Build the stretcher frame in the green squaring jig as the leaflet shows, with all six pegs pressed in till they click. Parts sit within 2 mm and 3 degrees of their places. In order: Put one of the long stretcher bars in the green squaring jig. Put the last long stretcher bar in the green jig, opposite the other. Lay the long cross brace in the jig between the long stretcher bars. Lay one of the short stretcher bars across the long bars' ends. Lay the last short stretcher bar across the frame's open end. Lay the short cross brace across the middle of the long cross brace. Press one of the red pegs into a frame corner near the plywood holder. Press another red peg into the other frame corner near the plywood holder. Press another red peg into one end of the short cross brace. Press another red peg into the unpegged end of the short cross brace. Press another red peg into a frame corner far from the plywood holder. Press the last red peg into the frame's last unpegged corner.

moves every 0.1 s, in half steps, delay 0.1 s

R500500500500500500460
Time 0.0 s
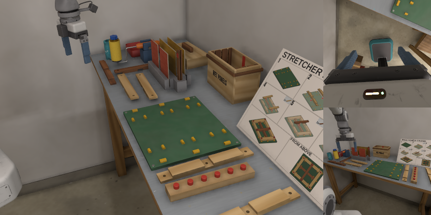C530 R423597505500600501570500429110e367505438

R508504494500502500460
R518510485500504500460
R540522464500508500460
R562534443500510500460
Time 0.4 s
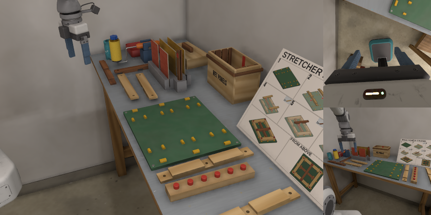C530 R426598503500600501569500428087e368505438

R580544428500514500466
R591548422500514500500
R595548421500514500500
R595548421499514498500
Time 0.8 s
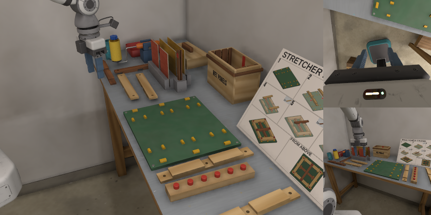C530 R443607488500600501562501421051e375507438

R594548419499514498500
R594548419499514498500
R595548418499514498500
R597548419499512498500
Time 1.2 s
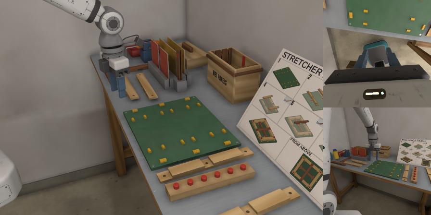C530 R462617471500600501553501415048e388511437

R597548419499512498500
R597546419499510498500
R597546419499510498500
R595548421500510500500
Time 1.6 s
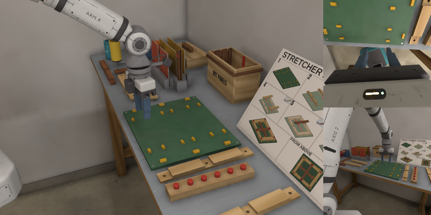C530 R482627454500600500546500411048e404518435

R595550421500510500500
R597550419499510498500
R594550422499510498500
R587550427499510498500
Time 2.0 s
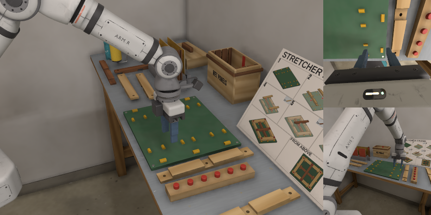C530 R502637438499600500540500408048e421530429

R569544442
R545534463500504497500
R523518484
R509506495
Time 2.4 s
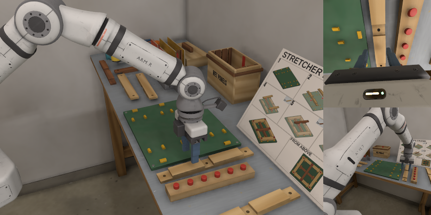C530 R514646427500600501536501407048e432542423

hold
R500500500
hold
R500510497
R502526493
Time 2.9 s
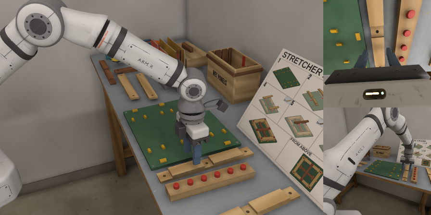C530 R515646427500600500536500407048e433543423

R501542492
R501550494500500500460
R499540498500500500460
R500520500500500500460
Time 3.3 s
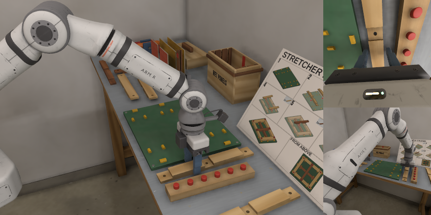C530 R515655425500600500536500407046e436547423

R498504501500500500460
hold
R500502500
hold
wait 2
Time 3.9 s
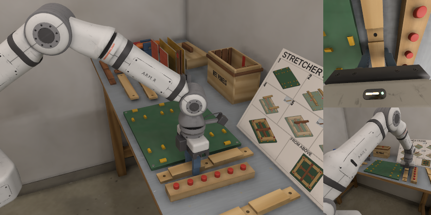C530 R515656425500600500536500407035e436548423

R500484500
R498464501500498500500
R491442511500486500500
R478434524500472500500
R462438539500452500500
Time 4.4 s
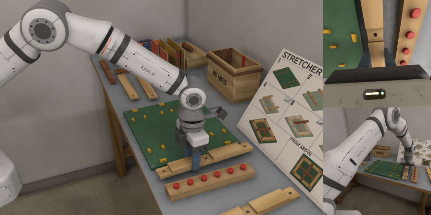C530 R514650426500600500539500408035e434545423

R451446551500434500500
R447454558500426500500
R443460560500424500500
R442472559500422503500
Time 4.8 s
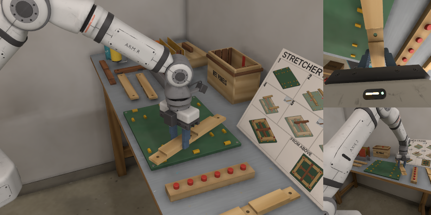C530 R505639436501600500574500433035e425534427

R443486560500422503500
R448508559500422500500
R449526558500424500500
R453540553501426502500
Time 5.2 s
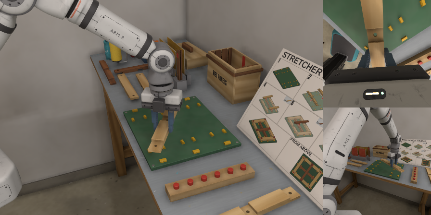C530 R493636448500600499598500482035e417527433

R458546546501432502500
R470542533500452500500
R483532520500472500500
R492518509500488500500
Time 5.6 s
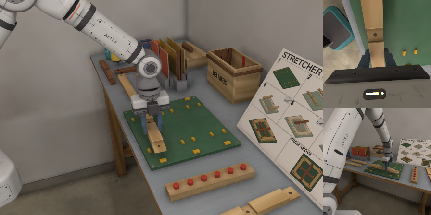C530 R485645458500600499596500528035e416527438

hold
R500498500502500499500
R499498498
hold
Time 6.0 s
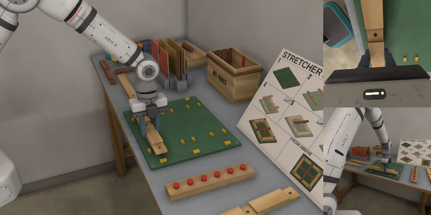C530 R484647459500600499594500534035e416528439

R500500500
R501510502498500501500
R501520502497498500500
R501522502
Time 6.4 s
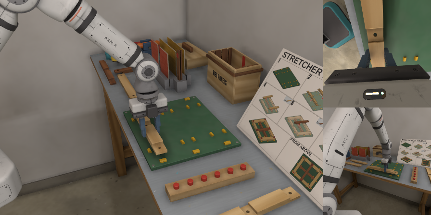C530 R484648459500600499594500534035e417528439

R500518500
R499514498
R500512500501500502500
R498512501
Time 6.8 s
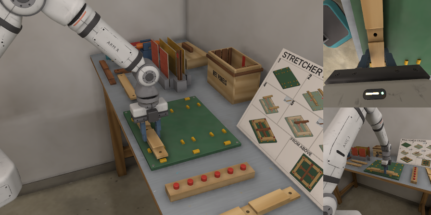C530 R484652459501600498594500534035e419530440

R498514501
hold
R500508500500500500500
hold
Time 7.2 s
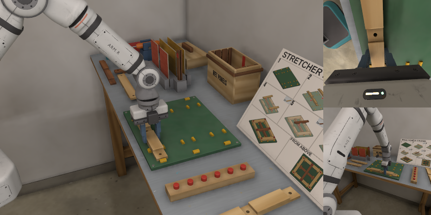C530 R484654460500600499594500534035e420531440

hold
R502504499500500500510
R502500499
R502498499
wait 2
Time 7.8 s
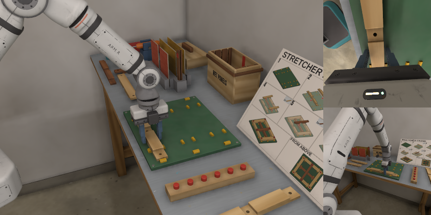C530 R484653459500600499594500534045e420531440

hold
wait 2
R497482500
R499462496
R503440482
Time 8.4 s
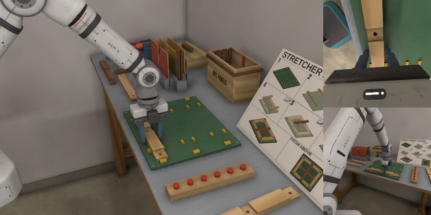C530 R484651459500600499594500534045e419530440

R509426461
R515418430
R518416407
R519422398
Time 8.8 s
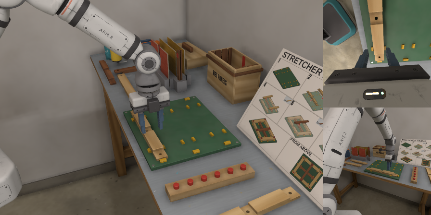C530 R486636449500600500594500534045e413524434

R516432403
R511452426501500502500
R507470452
R502488477
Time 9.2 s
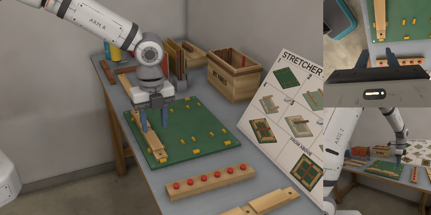C530 R489623431500600501594500534045e408520425

R501496494
hold
hold
R500500500
B506500501
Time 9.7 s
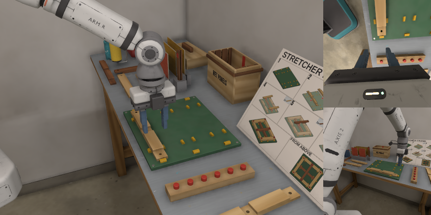C530 R489622430500600500594500534045e408520424

B515500504
B525500508
B534500512
B540501516
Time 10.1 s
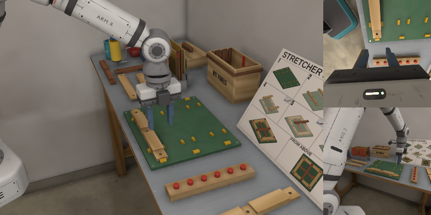C530 R494622435500600500594500535045e412519428

B544501519
B545501519
B543502518
B537502516
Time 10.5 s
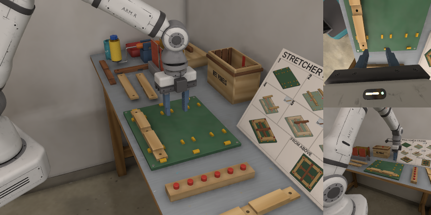C530 R507622453500600500593500538045e424519442

B530502511
B520503504
hold
hold
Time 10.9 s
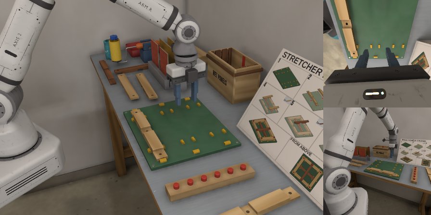C530 R514623466499600500591500541045e432520454

hold
hold
hold
hold
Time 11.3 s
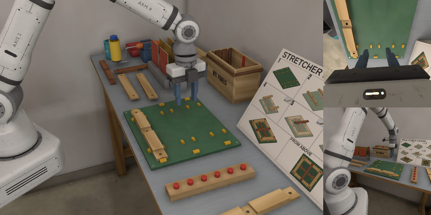C530 R513623466500600500591500541045e433519454

hold
hold
hold
R503504485500508500503 B500500500
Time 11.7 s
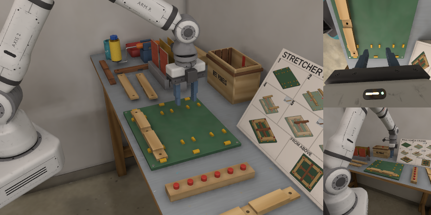C530 R513622465500600500591500541045e432520454

R506508466500518500500
R514516436500532500500
R521522412500546500500
R526528397500554500500
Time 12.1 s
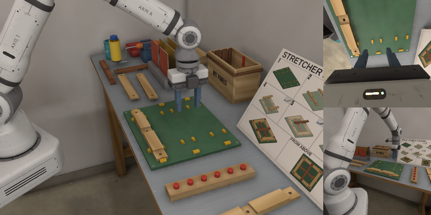C530 R515625456500600500597500525048e434520451

R527530389500556500500
R529530388499558498500
R529528388497558500500
R529528388497558500500
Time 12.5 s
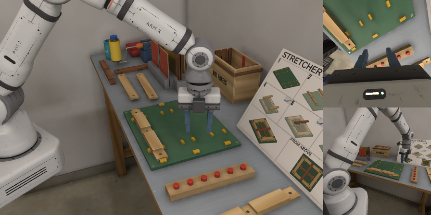C530 R521631433500600501599500484048e440525441

R529526388500558500500
R529526388499558498500
R529526388499558498500
R530528389499558498500
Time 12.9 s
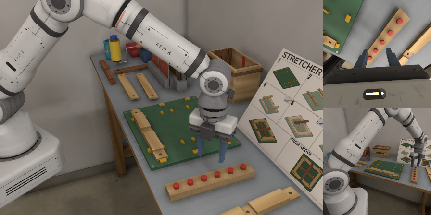C530 R527636410500600500584500445048e447532430

R530528389500558500500
R528530393498556501500
R526530403498550501500
R519528429499538498500
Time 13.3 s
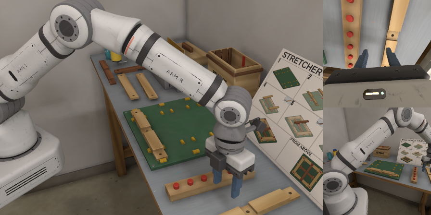C530 R533642387499600500555501416048e453544418

R512522456499524498500
R505512481
hold
hold
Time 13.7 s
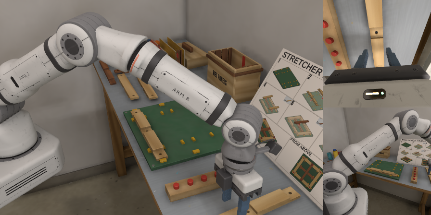C530 R535646379500600500542500409048e457552412

hold
hold
R497516497
R496534495
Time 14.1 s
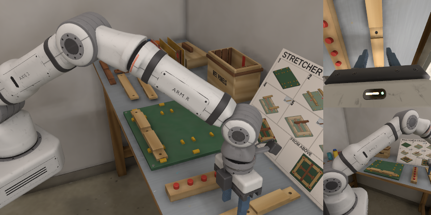C530 R535646379500600500542500409048e456551412

R496548495
R499548498500500500460
R498532501500500500460
R500514500500500500460
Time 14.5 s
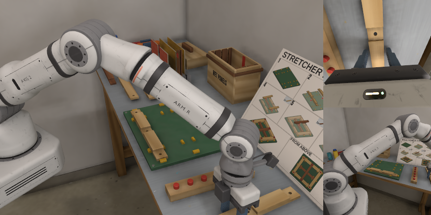C530 R535656378500600500542500409046e458555411

R500502500500500500460
hold
hold
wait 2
R500482500
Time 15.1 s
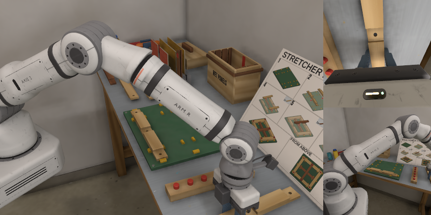C530 R535656378500600500542500409035e459556411

R500462503
R501446520500492500500
R502444546500482500500
R503450581500468500500
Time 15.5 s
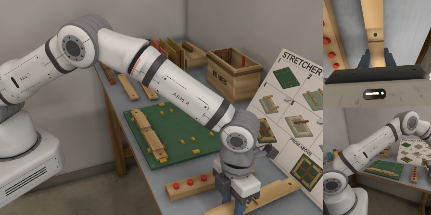C530 R535649381500600500545500411035e457552412

R503458607500456500500
R503464622500448500500
R503470625500446500500
R501474626502446499500
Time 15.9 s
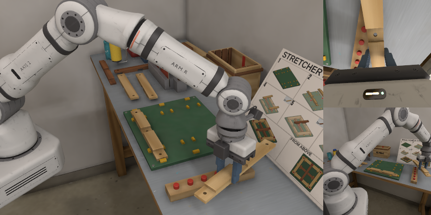C530 R535640403500600499571500430035e455543423

R500478628503446500500
R500490628501446502500
R500502628500446500500
R500512628500446500500
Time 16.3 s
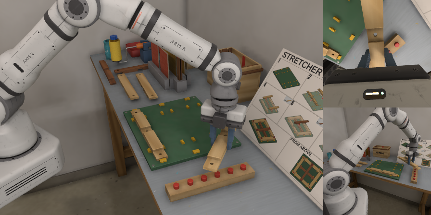C530 R535637430500600499593500462035e453537437

R499516626500446500500
R500520625500446500500
R502522624503446500500
R501524619503446500500
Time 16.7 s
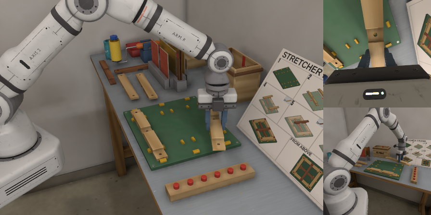C530 R535641456500600499600500501035e453538450

R500526609500450500500
R501524582500464500500
R501522551502478499500
R500512521503490500500
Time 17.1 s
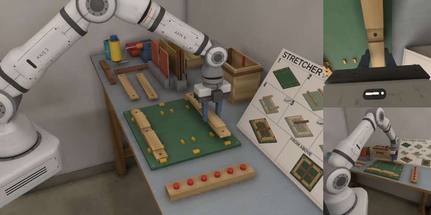C530 R535646476500600499595500532035e456542461

hold
R500498500
hold
R502500499
R500510497499500498500
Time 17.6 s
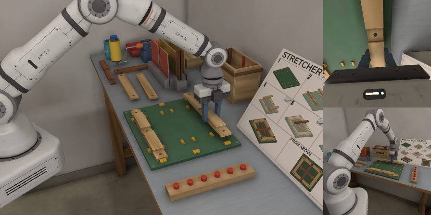C530 R535647478500600500594500534035e456543462

R499518496497500497500
R499520496
R502514499
R500514500
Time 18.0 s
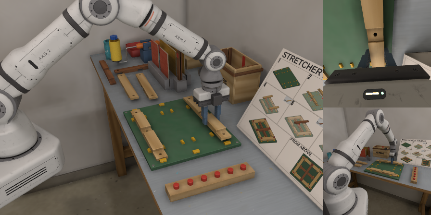C530 R535651477501600498594499534035e457544462

R498512501
R498514501
R500512500
R499510498500500500500
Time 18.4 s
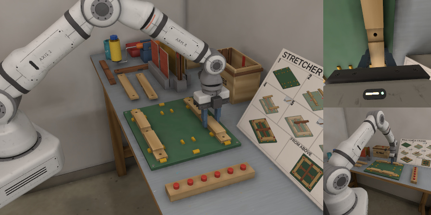C530 R535653478501600499594499534035e458545462

hold
hold
R500504500500500500510
R500500500
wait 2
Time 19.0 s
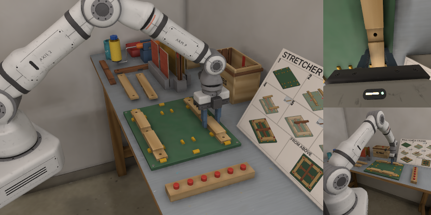C530 R535653478501600499594499534042e458545462

R499498498
hold
hold
hold
R500482500
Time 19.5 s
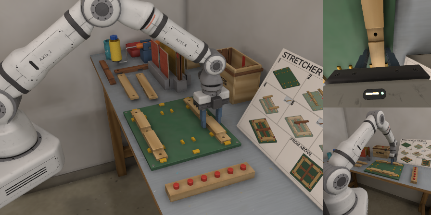C530 R535653477501600499594499534045e458545462

R498466501500500500495
R490454513
R475456529
R449466558
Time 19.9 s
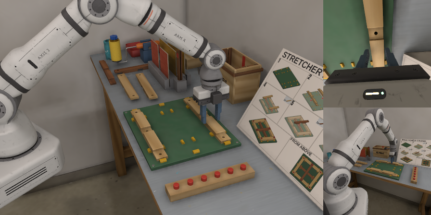C530 R535648478501600499594499534040e455542462

R427474582
R416480596
R415482597
R413486599
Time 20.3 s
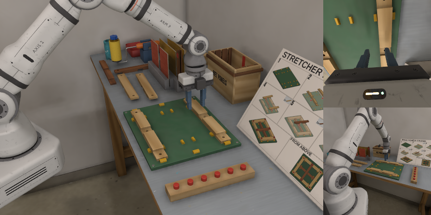C530 R521642493501600499594499534040e446534469

R413488599
R414488600
R414488600
R413490599
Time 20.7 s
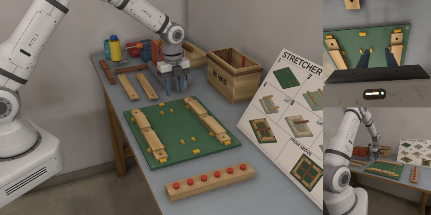C530 R503639514501600499594499534040e436528478

R412494597
R412498597501500502500
R412504597
R409506597
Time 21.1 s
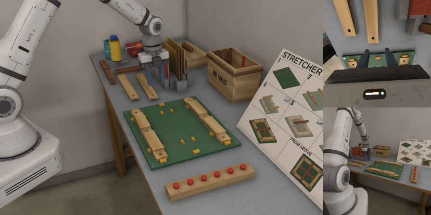C530 R485638535501600499594499534040e426526487

R409508594501500502500
R409508594
R410510596
R410510596
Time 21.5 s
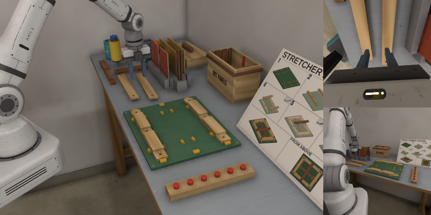C530 R466639555501600499594500534040e418527497

R410510596
R409512594
R409514594
R414516590
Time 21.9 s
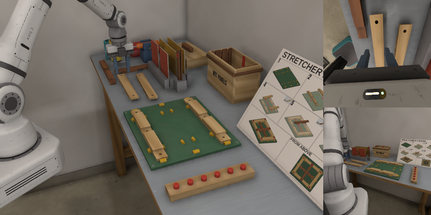C530 R447642575501600499594500534040e411531507

R423516583
R443516560
R464514538
R484508516
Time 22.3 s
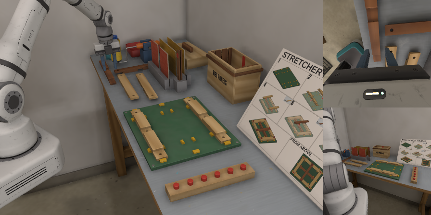C530 R431645591500600499594500534040e404538518

hold
hold
hold
R500500500
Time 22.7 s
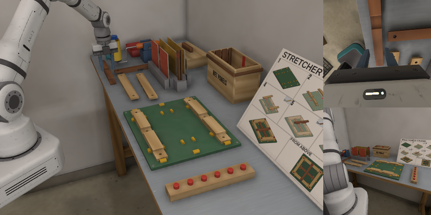C530 R429646593500600500594500534040e403539519

R500502500
R503516503
R502532506
R501548504
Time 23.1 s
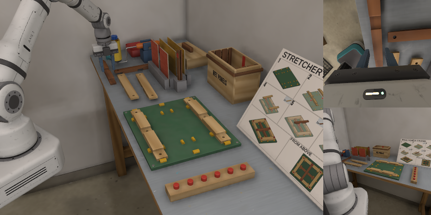C530 R430648594500600500594500534040e403540520

R501550502500500500460
R500532500
R500514500
hold
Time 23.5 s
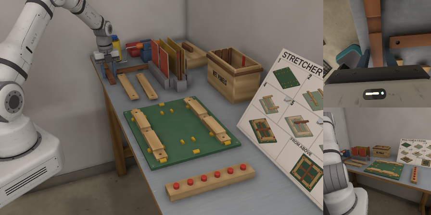C530 R430657594500600499594500534035e405544523

hold
hold
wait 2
R502482499
R500464497
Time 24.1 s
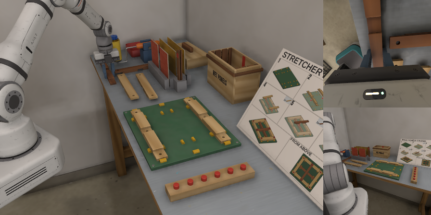C530 R430657594500600500594500534027e405545523

R502450483
R503450463
R512456427
R517466395
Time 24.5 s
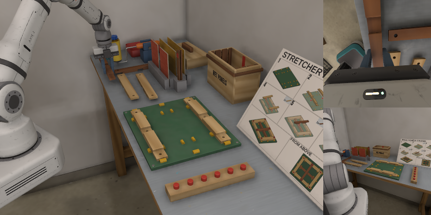C530 R430648591500600500594500534027e404538518

R523472374
R527476370
R534482372
R540486373
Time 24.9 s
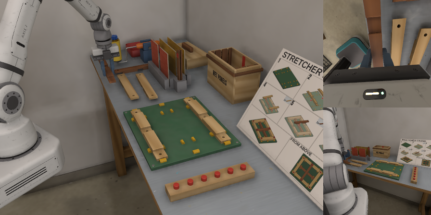C530 R435642567500600500594500534027e404524502

R548490377
R556492380
R566494385
R573498387
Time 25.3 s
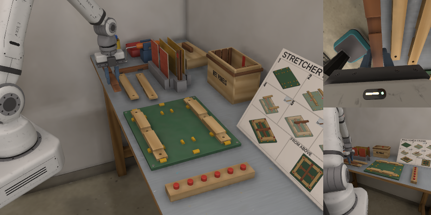C530 R445640542500600500594500534027e407516487

R579500392
R583502397
R588506400
R591508400
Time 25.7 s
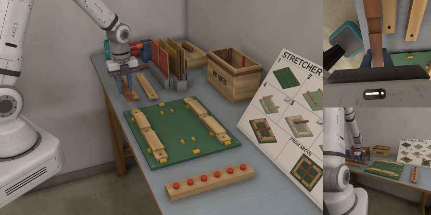C530 R460640519500600500594500534027e412514477

R593508402
R594508403
R594508403
R594508403
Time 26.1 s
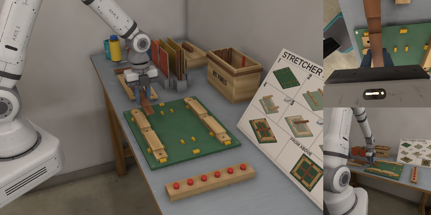C530 R479642498500600500594500534027e422516469

R594510403
R594512403
R591514406
R583516415
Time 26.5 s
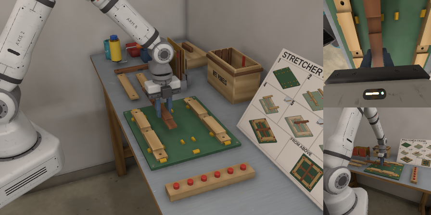C530 R498644478500600500594500534027e433521461

R561516436
R538516461
R517510483
R507502496
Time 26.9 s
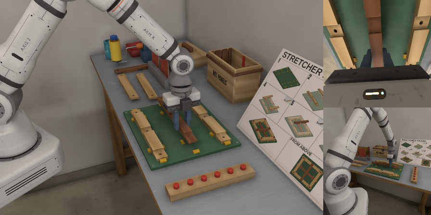C530 R510647465500600500594500534027e442526455

hold
hold
R502510499
R500520497497500500500
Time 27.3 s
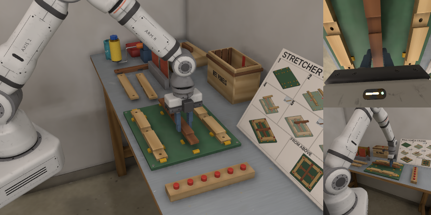C530 R511647464501600499594500534027e442527455

R500522497
R500516500
R500514500
R500514500503500500500
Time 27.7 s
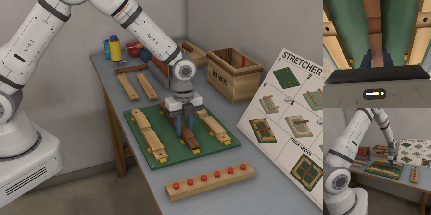C530 R512651464501600498594500534027e444529455

R500514500
R500512500
R500508500
hold
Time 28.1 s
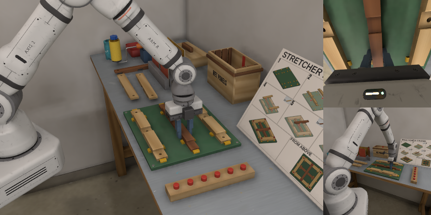C530 R512654464501600499594500534027e446530455

hold
R500502500500498500510
R500500500
R500498500
R500498500500500500500
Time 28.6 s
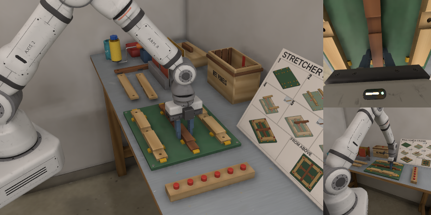C530 R512654464501600499594500535036e446530455

hold
hold
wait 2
R500482500
R498464504500500500511
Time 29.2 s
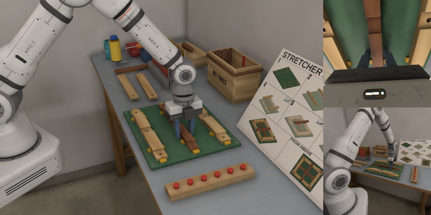C530 R512654464501600499594500534037e446530455

R493450519
R485452544
R474460581
R465470610500502500500
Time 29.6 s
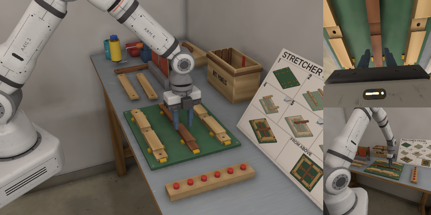C530 R510645468501600499594499534037e441526457

R459476626
R457478630500502500500
R457482630501504502500
R456488631501506502500
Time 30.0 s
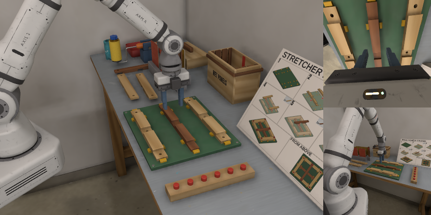C530 R502640493501600499594499533048e434523467

R451500629
R449510629501504502500
R447516627
R448518625
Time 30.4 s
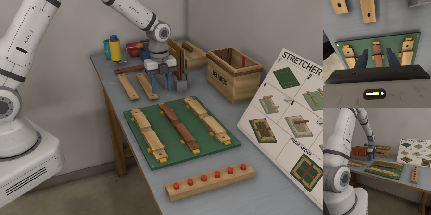C530 R492639520500600499595500530048e430524480

R448522619
R452522611
R464524582
R479522549
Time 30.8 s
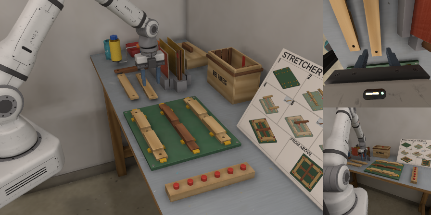C530 R481643545500600499596500530048e427530493

R490512519
R497502505502500499500
hold
hold
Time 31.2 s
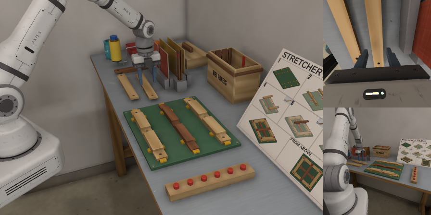C530 R478646551500600499596500530048e427532497

R502518499
R502536499
R500548497
R499548498500500500460
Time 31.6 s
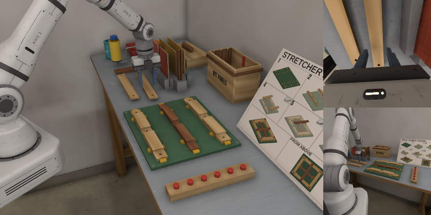C530 R478650551500600500596500530048e428534498

R499534498500500500460
R500516500500500500460
hold
R500498500500500500461
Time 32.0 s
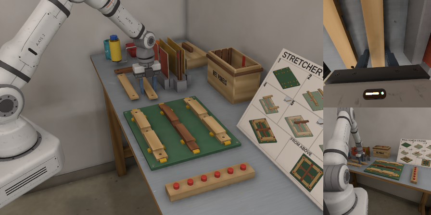C530 R478657551500600500596500530038e430537501

hold
hold
R499500498
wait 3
R500480500
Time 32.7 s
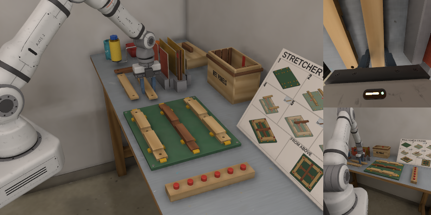C530 R478657551500600500596500529035e430537501

R500460497500502500500
R493440482502512499500
R484434462500526500500
R473434434500546500500
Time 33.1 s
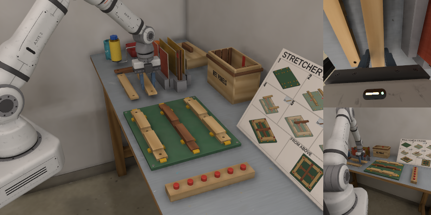C530 R478650550500600500596500526035e427533498

R465440415500560500500
R463448403500568500500
R466456400498570501500
R482474403498574501500
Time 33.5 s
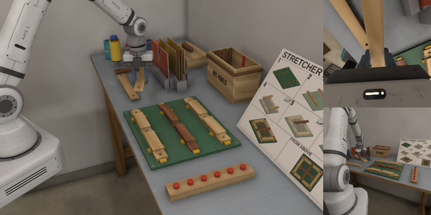C530 R472638534501600500599499487035e419520485

R501490408500576500500
R525512424500580500500
R544528440498580501500
R556546458498578501500
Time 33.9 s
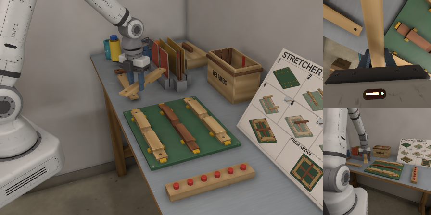C530 R471635515500600500578500437035e415514474

R558552470500570500500
R544548481499550498500
R526538491499530498500
R510520497500514497500
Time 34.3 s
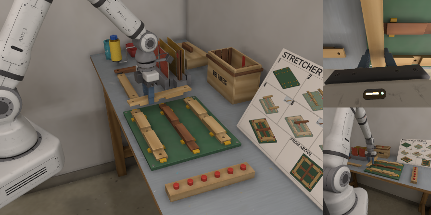C530 R482645508499600500540500408035e426520475

R503506497502504499500
hold
hold
R500510503
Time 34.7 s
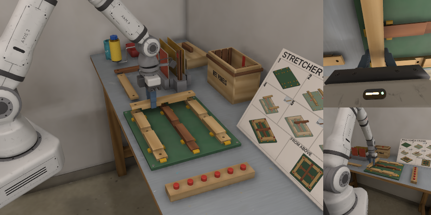C530 R484648507500600500534500406035e428522475

R500518503500500503500
R500520503
R500516500
R499514498
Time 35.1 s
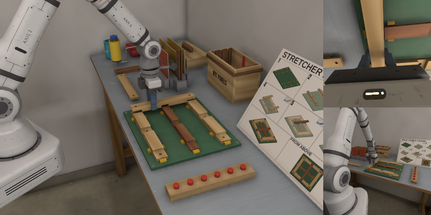C530 R484651508498600500534500406035e430524477

R499512498
R500514500500500500500
R500514500
R500508500500500497500
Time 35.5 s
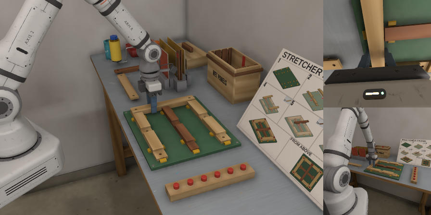C530 R484654508498600500534500406035e432525477

hold
hold
R500502500500500500510
R500500500
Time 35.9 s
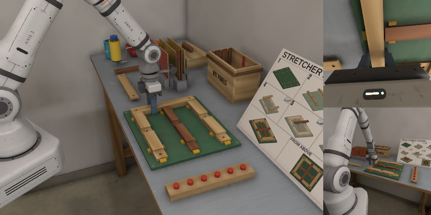C530 R484654508499600500534500406035e432525478

hold
hold
hold
R500498500
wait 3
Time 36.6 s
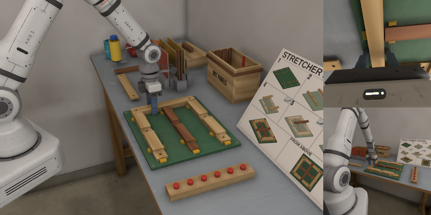C530 R484654508499600500534500406045e432525477

R500482500
R498462501500496500503
R492440515500484500500
R483432533500468500500
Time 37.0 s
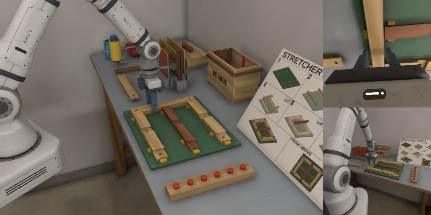C530 R483649508499600500536500407048e430523476

R471434553500448500500
R463444565500434500500
R459456573500426500500
R458470577500424500500
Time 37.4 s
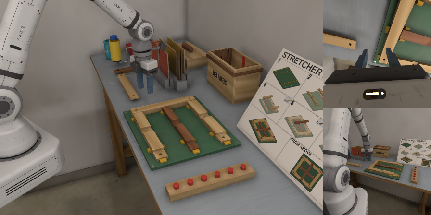C530 R477636519500600500569500428048e421518477

R458494577500424500500
R458514574500422500500
R457528573501422502500
R457534573503424500500
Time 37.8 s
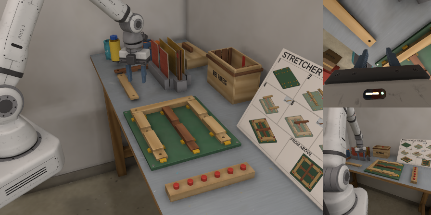C530 R468636535500600499597500475048e417519484

R457538570503428500500
R460540565500434500500
R472536547500450500500
R483528527501470502500
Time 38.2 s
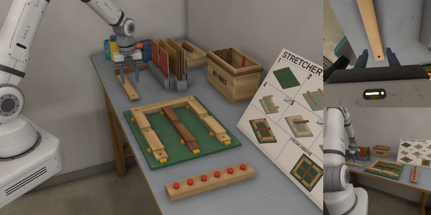C530 R460644549500600499597500525048e416523493

R492514509501486502500
R497504503
hold
hold
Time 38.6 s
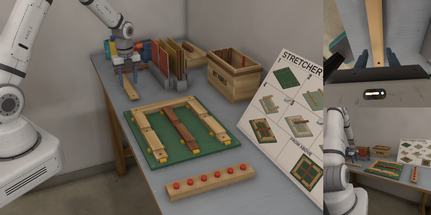C530 R458646552500600500594500534048e416526497

hold
hold
R501516502
R503534503
R500550503
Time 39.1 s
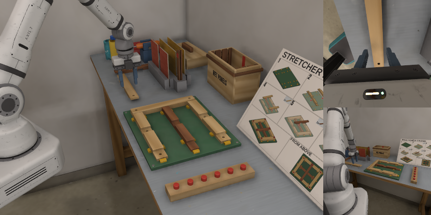C530 R458648552500600500594500534048e417526497

R498550501500500500460
R499534498500500500460
R502514499500500500460
R500502500500500500460
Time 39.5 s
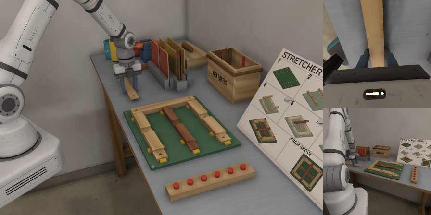C530 R458657552500600500594500534037e420531501

hold
hold
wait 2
R499484498
R502466496500502500500
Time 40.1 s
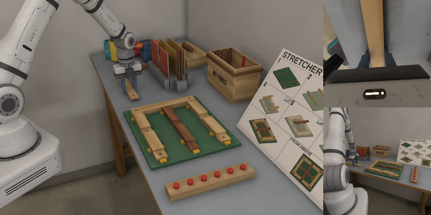C530 R458657552500600500594500534035e420531501

R507452486502506499500
R514450470502514499500
R527456439500526500500
R539466413498536501500
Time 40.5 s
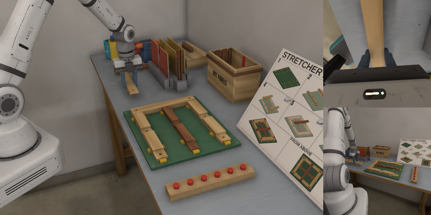C530 R460648548500600500596500527035e418526496

R548474395500544500500
R550478391500546500500
R548478389500546500500
R548478389497546500500
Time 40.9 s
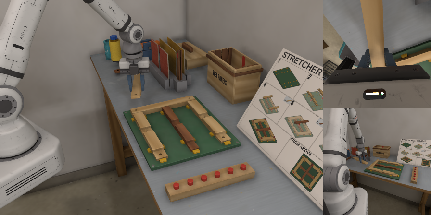C530 R470642526500600501600500496035e419520484

R550480388497546500500
R550482391499546498500
R551486390500546500500
R551488390500546500500
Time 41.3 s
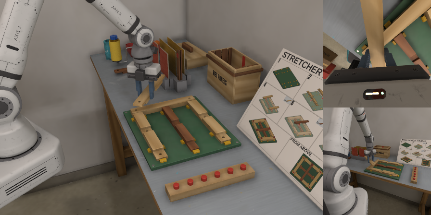C530 R480638503500600500593500464035e421516472

R550496388497546500500
R550504388497546500500
R550512388499546498500
R551516390500546500500
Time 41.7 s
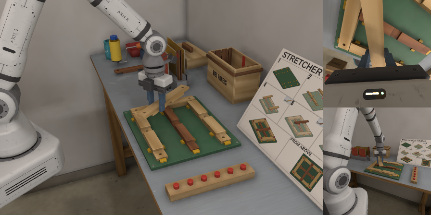C530 R491638480499600500576500435035e425516462

R548518389500546500500
R547522391499546498500
R545526395499544498500
R541528406497538500500
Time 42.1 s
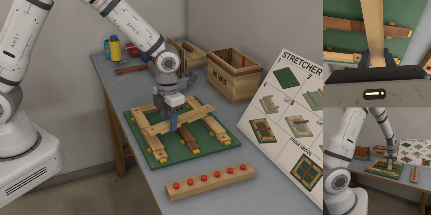C530 R501642457500600500550500414035e432519452

R532526432498528501500
R518520459499518498500
R506512482
hold
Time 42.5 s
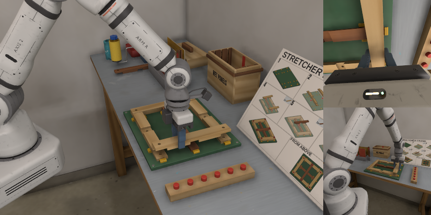C530 R506647444500600500534500406035e439524445

hold
hold
R503510500500500503500
R503518500
R503522500500500503500
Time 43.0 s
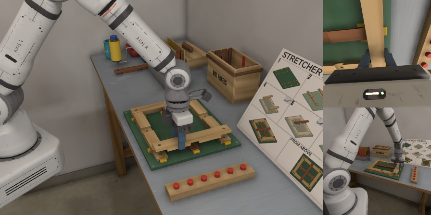C530 R506648444499600500534500406035e440525445

R500516500
R499514498
R499514498
R497516500
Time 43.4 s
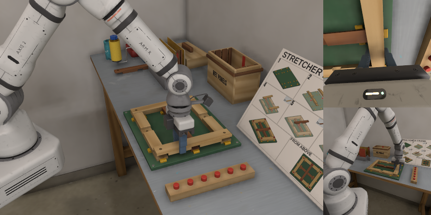C530 R507652444499600500534500406035e443527445

R497520500500500500500
hold
hold
R496514498500500503500
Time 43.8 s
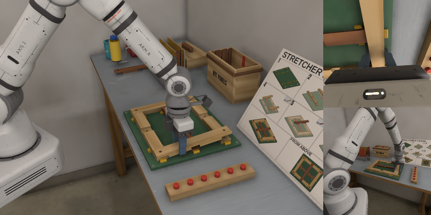C530 R507653444500600500534500406035e443527445

R495512497
R495514497
hold
R496516498
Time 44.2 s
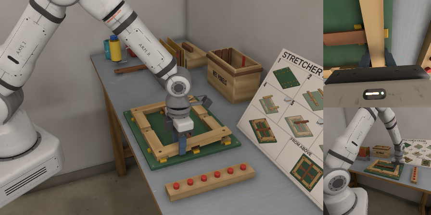C530 R507653444500600500534500406035e443527445

hold
hold
R497508497
R497500497
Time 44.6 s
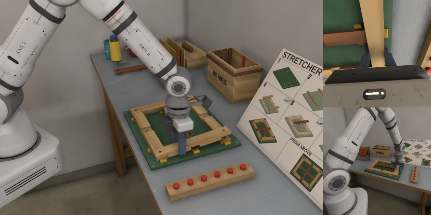C530 R506653444500600500534500406035e443527445

R497490497
R500480500
R500476500
R500480500
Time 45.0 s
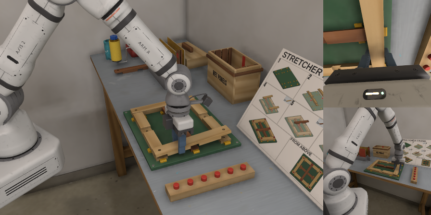C530 R506650443499600500534500406035e442526445

R500486500
hold
hold
hold
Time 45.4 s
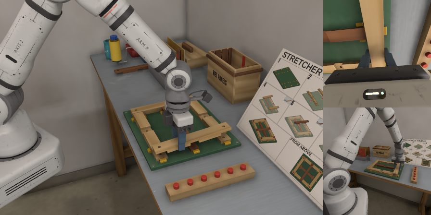C530 R506648443499600500534500406035e440525445

R500510500498500507500
R500516500494500515500
R501520502
R501516502
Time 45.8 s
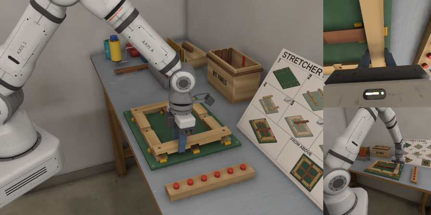C530 R506650443492600498534500406035e443527445

R499512498
R499512498
R500516500
R500514500
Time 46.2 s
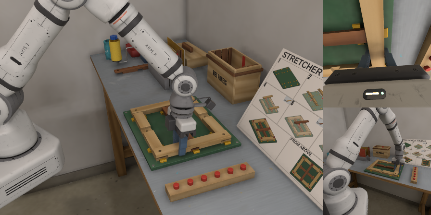C530 R506653443492600497534500406035e445529445

R500508500500500497500
hold
hold
R500504500500500500510
R500500500
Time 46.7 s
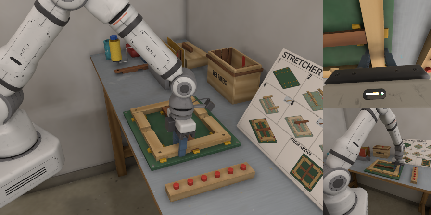C530 R506654443493600498534500406035e445529445

hold
hold
hold
hold
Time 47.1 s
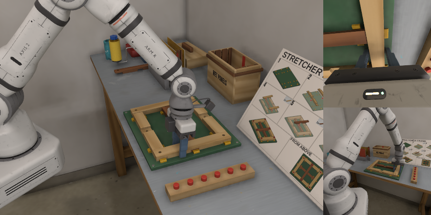C530 R506654443493600498534500406045e445529445

hold
R500482500
R498464504500500500495
R494454518
R488456541
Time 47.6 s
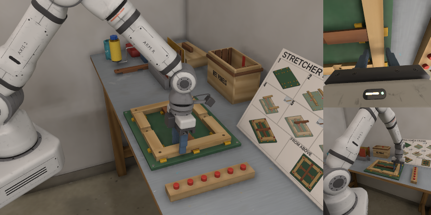C530 R506649444493600498534500406040e443528445

R478462576
R469470607
R462476623
R460482627
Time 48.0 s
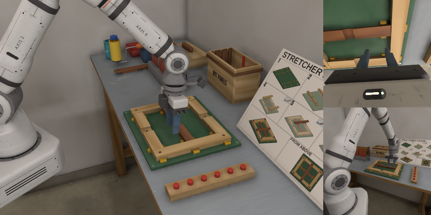C530 R501642461493600497534500406040e437522452

R461482629502500499500
R461484629
R461486629502500499500
R461486629502500499500
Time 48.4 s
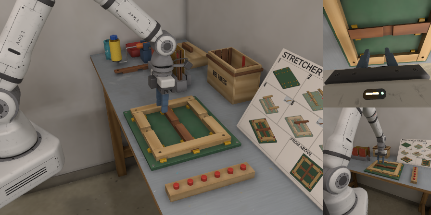C530 R493639488494600497534500406040e431520464

R461488629503500497500
R461492629502500496500
R461500629502500496500
R461506629503500495500
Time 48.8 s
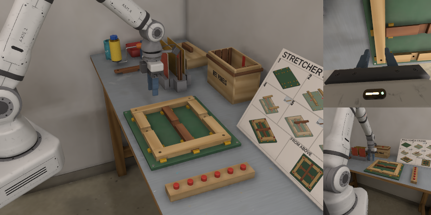C530 R484637515496600498534499406040e426520475

R461508629
R460508627503500497500
R459510628
R459510628502500499500
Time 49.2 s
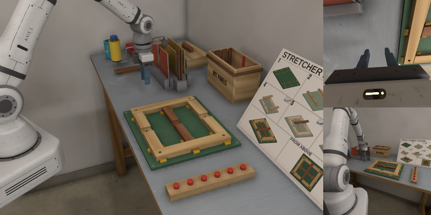C530 R476638541499600499534500406040e423524488

R461510629
R460510627
R460512627502500499500
R459512628
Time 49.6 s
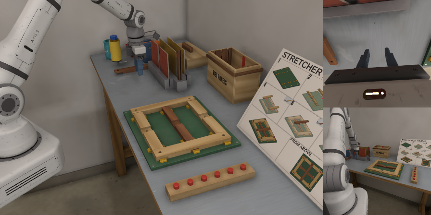C530 R467640568499600499534499406040e421533503

R460512630
R460514627
R464516622
R466518612502500499500
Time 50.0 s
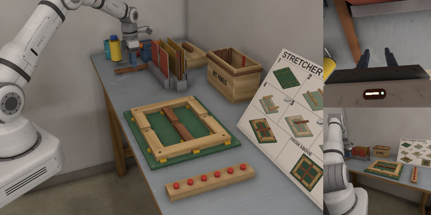C530 R459643595499600499534499406040e418546518

R473518583
R483516551
R495506522
R499502506
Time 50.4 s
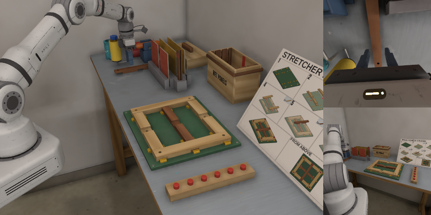C530 R454646610500600499534499406040e416562529

hold
hold
R500498500
hold
R499508498
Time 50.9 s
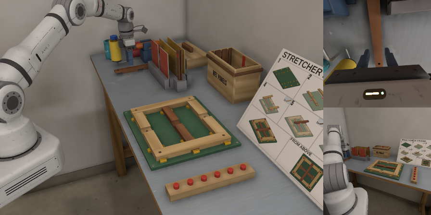C530 R454646610500600500534500406040e416563529

R499524496
R501540494
R500550497
R499542498500500500460
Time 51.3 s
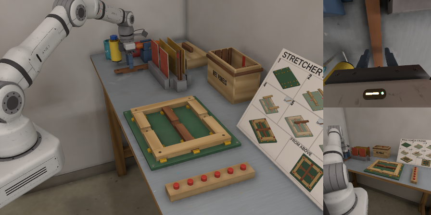C530 R454652610500600500534500406040e416564530

R500524500
R500506500
hold
hold
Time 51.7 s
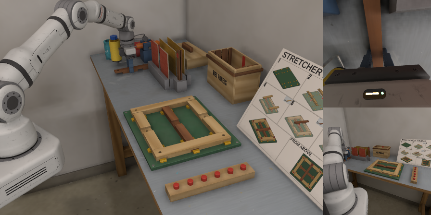C530 R454657610500600500534500406027e417566531

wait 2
R500480500
R500456500
R497418503
R492388506
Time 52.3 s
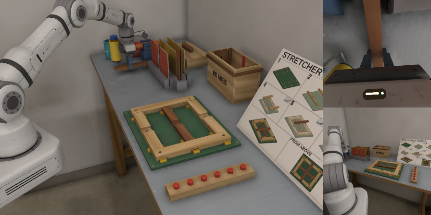C530 R454651610500600500534500406027e417564530

R485368507
R482364500
R481366477
R486376449
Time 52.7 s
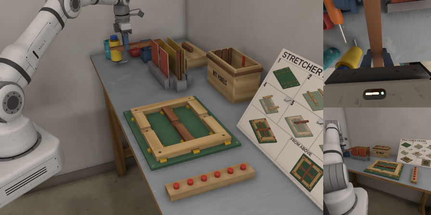C530 R451624610500600500534500406027e414555527

R498404413
R509434386
R516462367
R520480361
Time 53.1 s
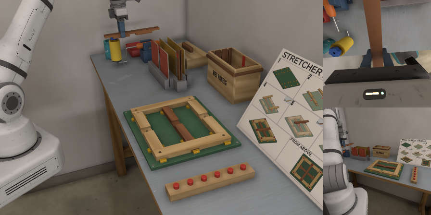C530 R451606591500600500534500406027e410535512

R522498361
R525506362
R528514362
R531518362
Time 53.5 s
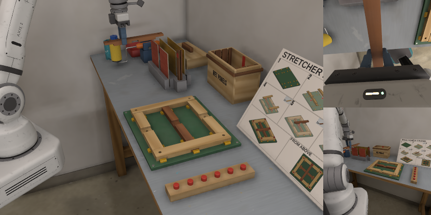C530 R456606563500600500534500406027e407519492

R533524365
R536530368
R543540373
R548550379
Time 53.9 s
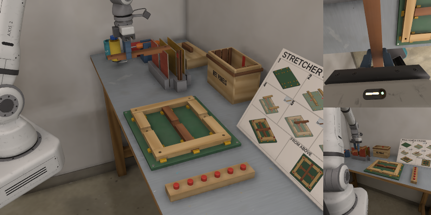C530 R463612535500600500534500406027e405512477

R554560384
R558564389
R561564392
R562564393
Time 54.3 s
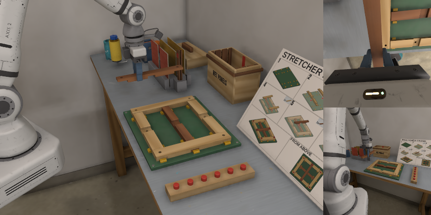C530 R474624511500600500534500406027e410511469

R564566392
R565564394
R562564396
R557562406500500500500
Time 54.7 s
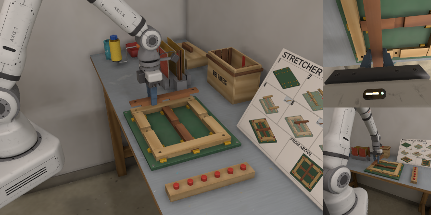C530 R487638489500600500534500406027e422515465

R542550431
R526536460
R512520483
hold
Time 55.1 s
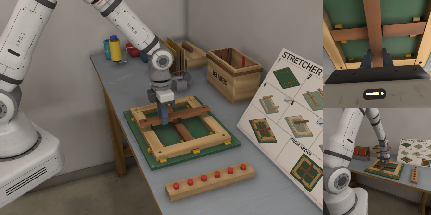C530 R495647476500600500534500406027e433520460

hold
hold
hold
hold
R501508502
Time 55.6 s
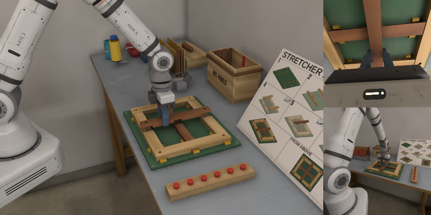C530 R495648476500600500534500406027e433521460

R500518503498502501500
R500520503
R500516500
R500514500
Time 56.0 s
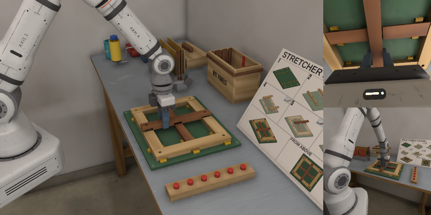C530 R495651476499600499533499406027e435523461

R500514500
R500514500
R500520500500500500500
hold
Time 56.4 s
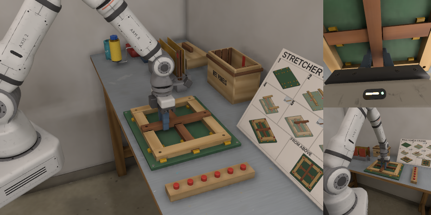C530 R495652476499600500533500406027e437523461

R499520498499500498500
hold
hold
R499510498
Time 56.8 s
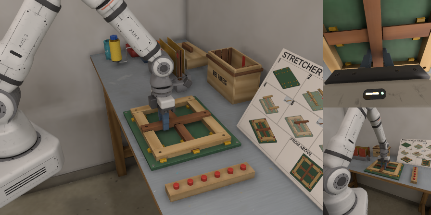C530 R495652476500600501533501406027e437523461

R499502498
R499494498
R499486498
R500478500
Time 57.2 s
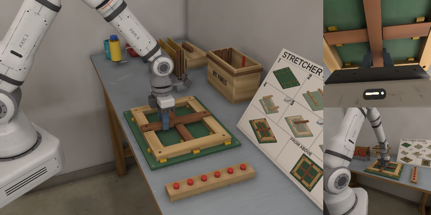C530 R495651476500600500533500406027e436523461

R500478500
R500486500
hold
hold
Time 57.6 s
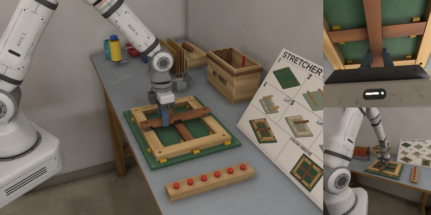C530 R495648476500600500533500406027e434521460

R500508500
R500516500500498503500
R500518500
R500516500
R500514500
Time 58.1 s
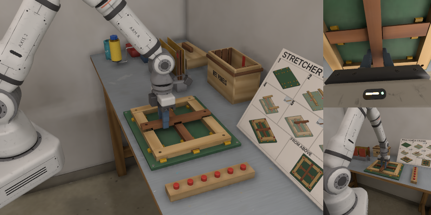C530 R495651476499600499534500406027e436523461

R500514500
R498514501500500500500
R498520501
hold
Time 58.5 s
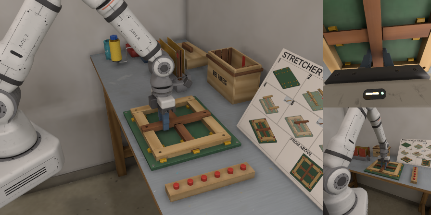C530 R495652476500600500534500406027e437523461

hold
R498512501
R498502501
R498494501
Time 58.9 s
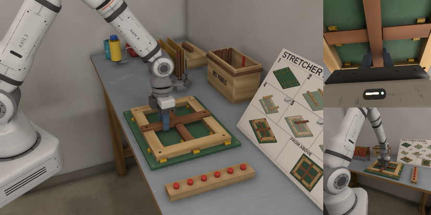C530 R495652476500600501534501406027e437523461

R498486501
R499480498
R499478498
hold
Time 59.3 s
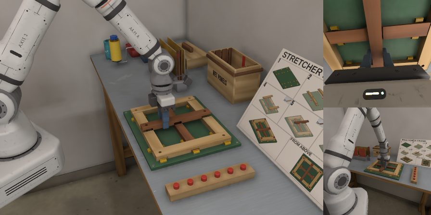C530 R495650476499600500534500406027e435522461

hold
hold
R503506500
R503512500498500501500
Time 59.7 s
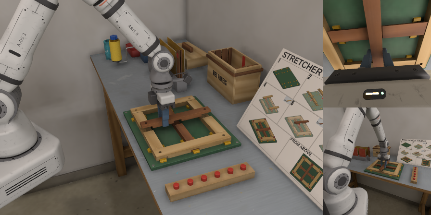C530 R495648476499600500534500406027e434522460

R503516500
R500516500
R500518500
R503518500
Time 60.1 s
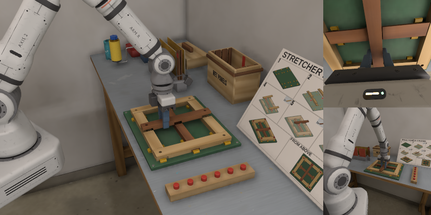C530 R495651476499600499534500406027e436523461

R500514500
R500518500
R500518500500502500500
hold
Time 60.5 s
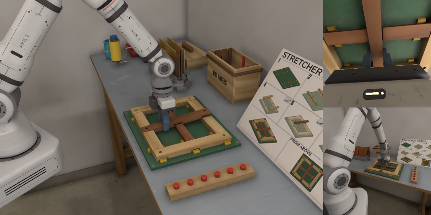C530 R495653476499600500534500406027e437524461

hold
R500506500
R500496500
R500488500
R501480502
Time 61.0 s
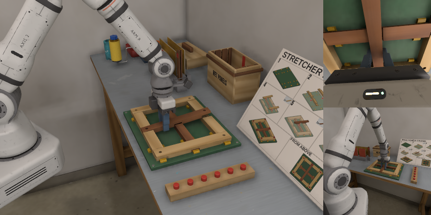C530 R495653476499600500534500406027e437524461

R501476502
R500480500
R500488500
hold
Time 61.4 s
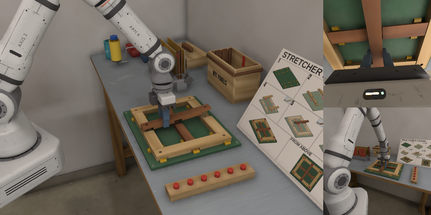C530 R495649476499600499533500406027e435522461

R500498500
hold
R500498497
R506492485
R513482468
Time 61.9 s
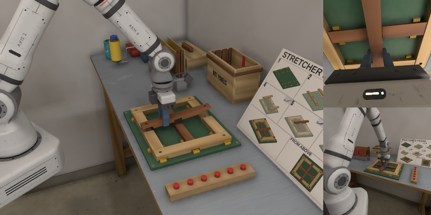C530 R495648476499600499533500406027e434522460

R527468439
R539460413
R549466394
R556480386
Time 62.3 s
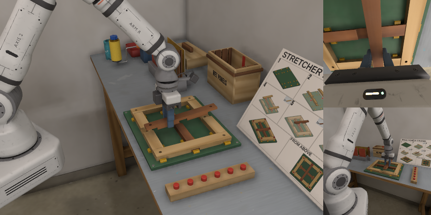C530 R500642464499600500534500406027e434520454

R562502383
R563522385500498500500
R559538393
R553544404
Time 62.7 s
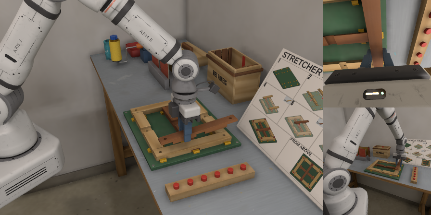C530 R512642440498600500534501406027e441525443

R537540432
R522532461
R510518487
hold
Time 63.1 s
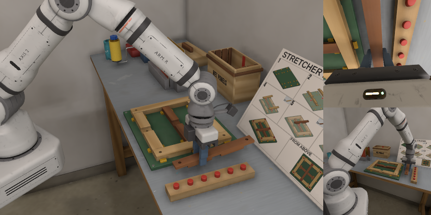C530 R521650425499600500534501406027e449534436

hold
R500498500
R500500500
R499510498498500501500
R497522500497502503500
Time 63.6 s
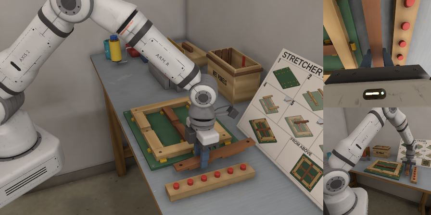C530 R521651425499600500534500406027e450534435

R500524500
R500520500498500501500
R500516500
R500512500
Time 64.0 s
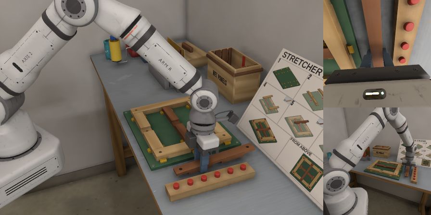C530 R521655425497600498534499406027e452537436

hold
R500502500
hold
hold
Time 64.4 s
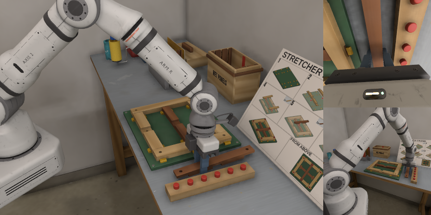C530 R521657425497600498534499406027e453538436

R498500501500500500511
hold
hold
R500498500
hold
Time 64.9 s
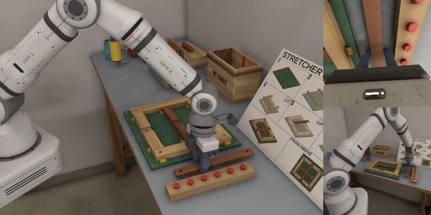C530 R521657425497600498534499406038e453538436

hold
hold
R502502499503500497462
R502502499503498495500
R502500499503498495500
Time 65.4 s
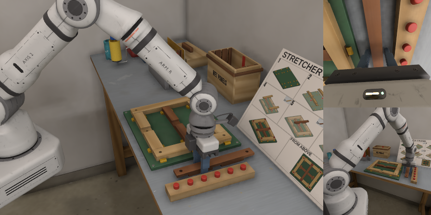C530 R521657425498600499534500406037e453538435

hold
hold
hold
hold
R498484501
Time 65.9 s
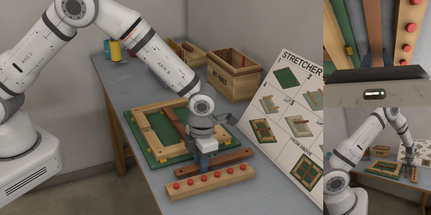C530 R521657425500600500535500406027e452537435

R497466503
R492448512
R483442530
R469442563
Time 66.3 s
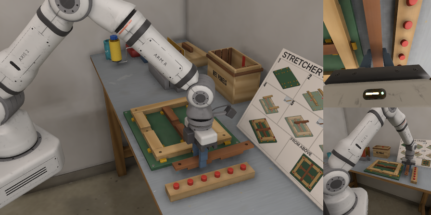C530 R520649426500600500535500406027e449534436

R452448592
R444456607
R440468610500502500500
R440490612
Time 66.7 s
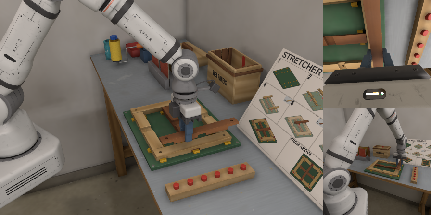C530 R510639445501600500535499406027e439524444

R441510614501502502500
R446528610
R453536597
R466538568
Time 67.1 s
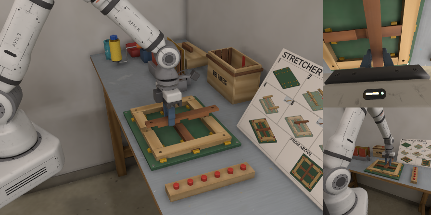C530 R498642468500600500533500406027e432520455

R481530539
R494516515
R498506504
hold
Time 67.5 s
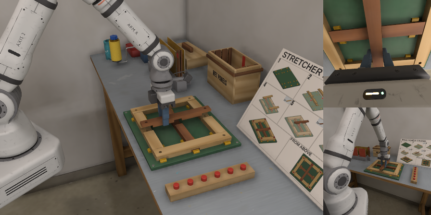C530 R495647476500600500533500406027e433521460

hold
R500510500498500501500
R502520499498500504500
R502522499
R502518499
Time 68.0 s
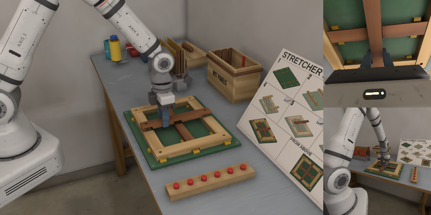C530 R495650476498600499533500406027e435522461

R499514498
R500514500
R500514500500500500500
R500512500
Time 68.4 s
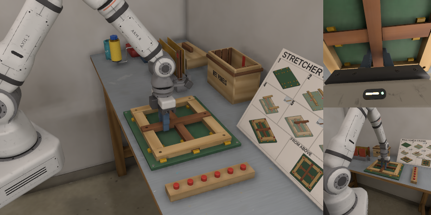C530 R495653476498600499533500406027e437524461

R499506498500500497500
hold
R500506500
hold
R500506500500500500510
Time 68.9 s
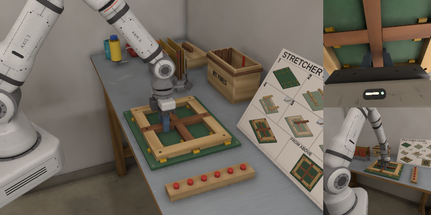C530 R495654476499600500533500406027e438524461

R500502500
R500500500
R498498501
hold
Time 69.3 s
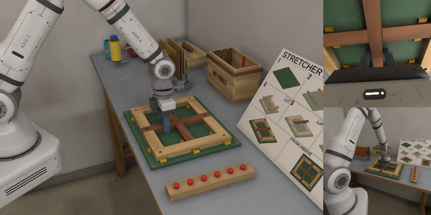C530 R495654476499600500533500406037e438524461

hold
hold
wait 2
R500482500
R502466496500500500491
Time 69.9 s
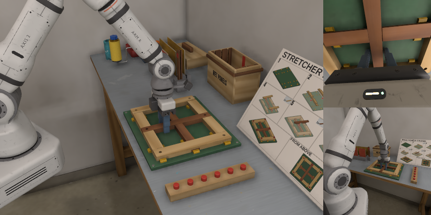C530 R495654476499600499533500406037e438524461

R507452484
R516448466
R533452433
R544462403
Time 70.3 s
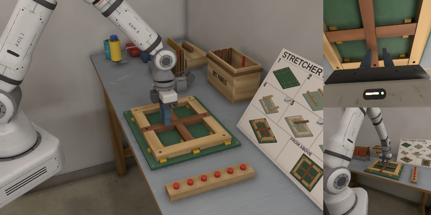C530 R497644471499600500534500406028e433521458

R554470387
R557476384
R561486386499500498500
R565498388500500497500
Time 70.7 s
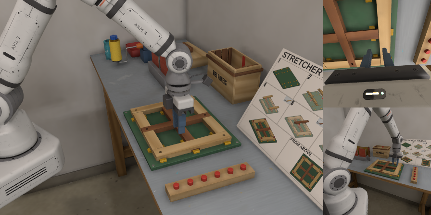C530 R508638448499600500533500406028e435521448

R568504388
R570508390
R568512394
R561516405
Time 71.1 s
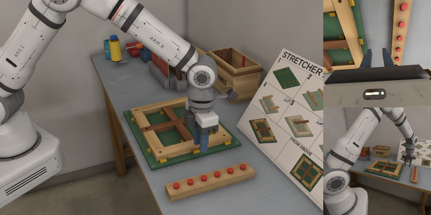C530 R523639425500600500534501406028e444529437

R544518432
R528516458
R512510483
hold
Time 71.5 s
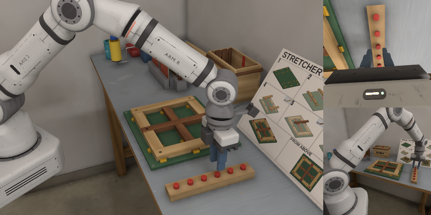C530 R531642412500600500534500406028e452538429

hold
hold
R500500500
hold
R500506500
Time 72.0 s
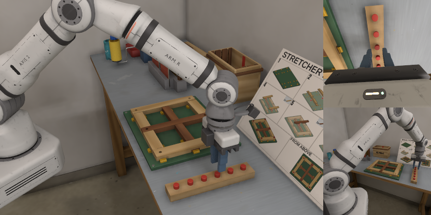C530 R531642411500600500534500406028e452538429

R500520500
R500534500
R500542500
R500534500500498500472
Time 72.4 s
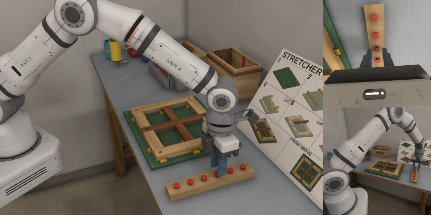C530 R531647411500600500534500406028e453540429

R498520501
R500504500
hold
hold
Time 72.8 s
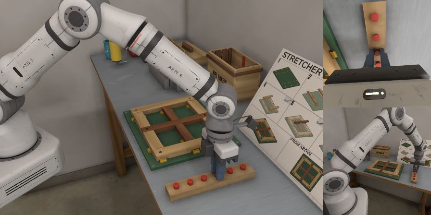C530 R531651411500600500534500406015e455542428

hold
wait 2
R500482500
R498460501
R488436507
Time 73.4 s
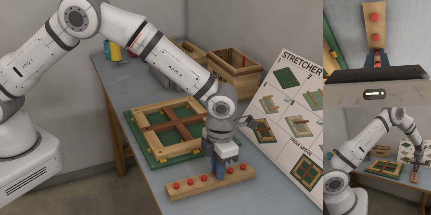C530 R531650411500600500534500406014e454541429

R470426517
R440424537
R410436557
R391466573
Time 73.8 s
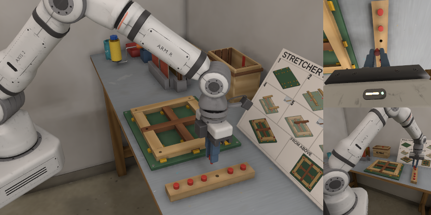C530 R525636415500600500534500406014e446531432

R386498579
R389526577
R400538571
R426540552
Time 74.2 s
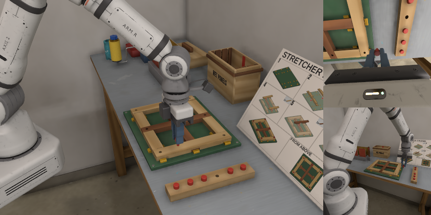C530 R502634431501600500534499406014e430518440

R458534530
R482520513
R495508504
hold
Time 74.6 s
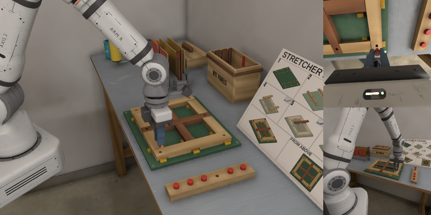C530 R492640438500600500534500406014e426516443

hold
hold
R500510500
R501522502
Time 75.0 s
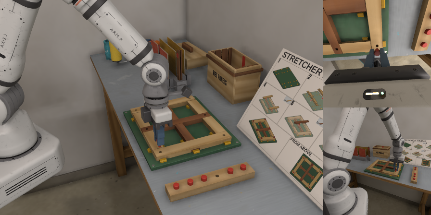C530 R492641438500600500534500406014e427516443

R501528502
R501526502
R498522501
R500522500
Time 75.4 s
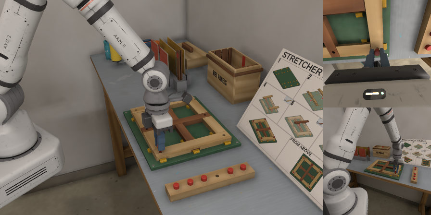C530 R492646438500600500534500406014e430518443

R500522500
R500524500
R500524500
R500526500
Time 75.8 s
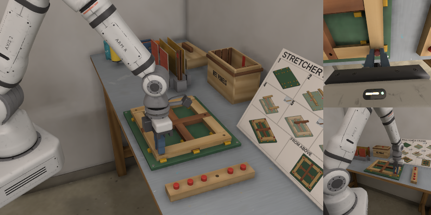C530 R492649439500600500534500406014e432519442

hold
R500518500
hold
hold
R500510500498502501512
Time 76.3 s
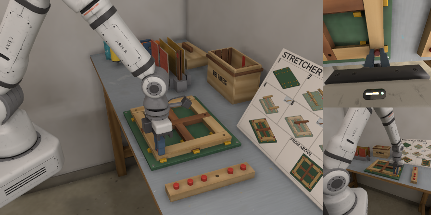C530 R492650439501600500534500406014e433520442

R500502500
R500500500
R498500501
hold
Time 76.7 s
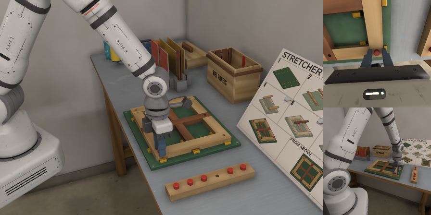C530 R492650438500600500533500406026e433520442

hold
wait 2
R500486500
R503468497
R514442486
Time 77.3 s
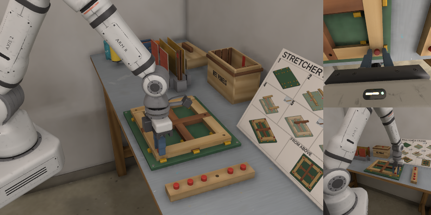C530 R492648438500600500534500406026e432519442

R528428468
R550436445
R569454427
R581486416
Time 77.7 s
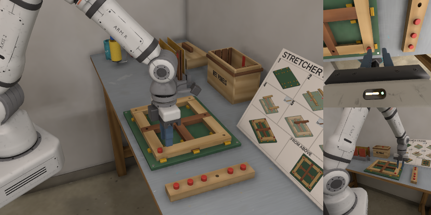C530 R499635430500600500534500406026e428516440

R583512415
R580530421
R572536430
R551534452
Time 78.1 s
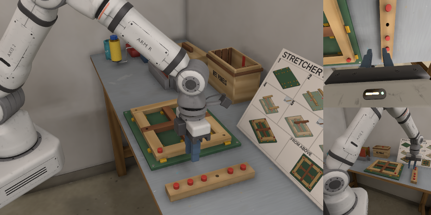C530 R516637413500600500534500406026e439525432

R529528473
R512516490
hold
R500500500
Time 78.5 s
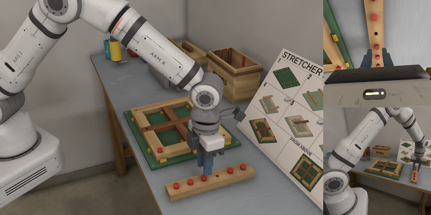C530 R522642408500600500534500406026e446533428

hold
R500502500
R500514500
R498528501
R498540501
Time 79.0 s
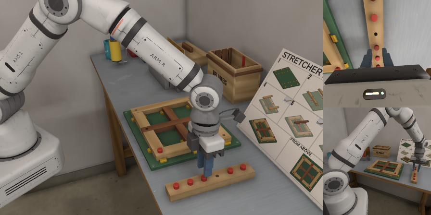C530 R521644408500600499534499406026e447533428

R500540500500498500474
R500528500
hold
R498502501
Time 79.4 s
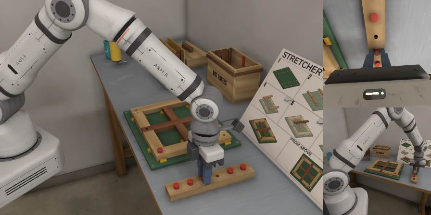C530 R522651408500600499534500406016e450536427

hold
hold
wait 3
R500486500
R500468500
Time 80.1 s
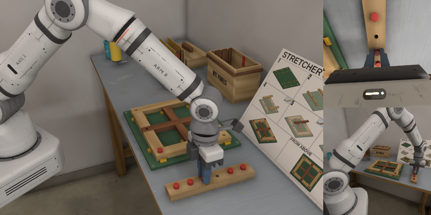C530 R521651408500600499534500406014e450536427

R504446505
R510436518
R523438549
R538448580
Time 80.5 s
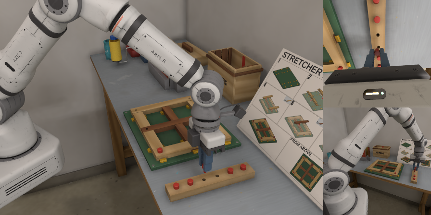C530 R523640411500600500534499406014e446532429

R549458602
R551470611
R551492614
R549514615
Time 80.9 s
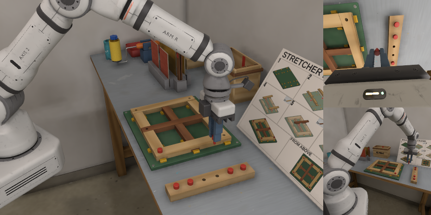C530 R532632432500600499534499406014e448532438

R547532609
R541536599
R529532569
R518526540
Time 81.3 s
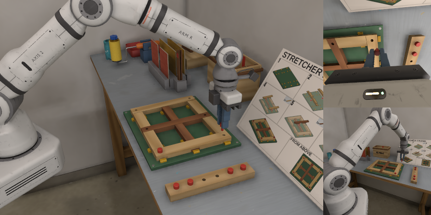C530 R541638454500600499535500406014e456541449

R507514515
hold
hold
hold
R500500500
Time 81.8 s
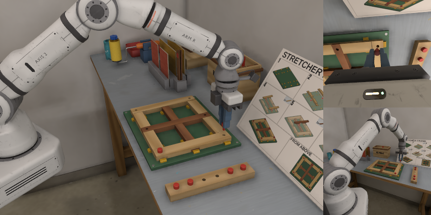C530 R543640457500600500534500406014e458544451

hold
R500506500
R502516499
R502524499
R502526499
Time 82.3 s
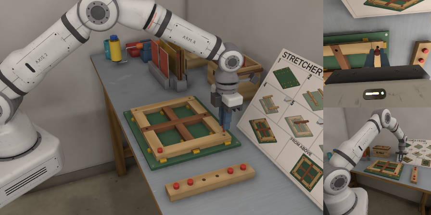C530 R543643457500600500534500406014e459545451

R499524498
R499522498
R500522500
R500528500
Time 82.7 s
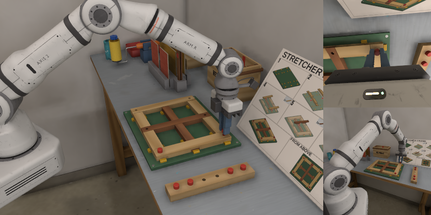C530 R543647457500600500534500406014e460547451

R500528500
R500530500
R500530500
hold
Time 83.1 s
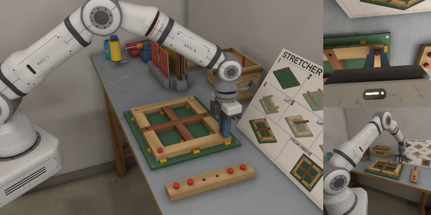C530 R543649457501600500534500406015e461548452

R500520500
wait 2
R500510500501502502512
R500502500
R500498500500500500500
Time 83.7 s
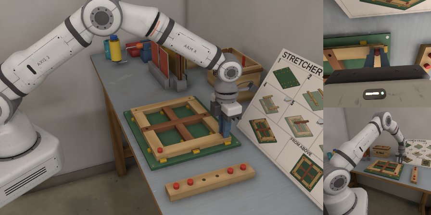C530 R543650457500600500534500406015e461548451

hold
hold
hold
hold
hold
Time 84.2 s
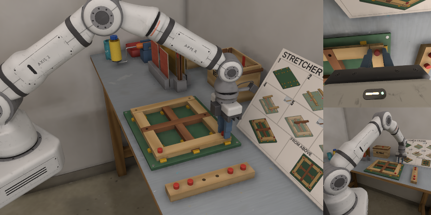C530 R543649457500600500534500406026e461548451

R500484500
R500468497
R499450477
R497444450
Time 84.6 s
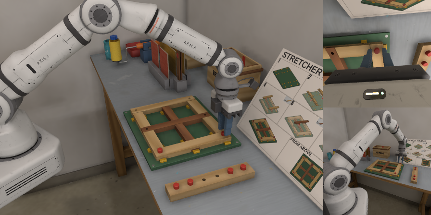C530 R543645456500600500534500406026e460546451

R496444417
R494450396
R493466383
R492486381
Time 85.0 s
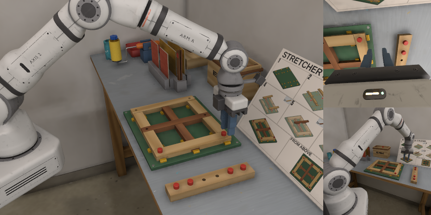C530 R542634439501600500534500406026e456541444

R493518389
R493540404
R496546436
R497536466
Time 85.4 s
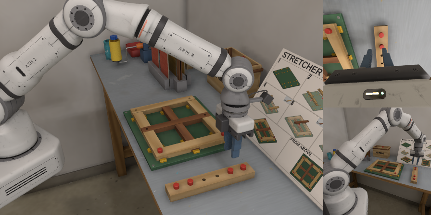C530 R541638417500600500534500406026e456543433

R498520488
hold
hold
hold
hold
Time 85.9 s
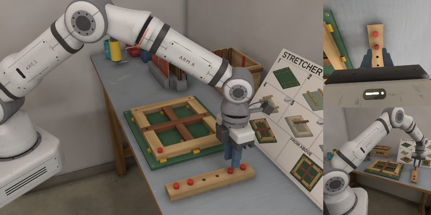C530 R541642414500600500534500406026e457545430

R498514501
R498528501
R498540501
R500540500500500500474
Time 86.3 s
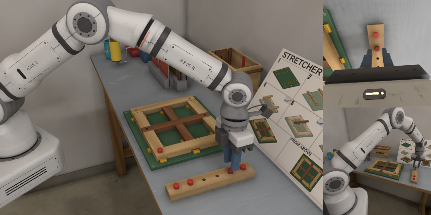C530 R540646414500600500534500406026e458546430

R500526500
R500512500
hold
hold
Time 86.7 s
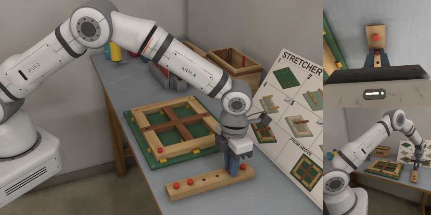C530 R540650415501600500534500406014e460548430

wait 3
R500486500
R498468501
R494448505
R483440514
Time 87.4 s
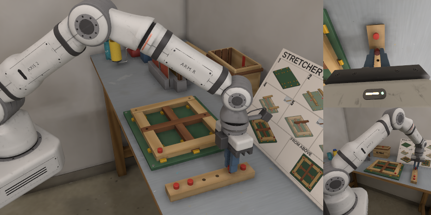C530 R540646415500600500534500406014e459547430

R457448536
R432460559
R412468576
R407472583
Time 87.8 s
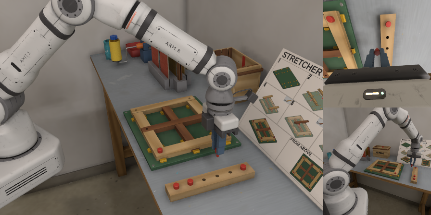C530 R530636424501600500534499406014e451535434

R404478585
R403484586
R404496588
R407506588
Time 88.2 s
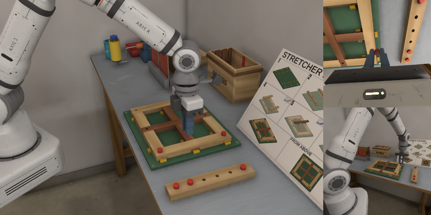C530 R510632441501600500534499406014e436521443

R408514590
R408518590
R413520586
R424522577
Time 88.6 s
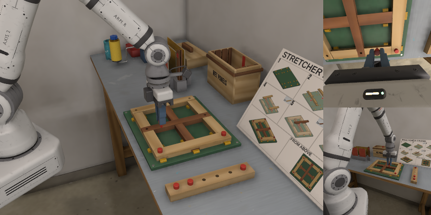C530 R491636460501600500534499406014e424514451

R445522556
R467520533
R486512514
hold
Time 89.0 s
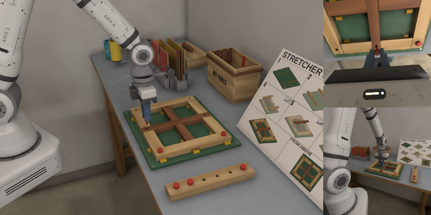C530 R481640470500600500534500406014e420513456

R500500500
hold
R502502499
R502512499
R502522499
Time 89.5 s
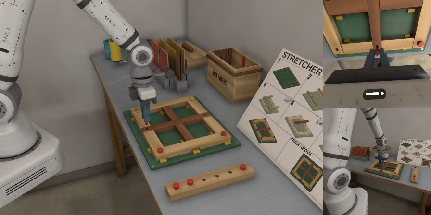C530 R481641470500600500534500406014e420513456

R500526500
R501524502
R500524500
R500522500
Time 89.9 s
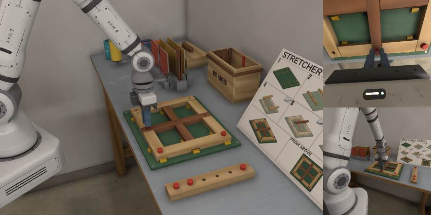C530 R481646470500600500534500406014e424515457

R500524500
R500526500
R500526500
R500530500
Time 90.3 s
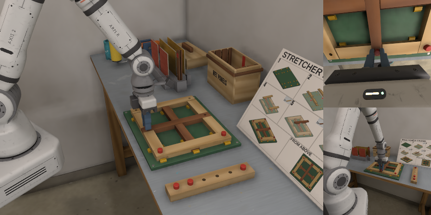C530 R481649470501600500534500406014e426516457

hold
hold
hold
R502508499498500501512
R502500499
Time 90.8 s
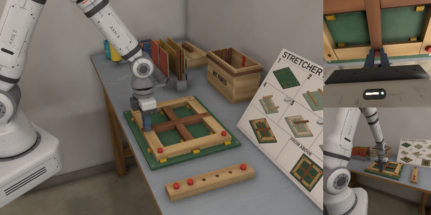C530 R481650470501600500534500406014e427517458

hold
hold
R500500500
hold
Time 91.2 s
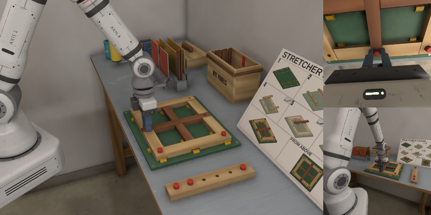C530 R481650470500600500534500406024e427517458

hold
R500500500
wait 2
R500484500
R502468496
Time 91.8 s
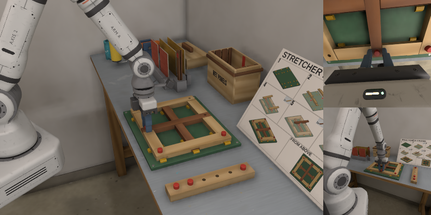C530 R481650470500600500534500406026e427517458

R509456477
R518454453
R532456423
R542462400
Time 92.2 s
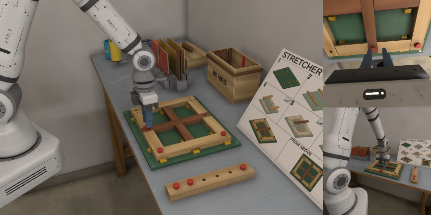C530 R483642466500600500534500406026e422514454

R544468388
R547472385
R551486387
R556502386
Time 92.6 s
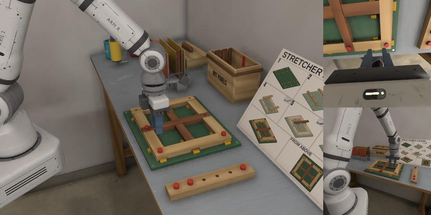C530 R491635444500600500534500406026e423514445

R560516388
R561522389
R556526396500500500500
R552528407
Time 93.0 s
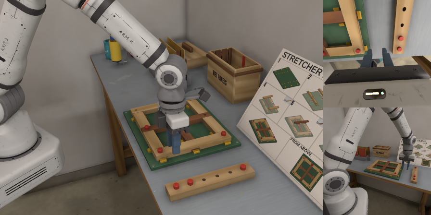C530 R503636420500600500534500406026e432520435

R539526434
R523522462
R508512485
hold
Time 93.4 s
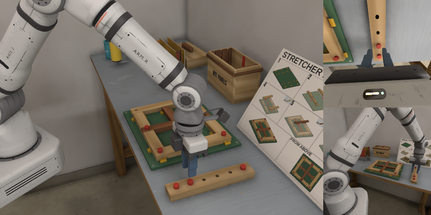C530 R512641406500600500534501406026e440527427

hold
hold
hold
R500514500
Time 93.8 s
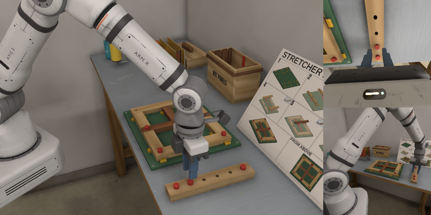C530 R512642405500600500534500406026e441528427

R502528499
R500540500
R500542500500500500474
R498528501
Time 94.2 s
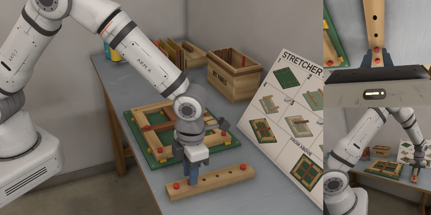C530 R512648405500600500534500406026e443530426

R500512500
R500502500
hold
hold
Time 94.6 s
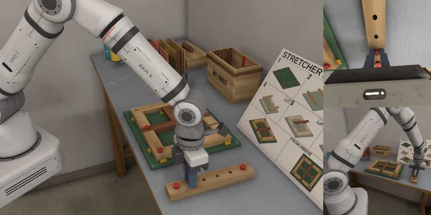C530 R512651405500600500534500406014e445532425

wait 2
R500484500
R501466502
R502448509
R506444523
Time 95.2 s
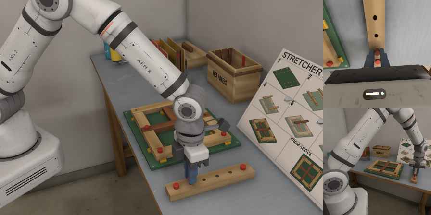C530 R512646405500600500534500406014e443530426

R515452558
R523466593
R531476618
R533480626
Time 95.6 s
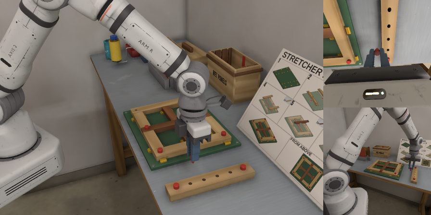C530 R515637419500600500534500406014e440526432

R534484628
R532488629
R532496629
R530504629
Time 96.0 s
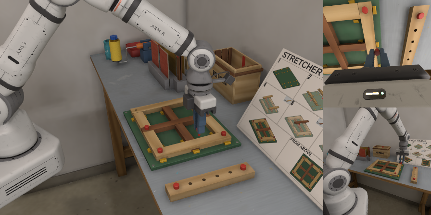C530 R522634446500600500534500406014e443527445

R530510629
R528512627
R527516623
R524518613
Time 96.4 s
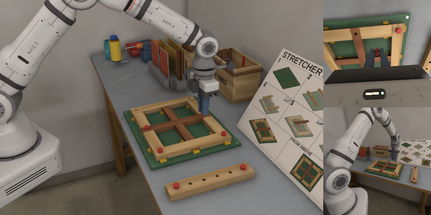C530 R528636473500600500534500406014e448532457

R518520584
R513518549
R505512519
R501504504
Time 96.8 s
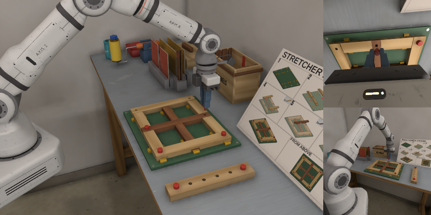C530 R532640488500600500534500406014e452539466

hold
hold
R500510500
R500520500
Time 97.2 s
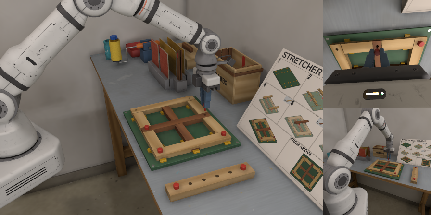C530 R532640489500600500534500406014e452539467

R500526500
R500524500
R499524498
R499522498
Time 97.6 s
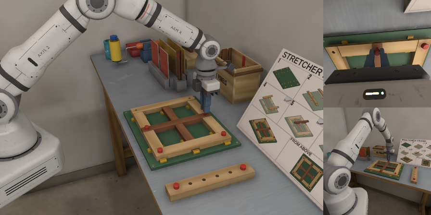C530 R532646489500600500534500406014e454541467

R499522498
R500528500
R500526500
R500528500
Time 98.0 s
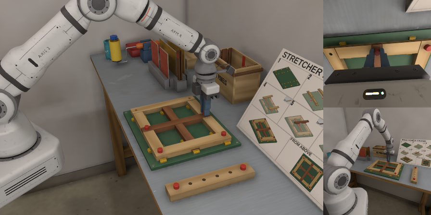C530 R532648489500600501534500406014e455543467

R500526500
hold
hold
R500510500498502501512
R500502500
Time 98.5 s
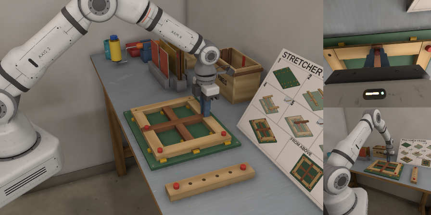C530 R532649489500600500534500406014e455543467

R500500500
hold
hold
hold
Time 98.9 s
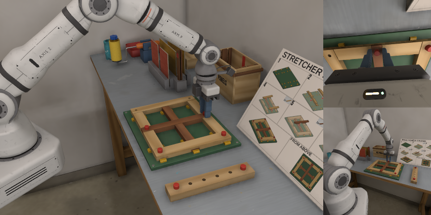C530 R532649489500600500533500406026e455543467

hold
R500484500
R502466496
R507452474
R513450447
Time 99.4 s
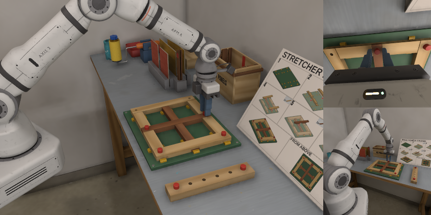C530 R532646489500600500533500406026e454542467

R522452417
R529458395
R532464382
R534474378
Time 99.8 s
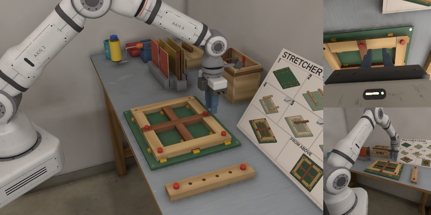C530 R536637473500600500533500406026e453539459

R531492378
R530508376
R530518376
R531522378
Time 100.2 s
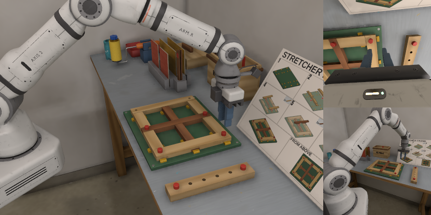C530 R542634448500600500534500406026e456541447

R529524385
R527526394
R518526425
R510522455
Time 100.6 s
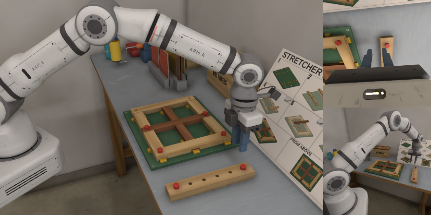C530 R548639424500600500534500406026e462550435

R504512483
R502504493
R500500500
hold
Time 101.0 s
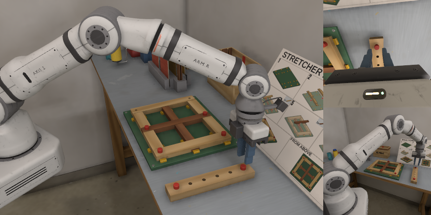C530 R550642417500600500533500406026e463553432

hold
hold
R500514500500498500500
R498528501
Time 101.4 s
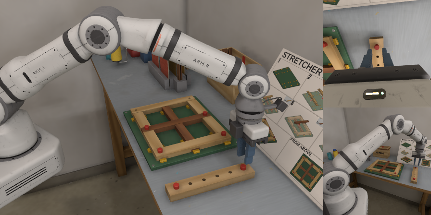C530 R550642418500600500533500406026e463553432

R498542501
R500540500500500500474
R500528500
R500512500
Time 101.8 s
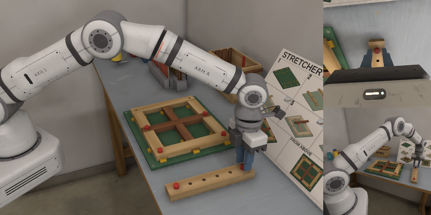C530 R550649418500600500534500406026e465556432

hold
hold
hold
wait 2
R500482500
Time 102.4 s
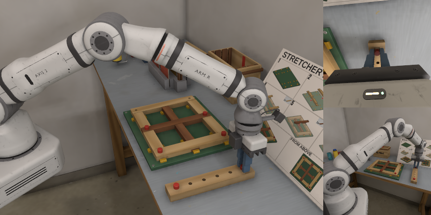C530 R550651418500600500534500406014e465557432

R498464501
R494448508
R480448519
R456458547
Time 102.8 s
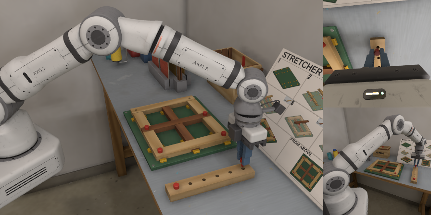C530 R549643419500600500534500406014e463553432

R430474572
R414486590
R408490595
R405492598
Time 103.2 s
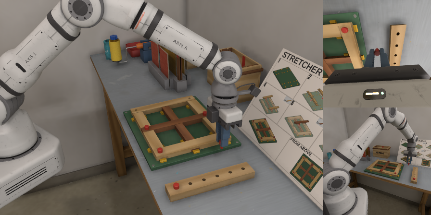C530 R534638434500600499534499406014e454538439

R405494598
R406496599
R407496598
R407498598
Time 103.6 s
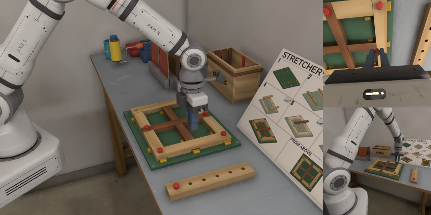C530 R515637455500600499534499406014e441526449

R406498597
R406500599
R406500599
R407502598
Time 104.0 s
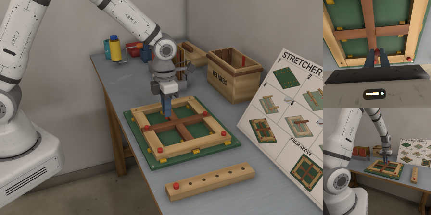C530 R495637475500600499534499406014e429518458

R409502597
R411506593
R418508586
R439512564
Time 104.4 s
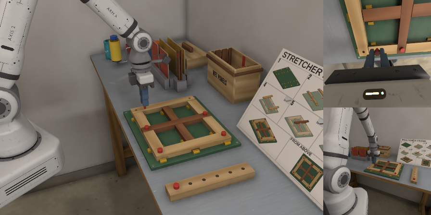C530 R476638495500600499534499406014e419514465

R464514541
R486510517
R497504505
hold
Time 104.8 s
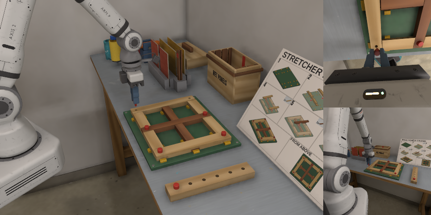C530 R469641502500600500534500406014e416513470

hold
R501510502
R500522503
R500528503
R500526500
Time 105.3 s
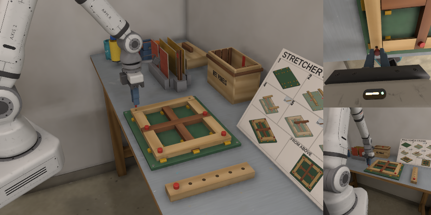C530 R469643502500600500534500406014e417514470

R500522500
R500520500
R500522500
R501526502
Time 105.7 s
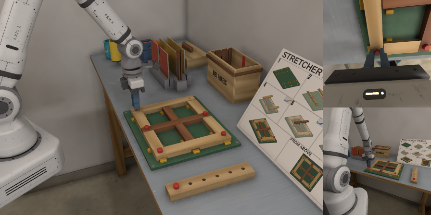C530 R469647502499600500534500406014e420516472

R501524502
R501524502
R501520502
hold
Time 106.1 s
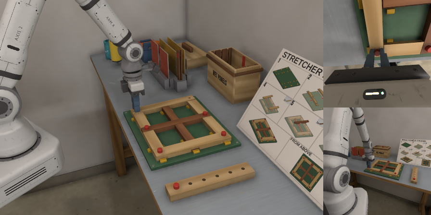C530 R469650502500600500534500406014e422517473

hold
hold
R501510502500502500512
R501502502
R500500500
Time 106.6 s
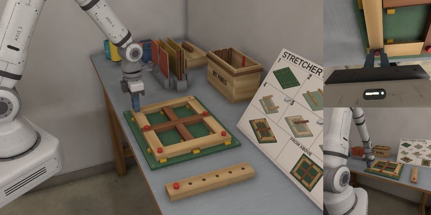C530 R469650502500600500534500406017e422517473

hold
hold
hold
hold
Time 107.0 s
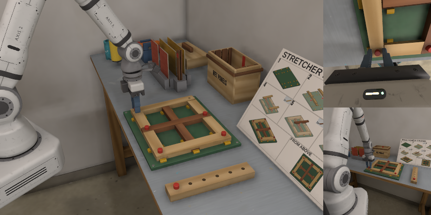C530 R469650502500600500533500406026e422517473

hold
R500482500
R502466496
R509456474
R518460443
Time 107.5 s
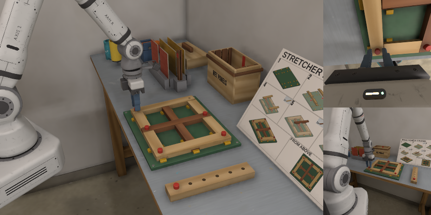C530 R469646502500600500533500406026e419516472

R528464412
R535470390
R538474377
R541478374
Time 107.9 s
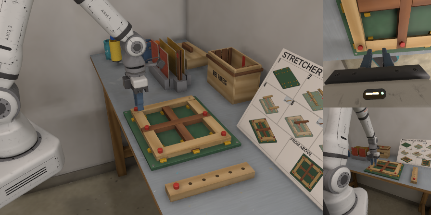C530 R475639486500600501533501406026e416512462

R541484374
R541490374
R543498373
R541506372
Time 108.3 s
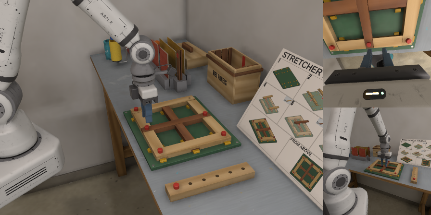C530 R483635460500600501533501406026e418511451

R543510373
R543512373
R543514373
R543514373
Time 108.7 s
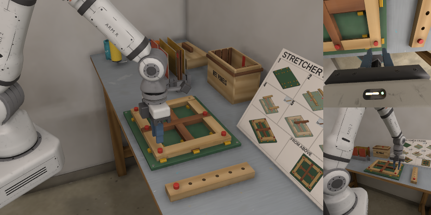C530 R492636434500600501533501406026e424515441

R542518379
R538520390
R529520419
R519518451
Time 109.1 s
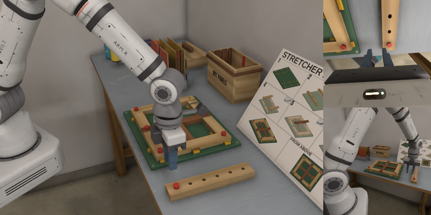C530 R500640409500600501533501406026e432521429

R509512480
hold
hold
hold
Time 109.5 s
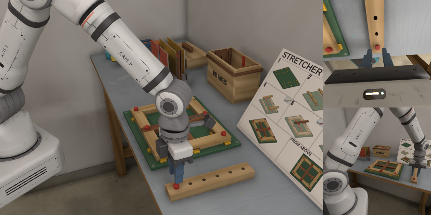C530 R502642402500600500534500406026e435524426

R500512500
R500528497
R500540497
R499540498500500500474
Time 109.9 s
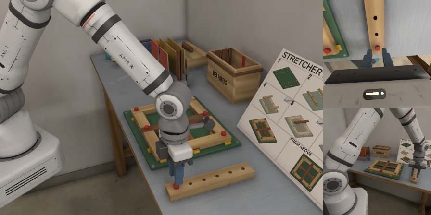C530 R503645402500600500533500406026e437525425

R498526501
R498512501
hold
hold
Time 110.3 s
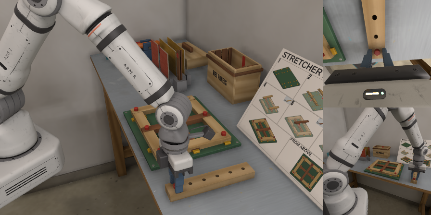C530 R502651402500600500533500406026e439527424

hold
hold
hold
hold
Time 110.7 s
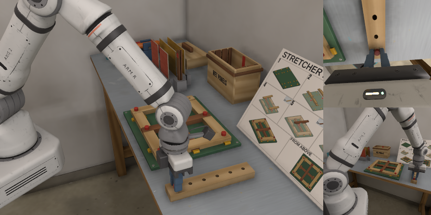C530 R502651402500600500533500406015e439527424

R500482500
R500464500
R502448512
R505448527
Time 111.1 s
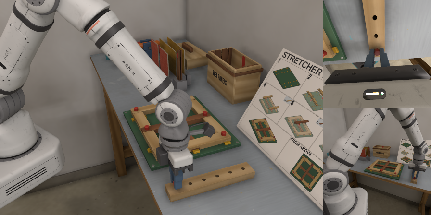C530 R502647402500600500533500406014e438526425

R511460566
R516478604
R521490628
R522492635
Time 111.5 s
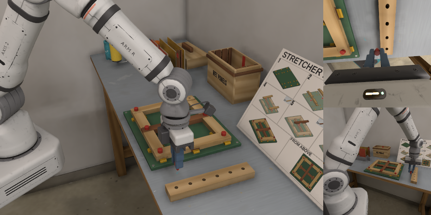C530 R504639415500600500533499406014e434522432

R520494637
R522496638
R523498637
R523498637
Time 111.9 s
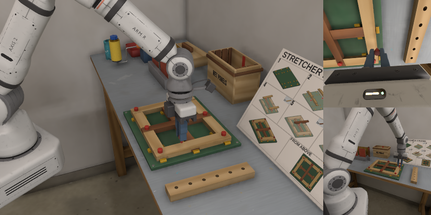C530 R509638443500600499533499406014e436522445

R522498635
R520500637
R522500638
R520500637
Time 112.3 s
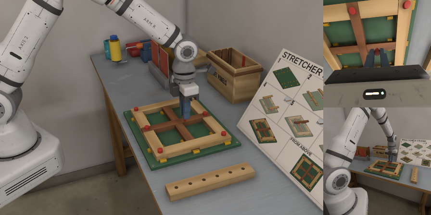C530 R513637472500600500533500406014e439525458

R520500637
R519502635
R519506632
R519510622
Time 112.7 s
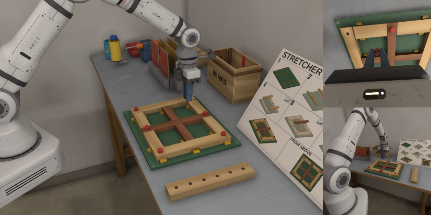C530 R517638500500600500534500406014e443531471

R513512591
R508514556
R504508523
hold
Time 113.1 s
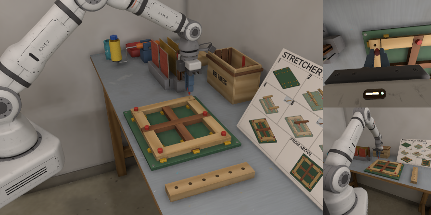C530 R520640520500600500534500406014e446540482

R499500498
hold
R499502498
R502510499
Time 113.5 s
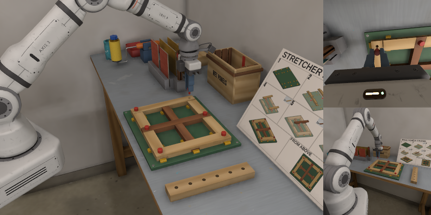C530 R520640521500600500534500406014e447540482

R500522497
R499526498
R500522500
R502516499
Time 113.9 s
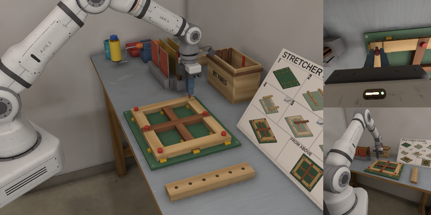C530 R520644521500600500534500406014e448541483

R500512497
R500512497
R499518498
R499524498
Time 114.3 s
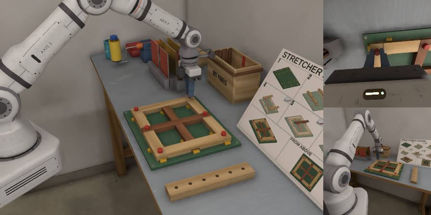C530 R520646520500600501534500406014e448542483

R500528497
R500526497
R500532497
hold
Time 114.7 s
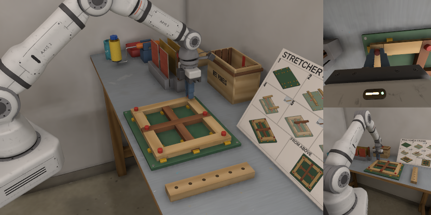C530 R520648520501600501534501406014e449543483

hold
hold
R499510498498500501512
R499500498
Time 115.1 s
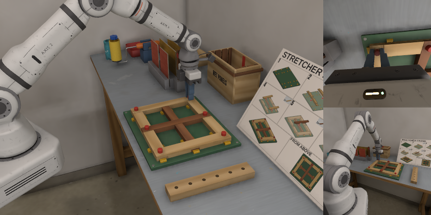C530 R520650520500600501534500406014e450544483

hold
R499498498
hold
hold
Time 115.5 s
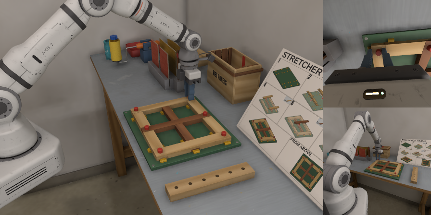C530 R520649521500600500534500406026e449544483

hold
hold
R502484493
R501466494499500498540
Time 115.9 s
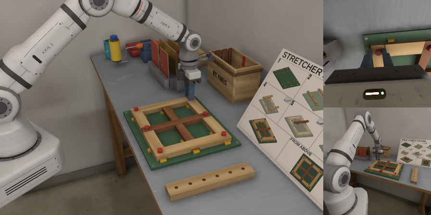C530 R520649521500600500534501406026e449544483

R489446481499500498540
R475436458500500500540
R462426433500500500540
R452424418500500500540
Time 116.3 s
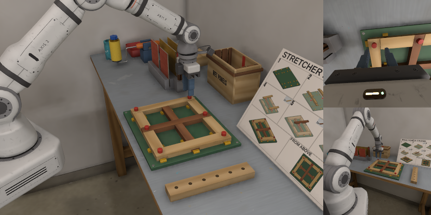C530 R518640516500600500534500406044e445537480

R447424409500500500540
R446428407498500501540
R446428407498500501539
R444430408
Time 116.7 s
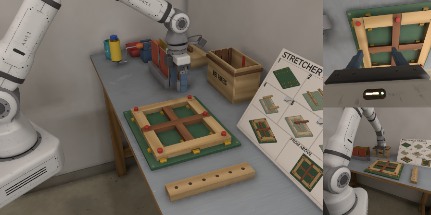C530 R508625498501600500534500406080e432521468

R445434413
R449442420
R461458441
R475474461
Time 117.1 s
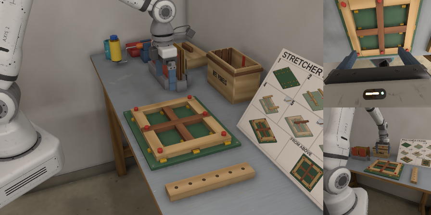C530 R497611480501600500534500406110e416511457

R489490481
hold
hold
hold
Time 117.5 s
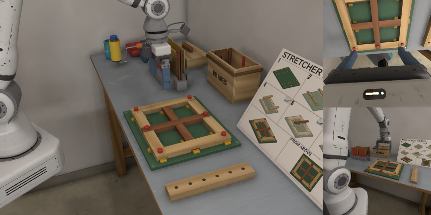C530 R493608475500600500534500406110e412509455

hold
hold
hold
hold
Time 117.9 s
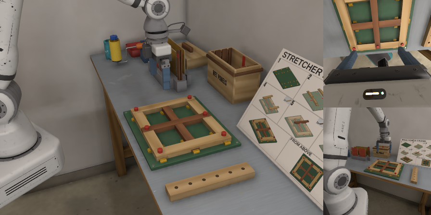C530 R493608475500600500534500406110e412509455

hold
hold
hold
hold
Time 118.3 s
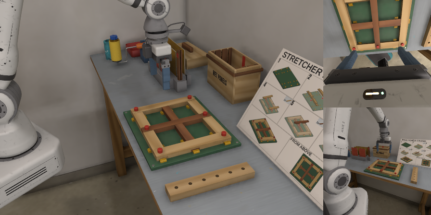C530 R493608475500600500534500406110e412509455

done
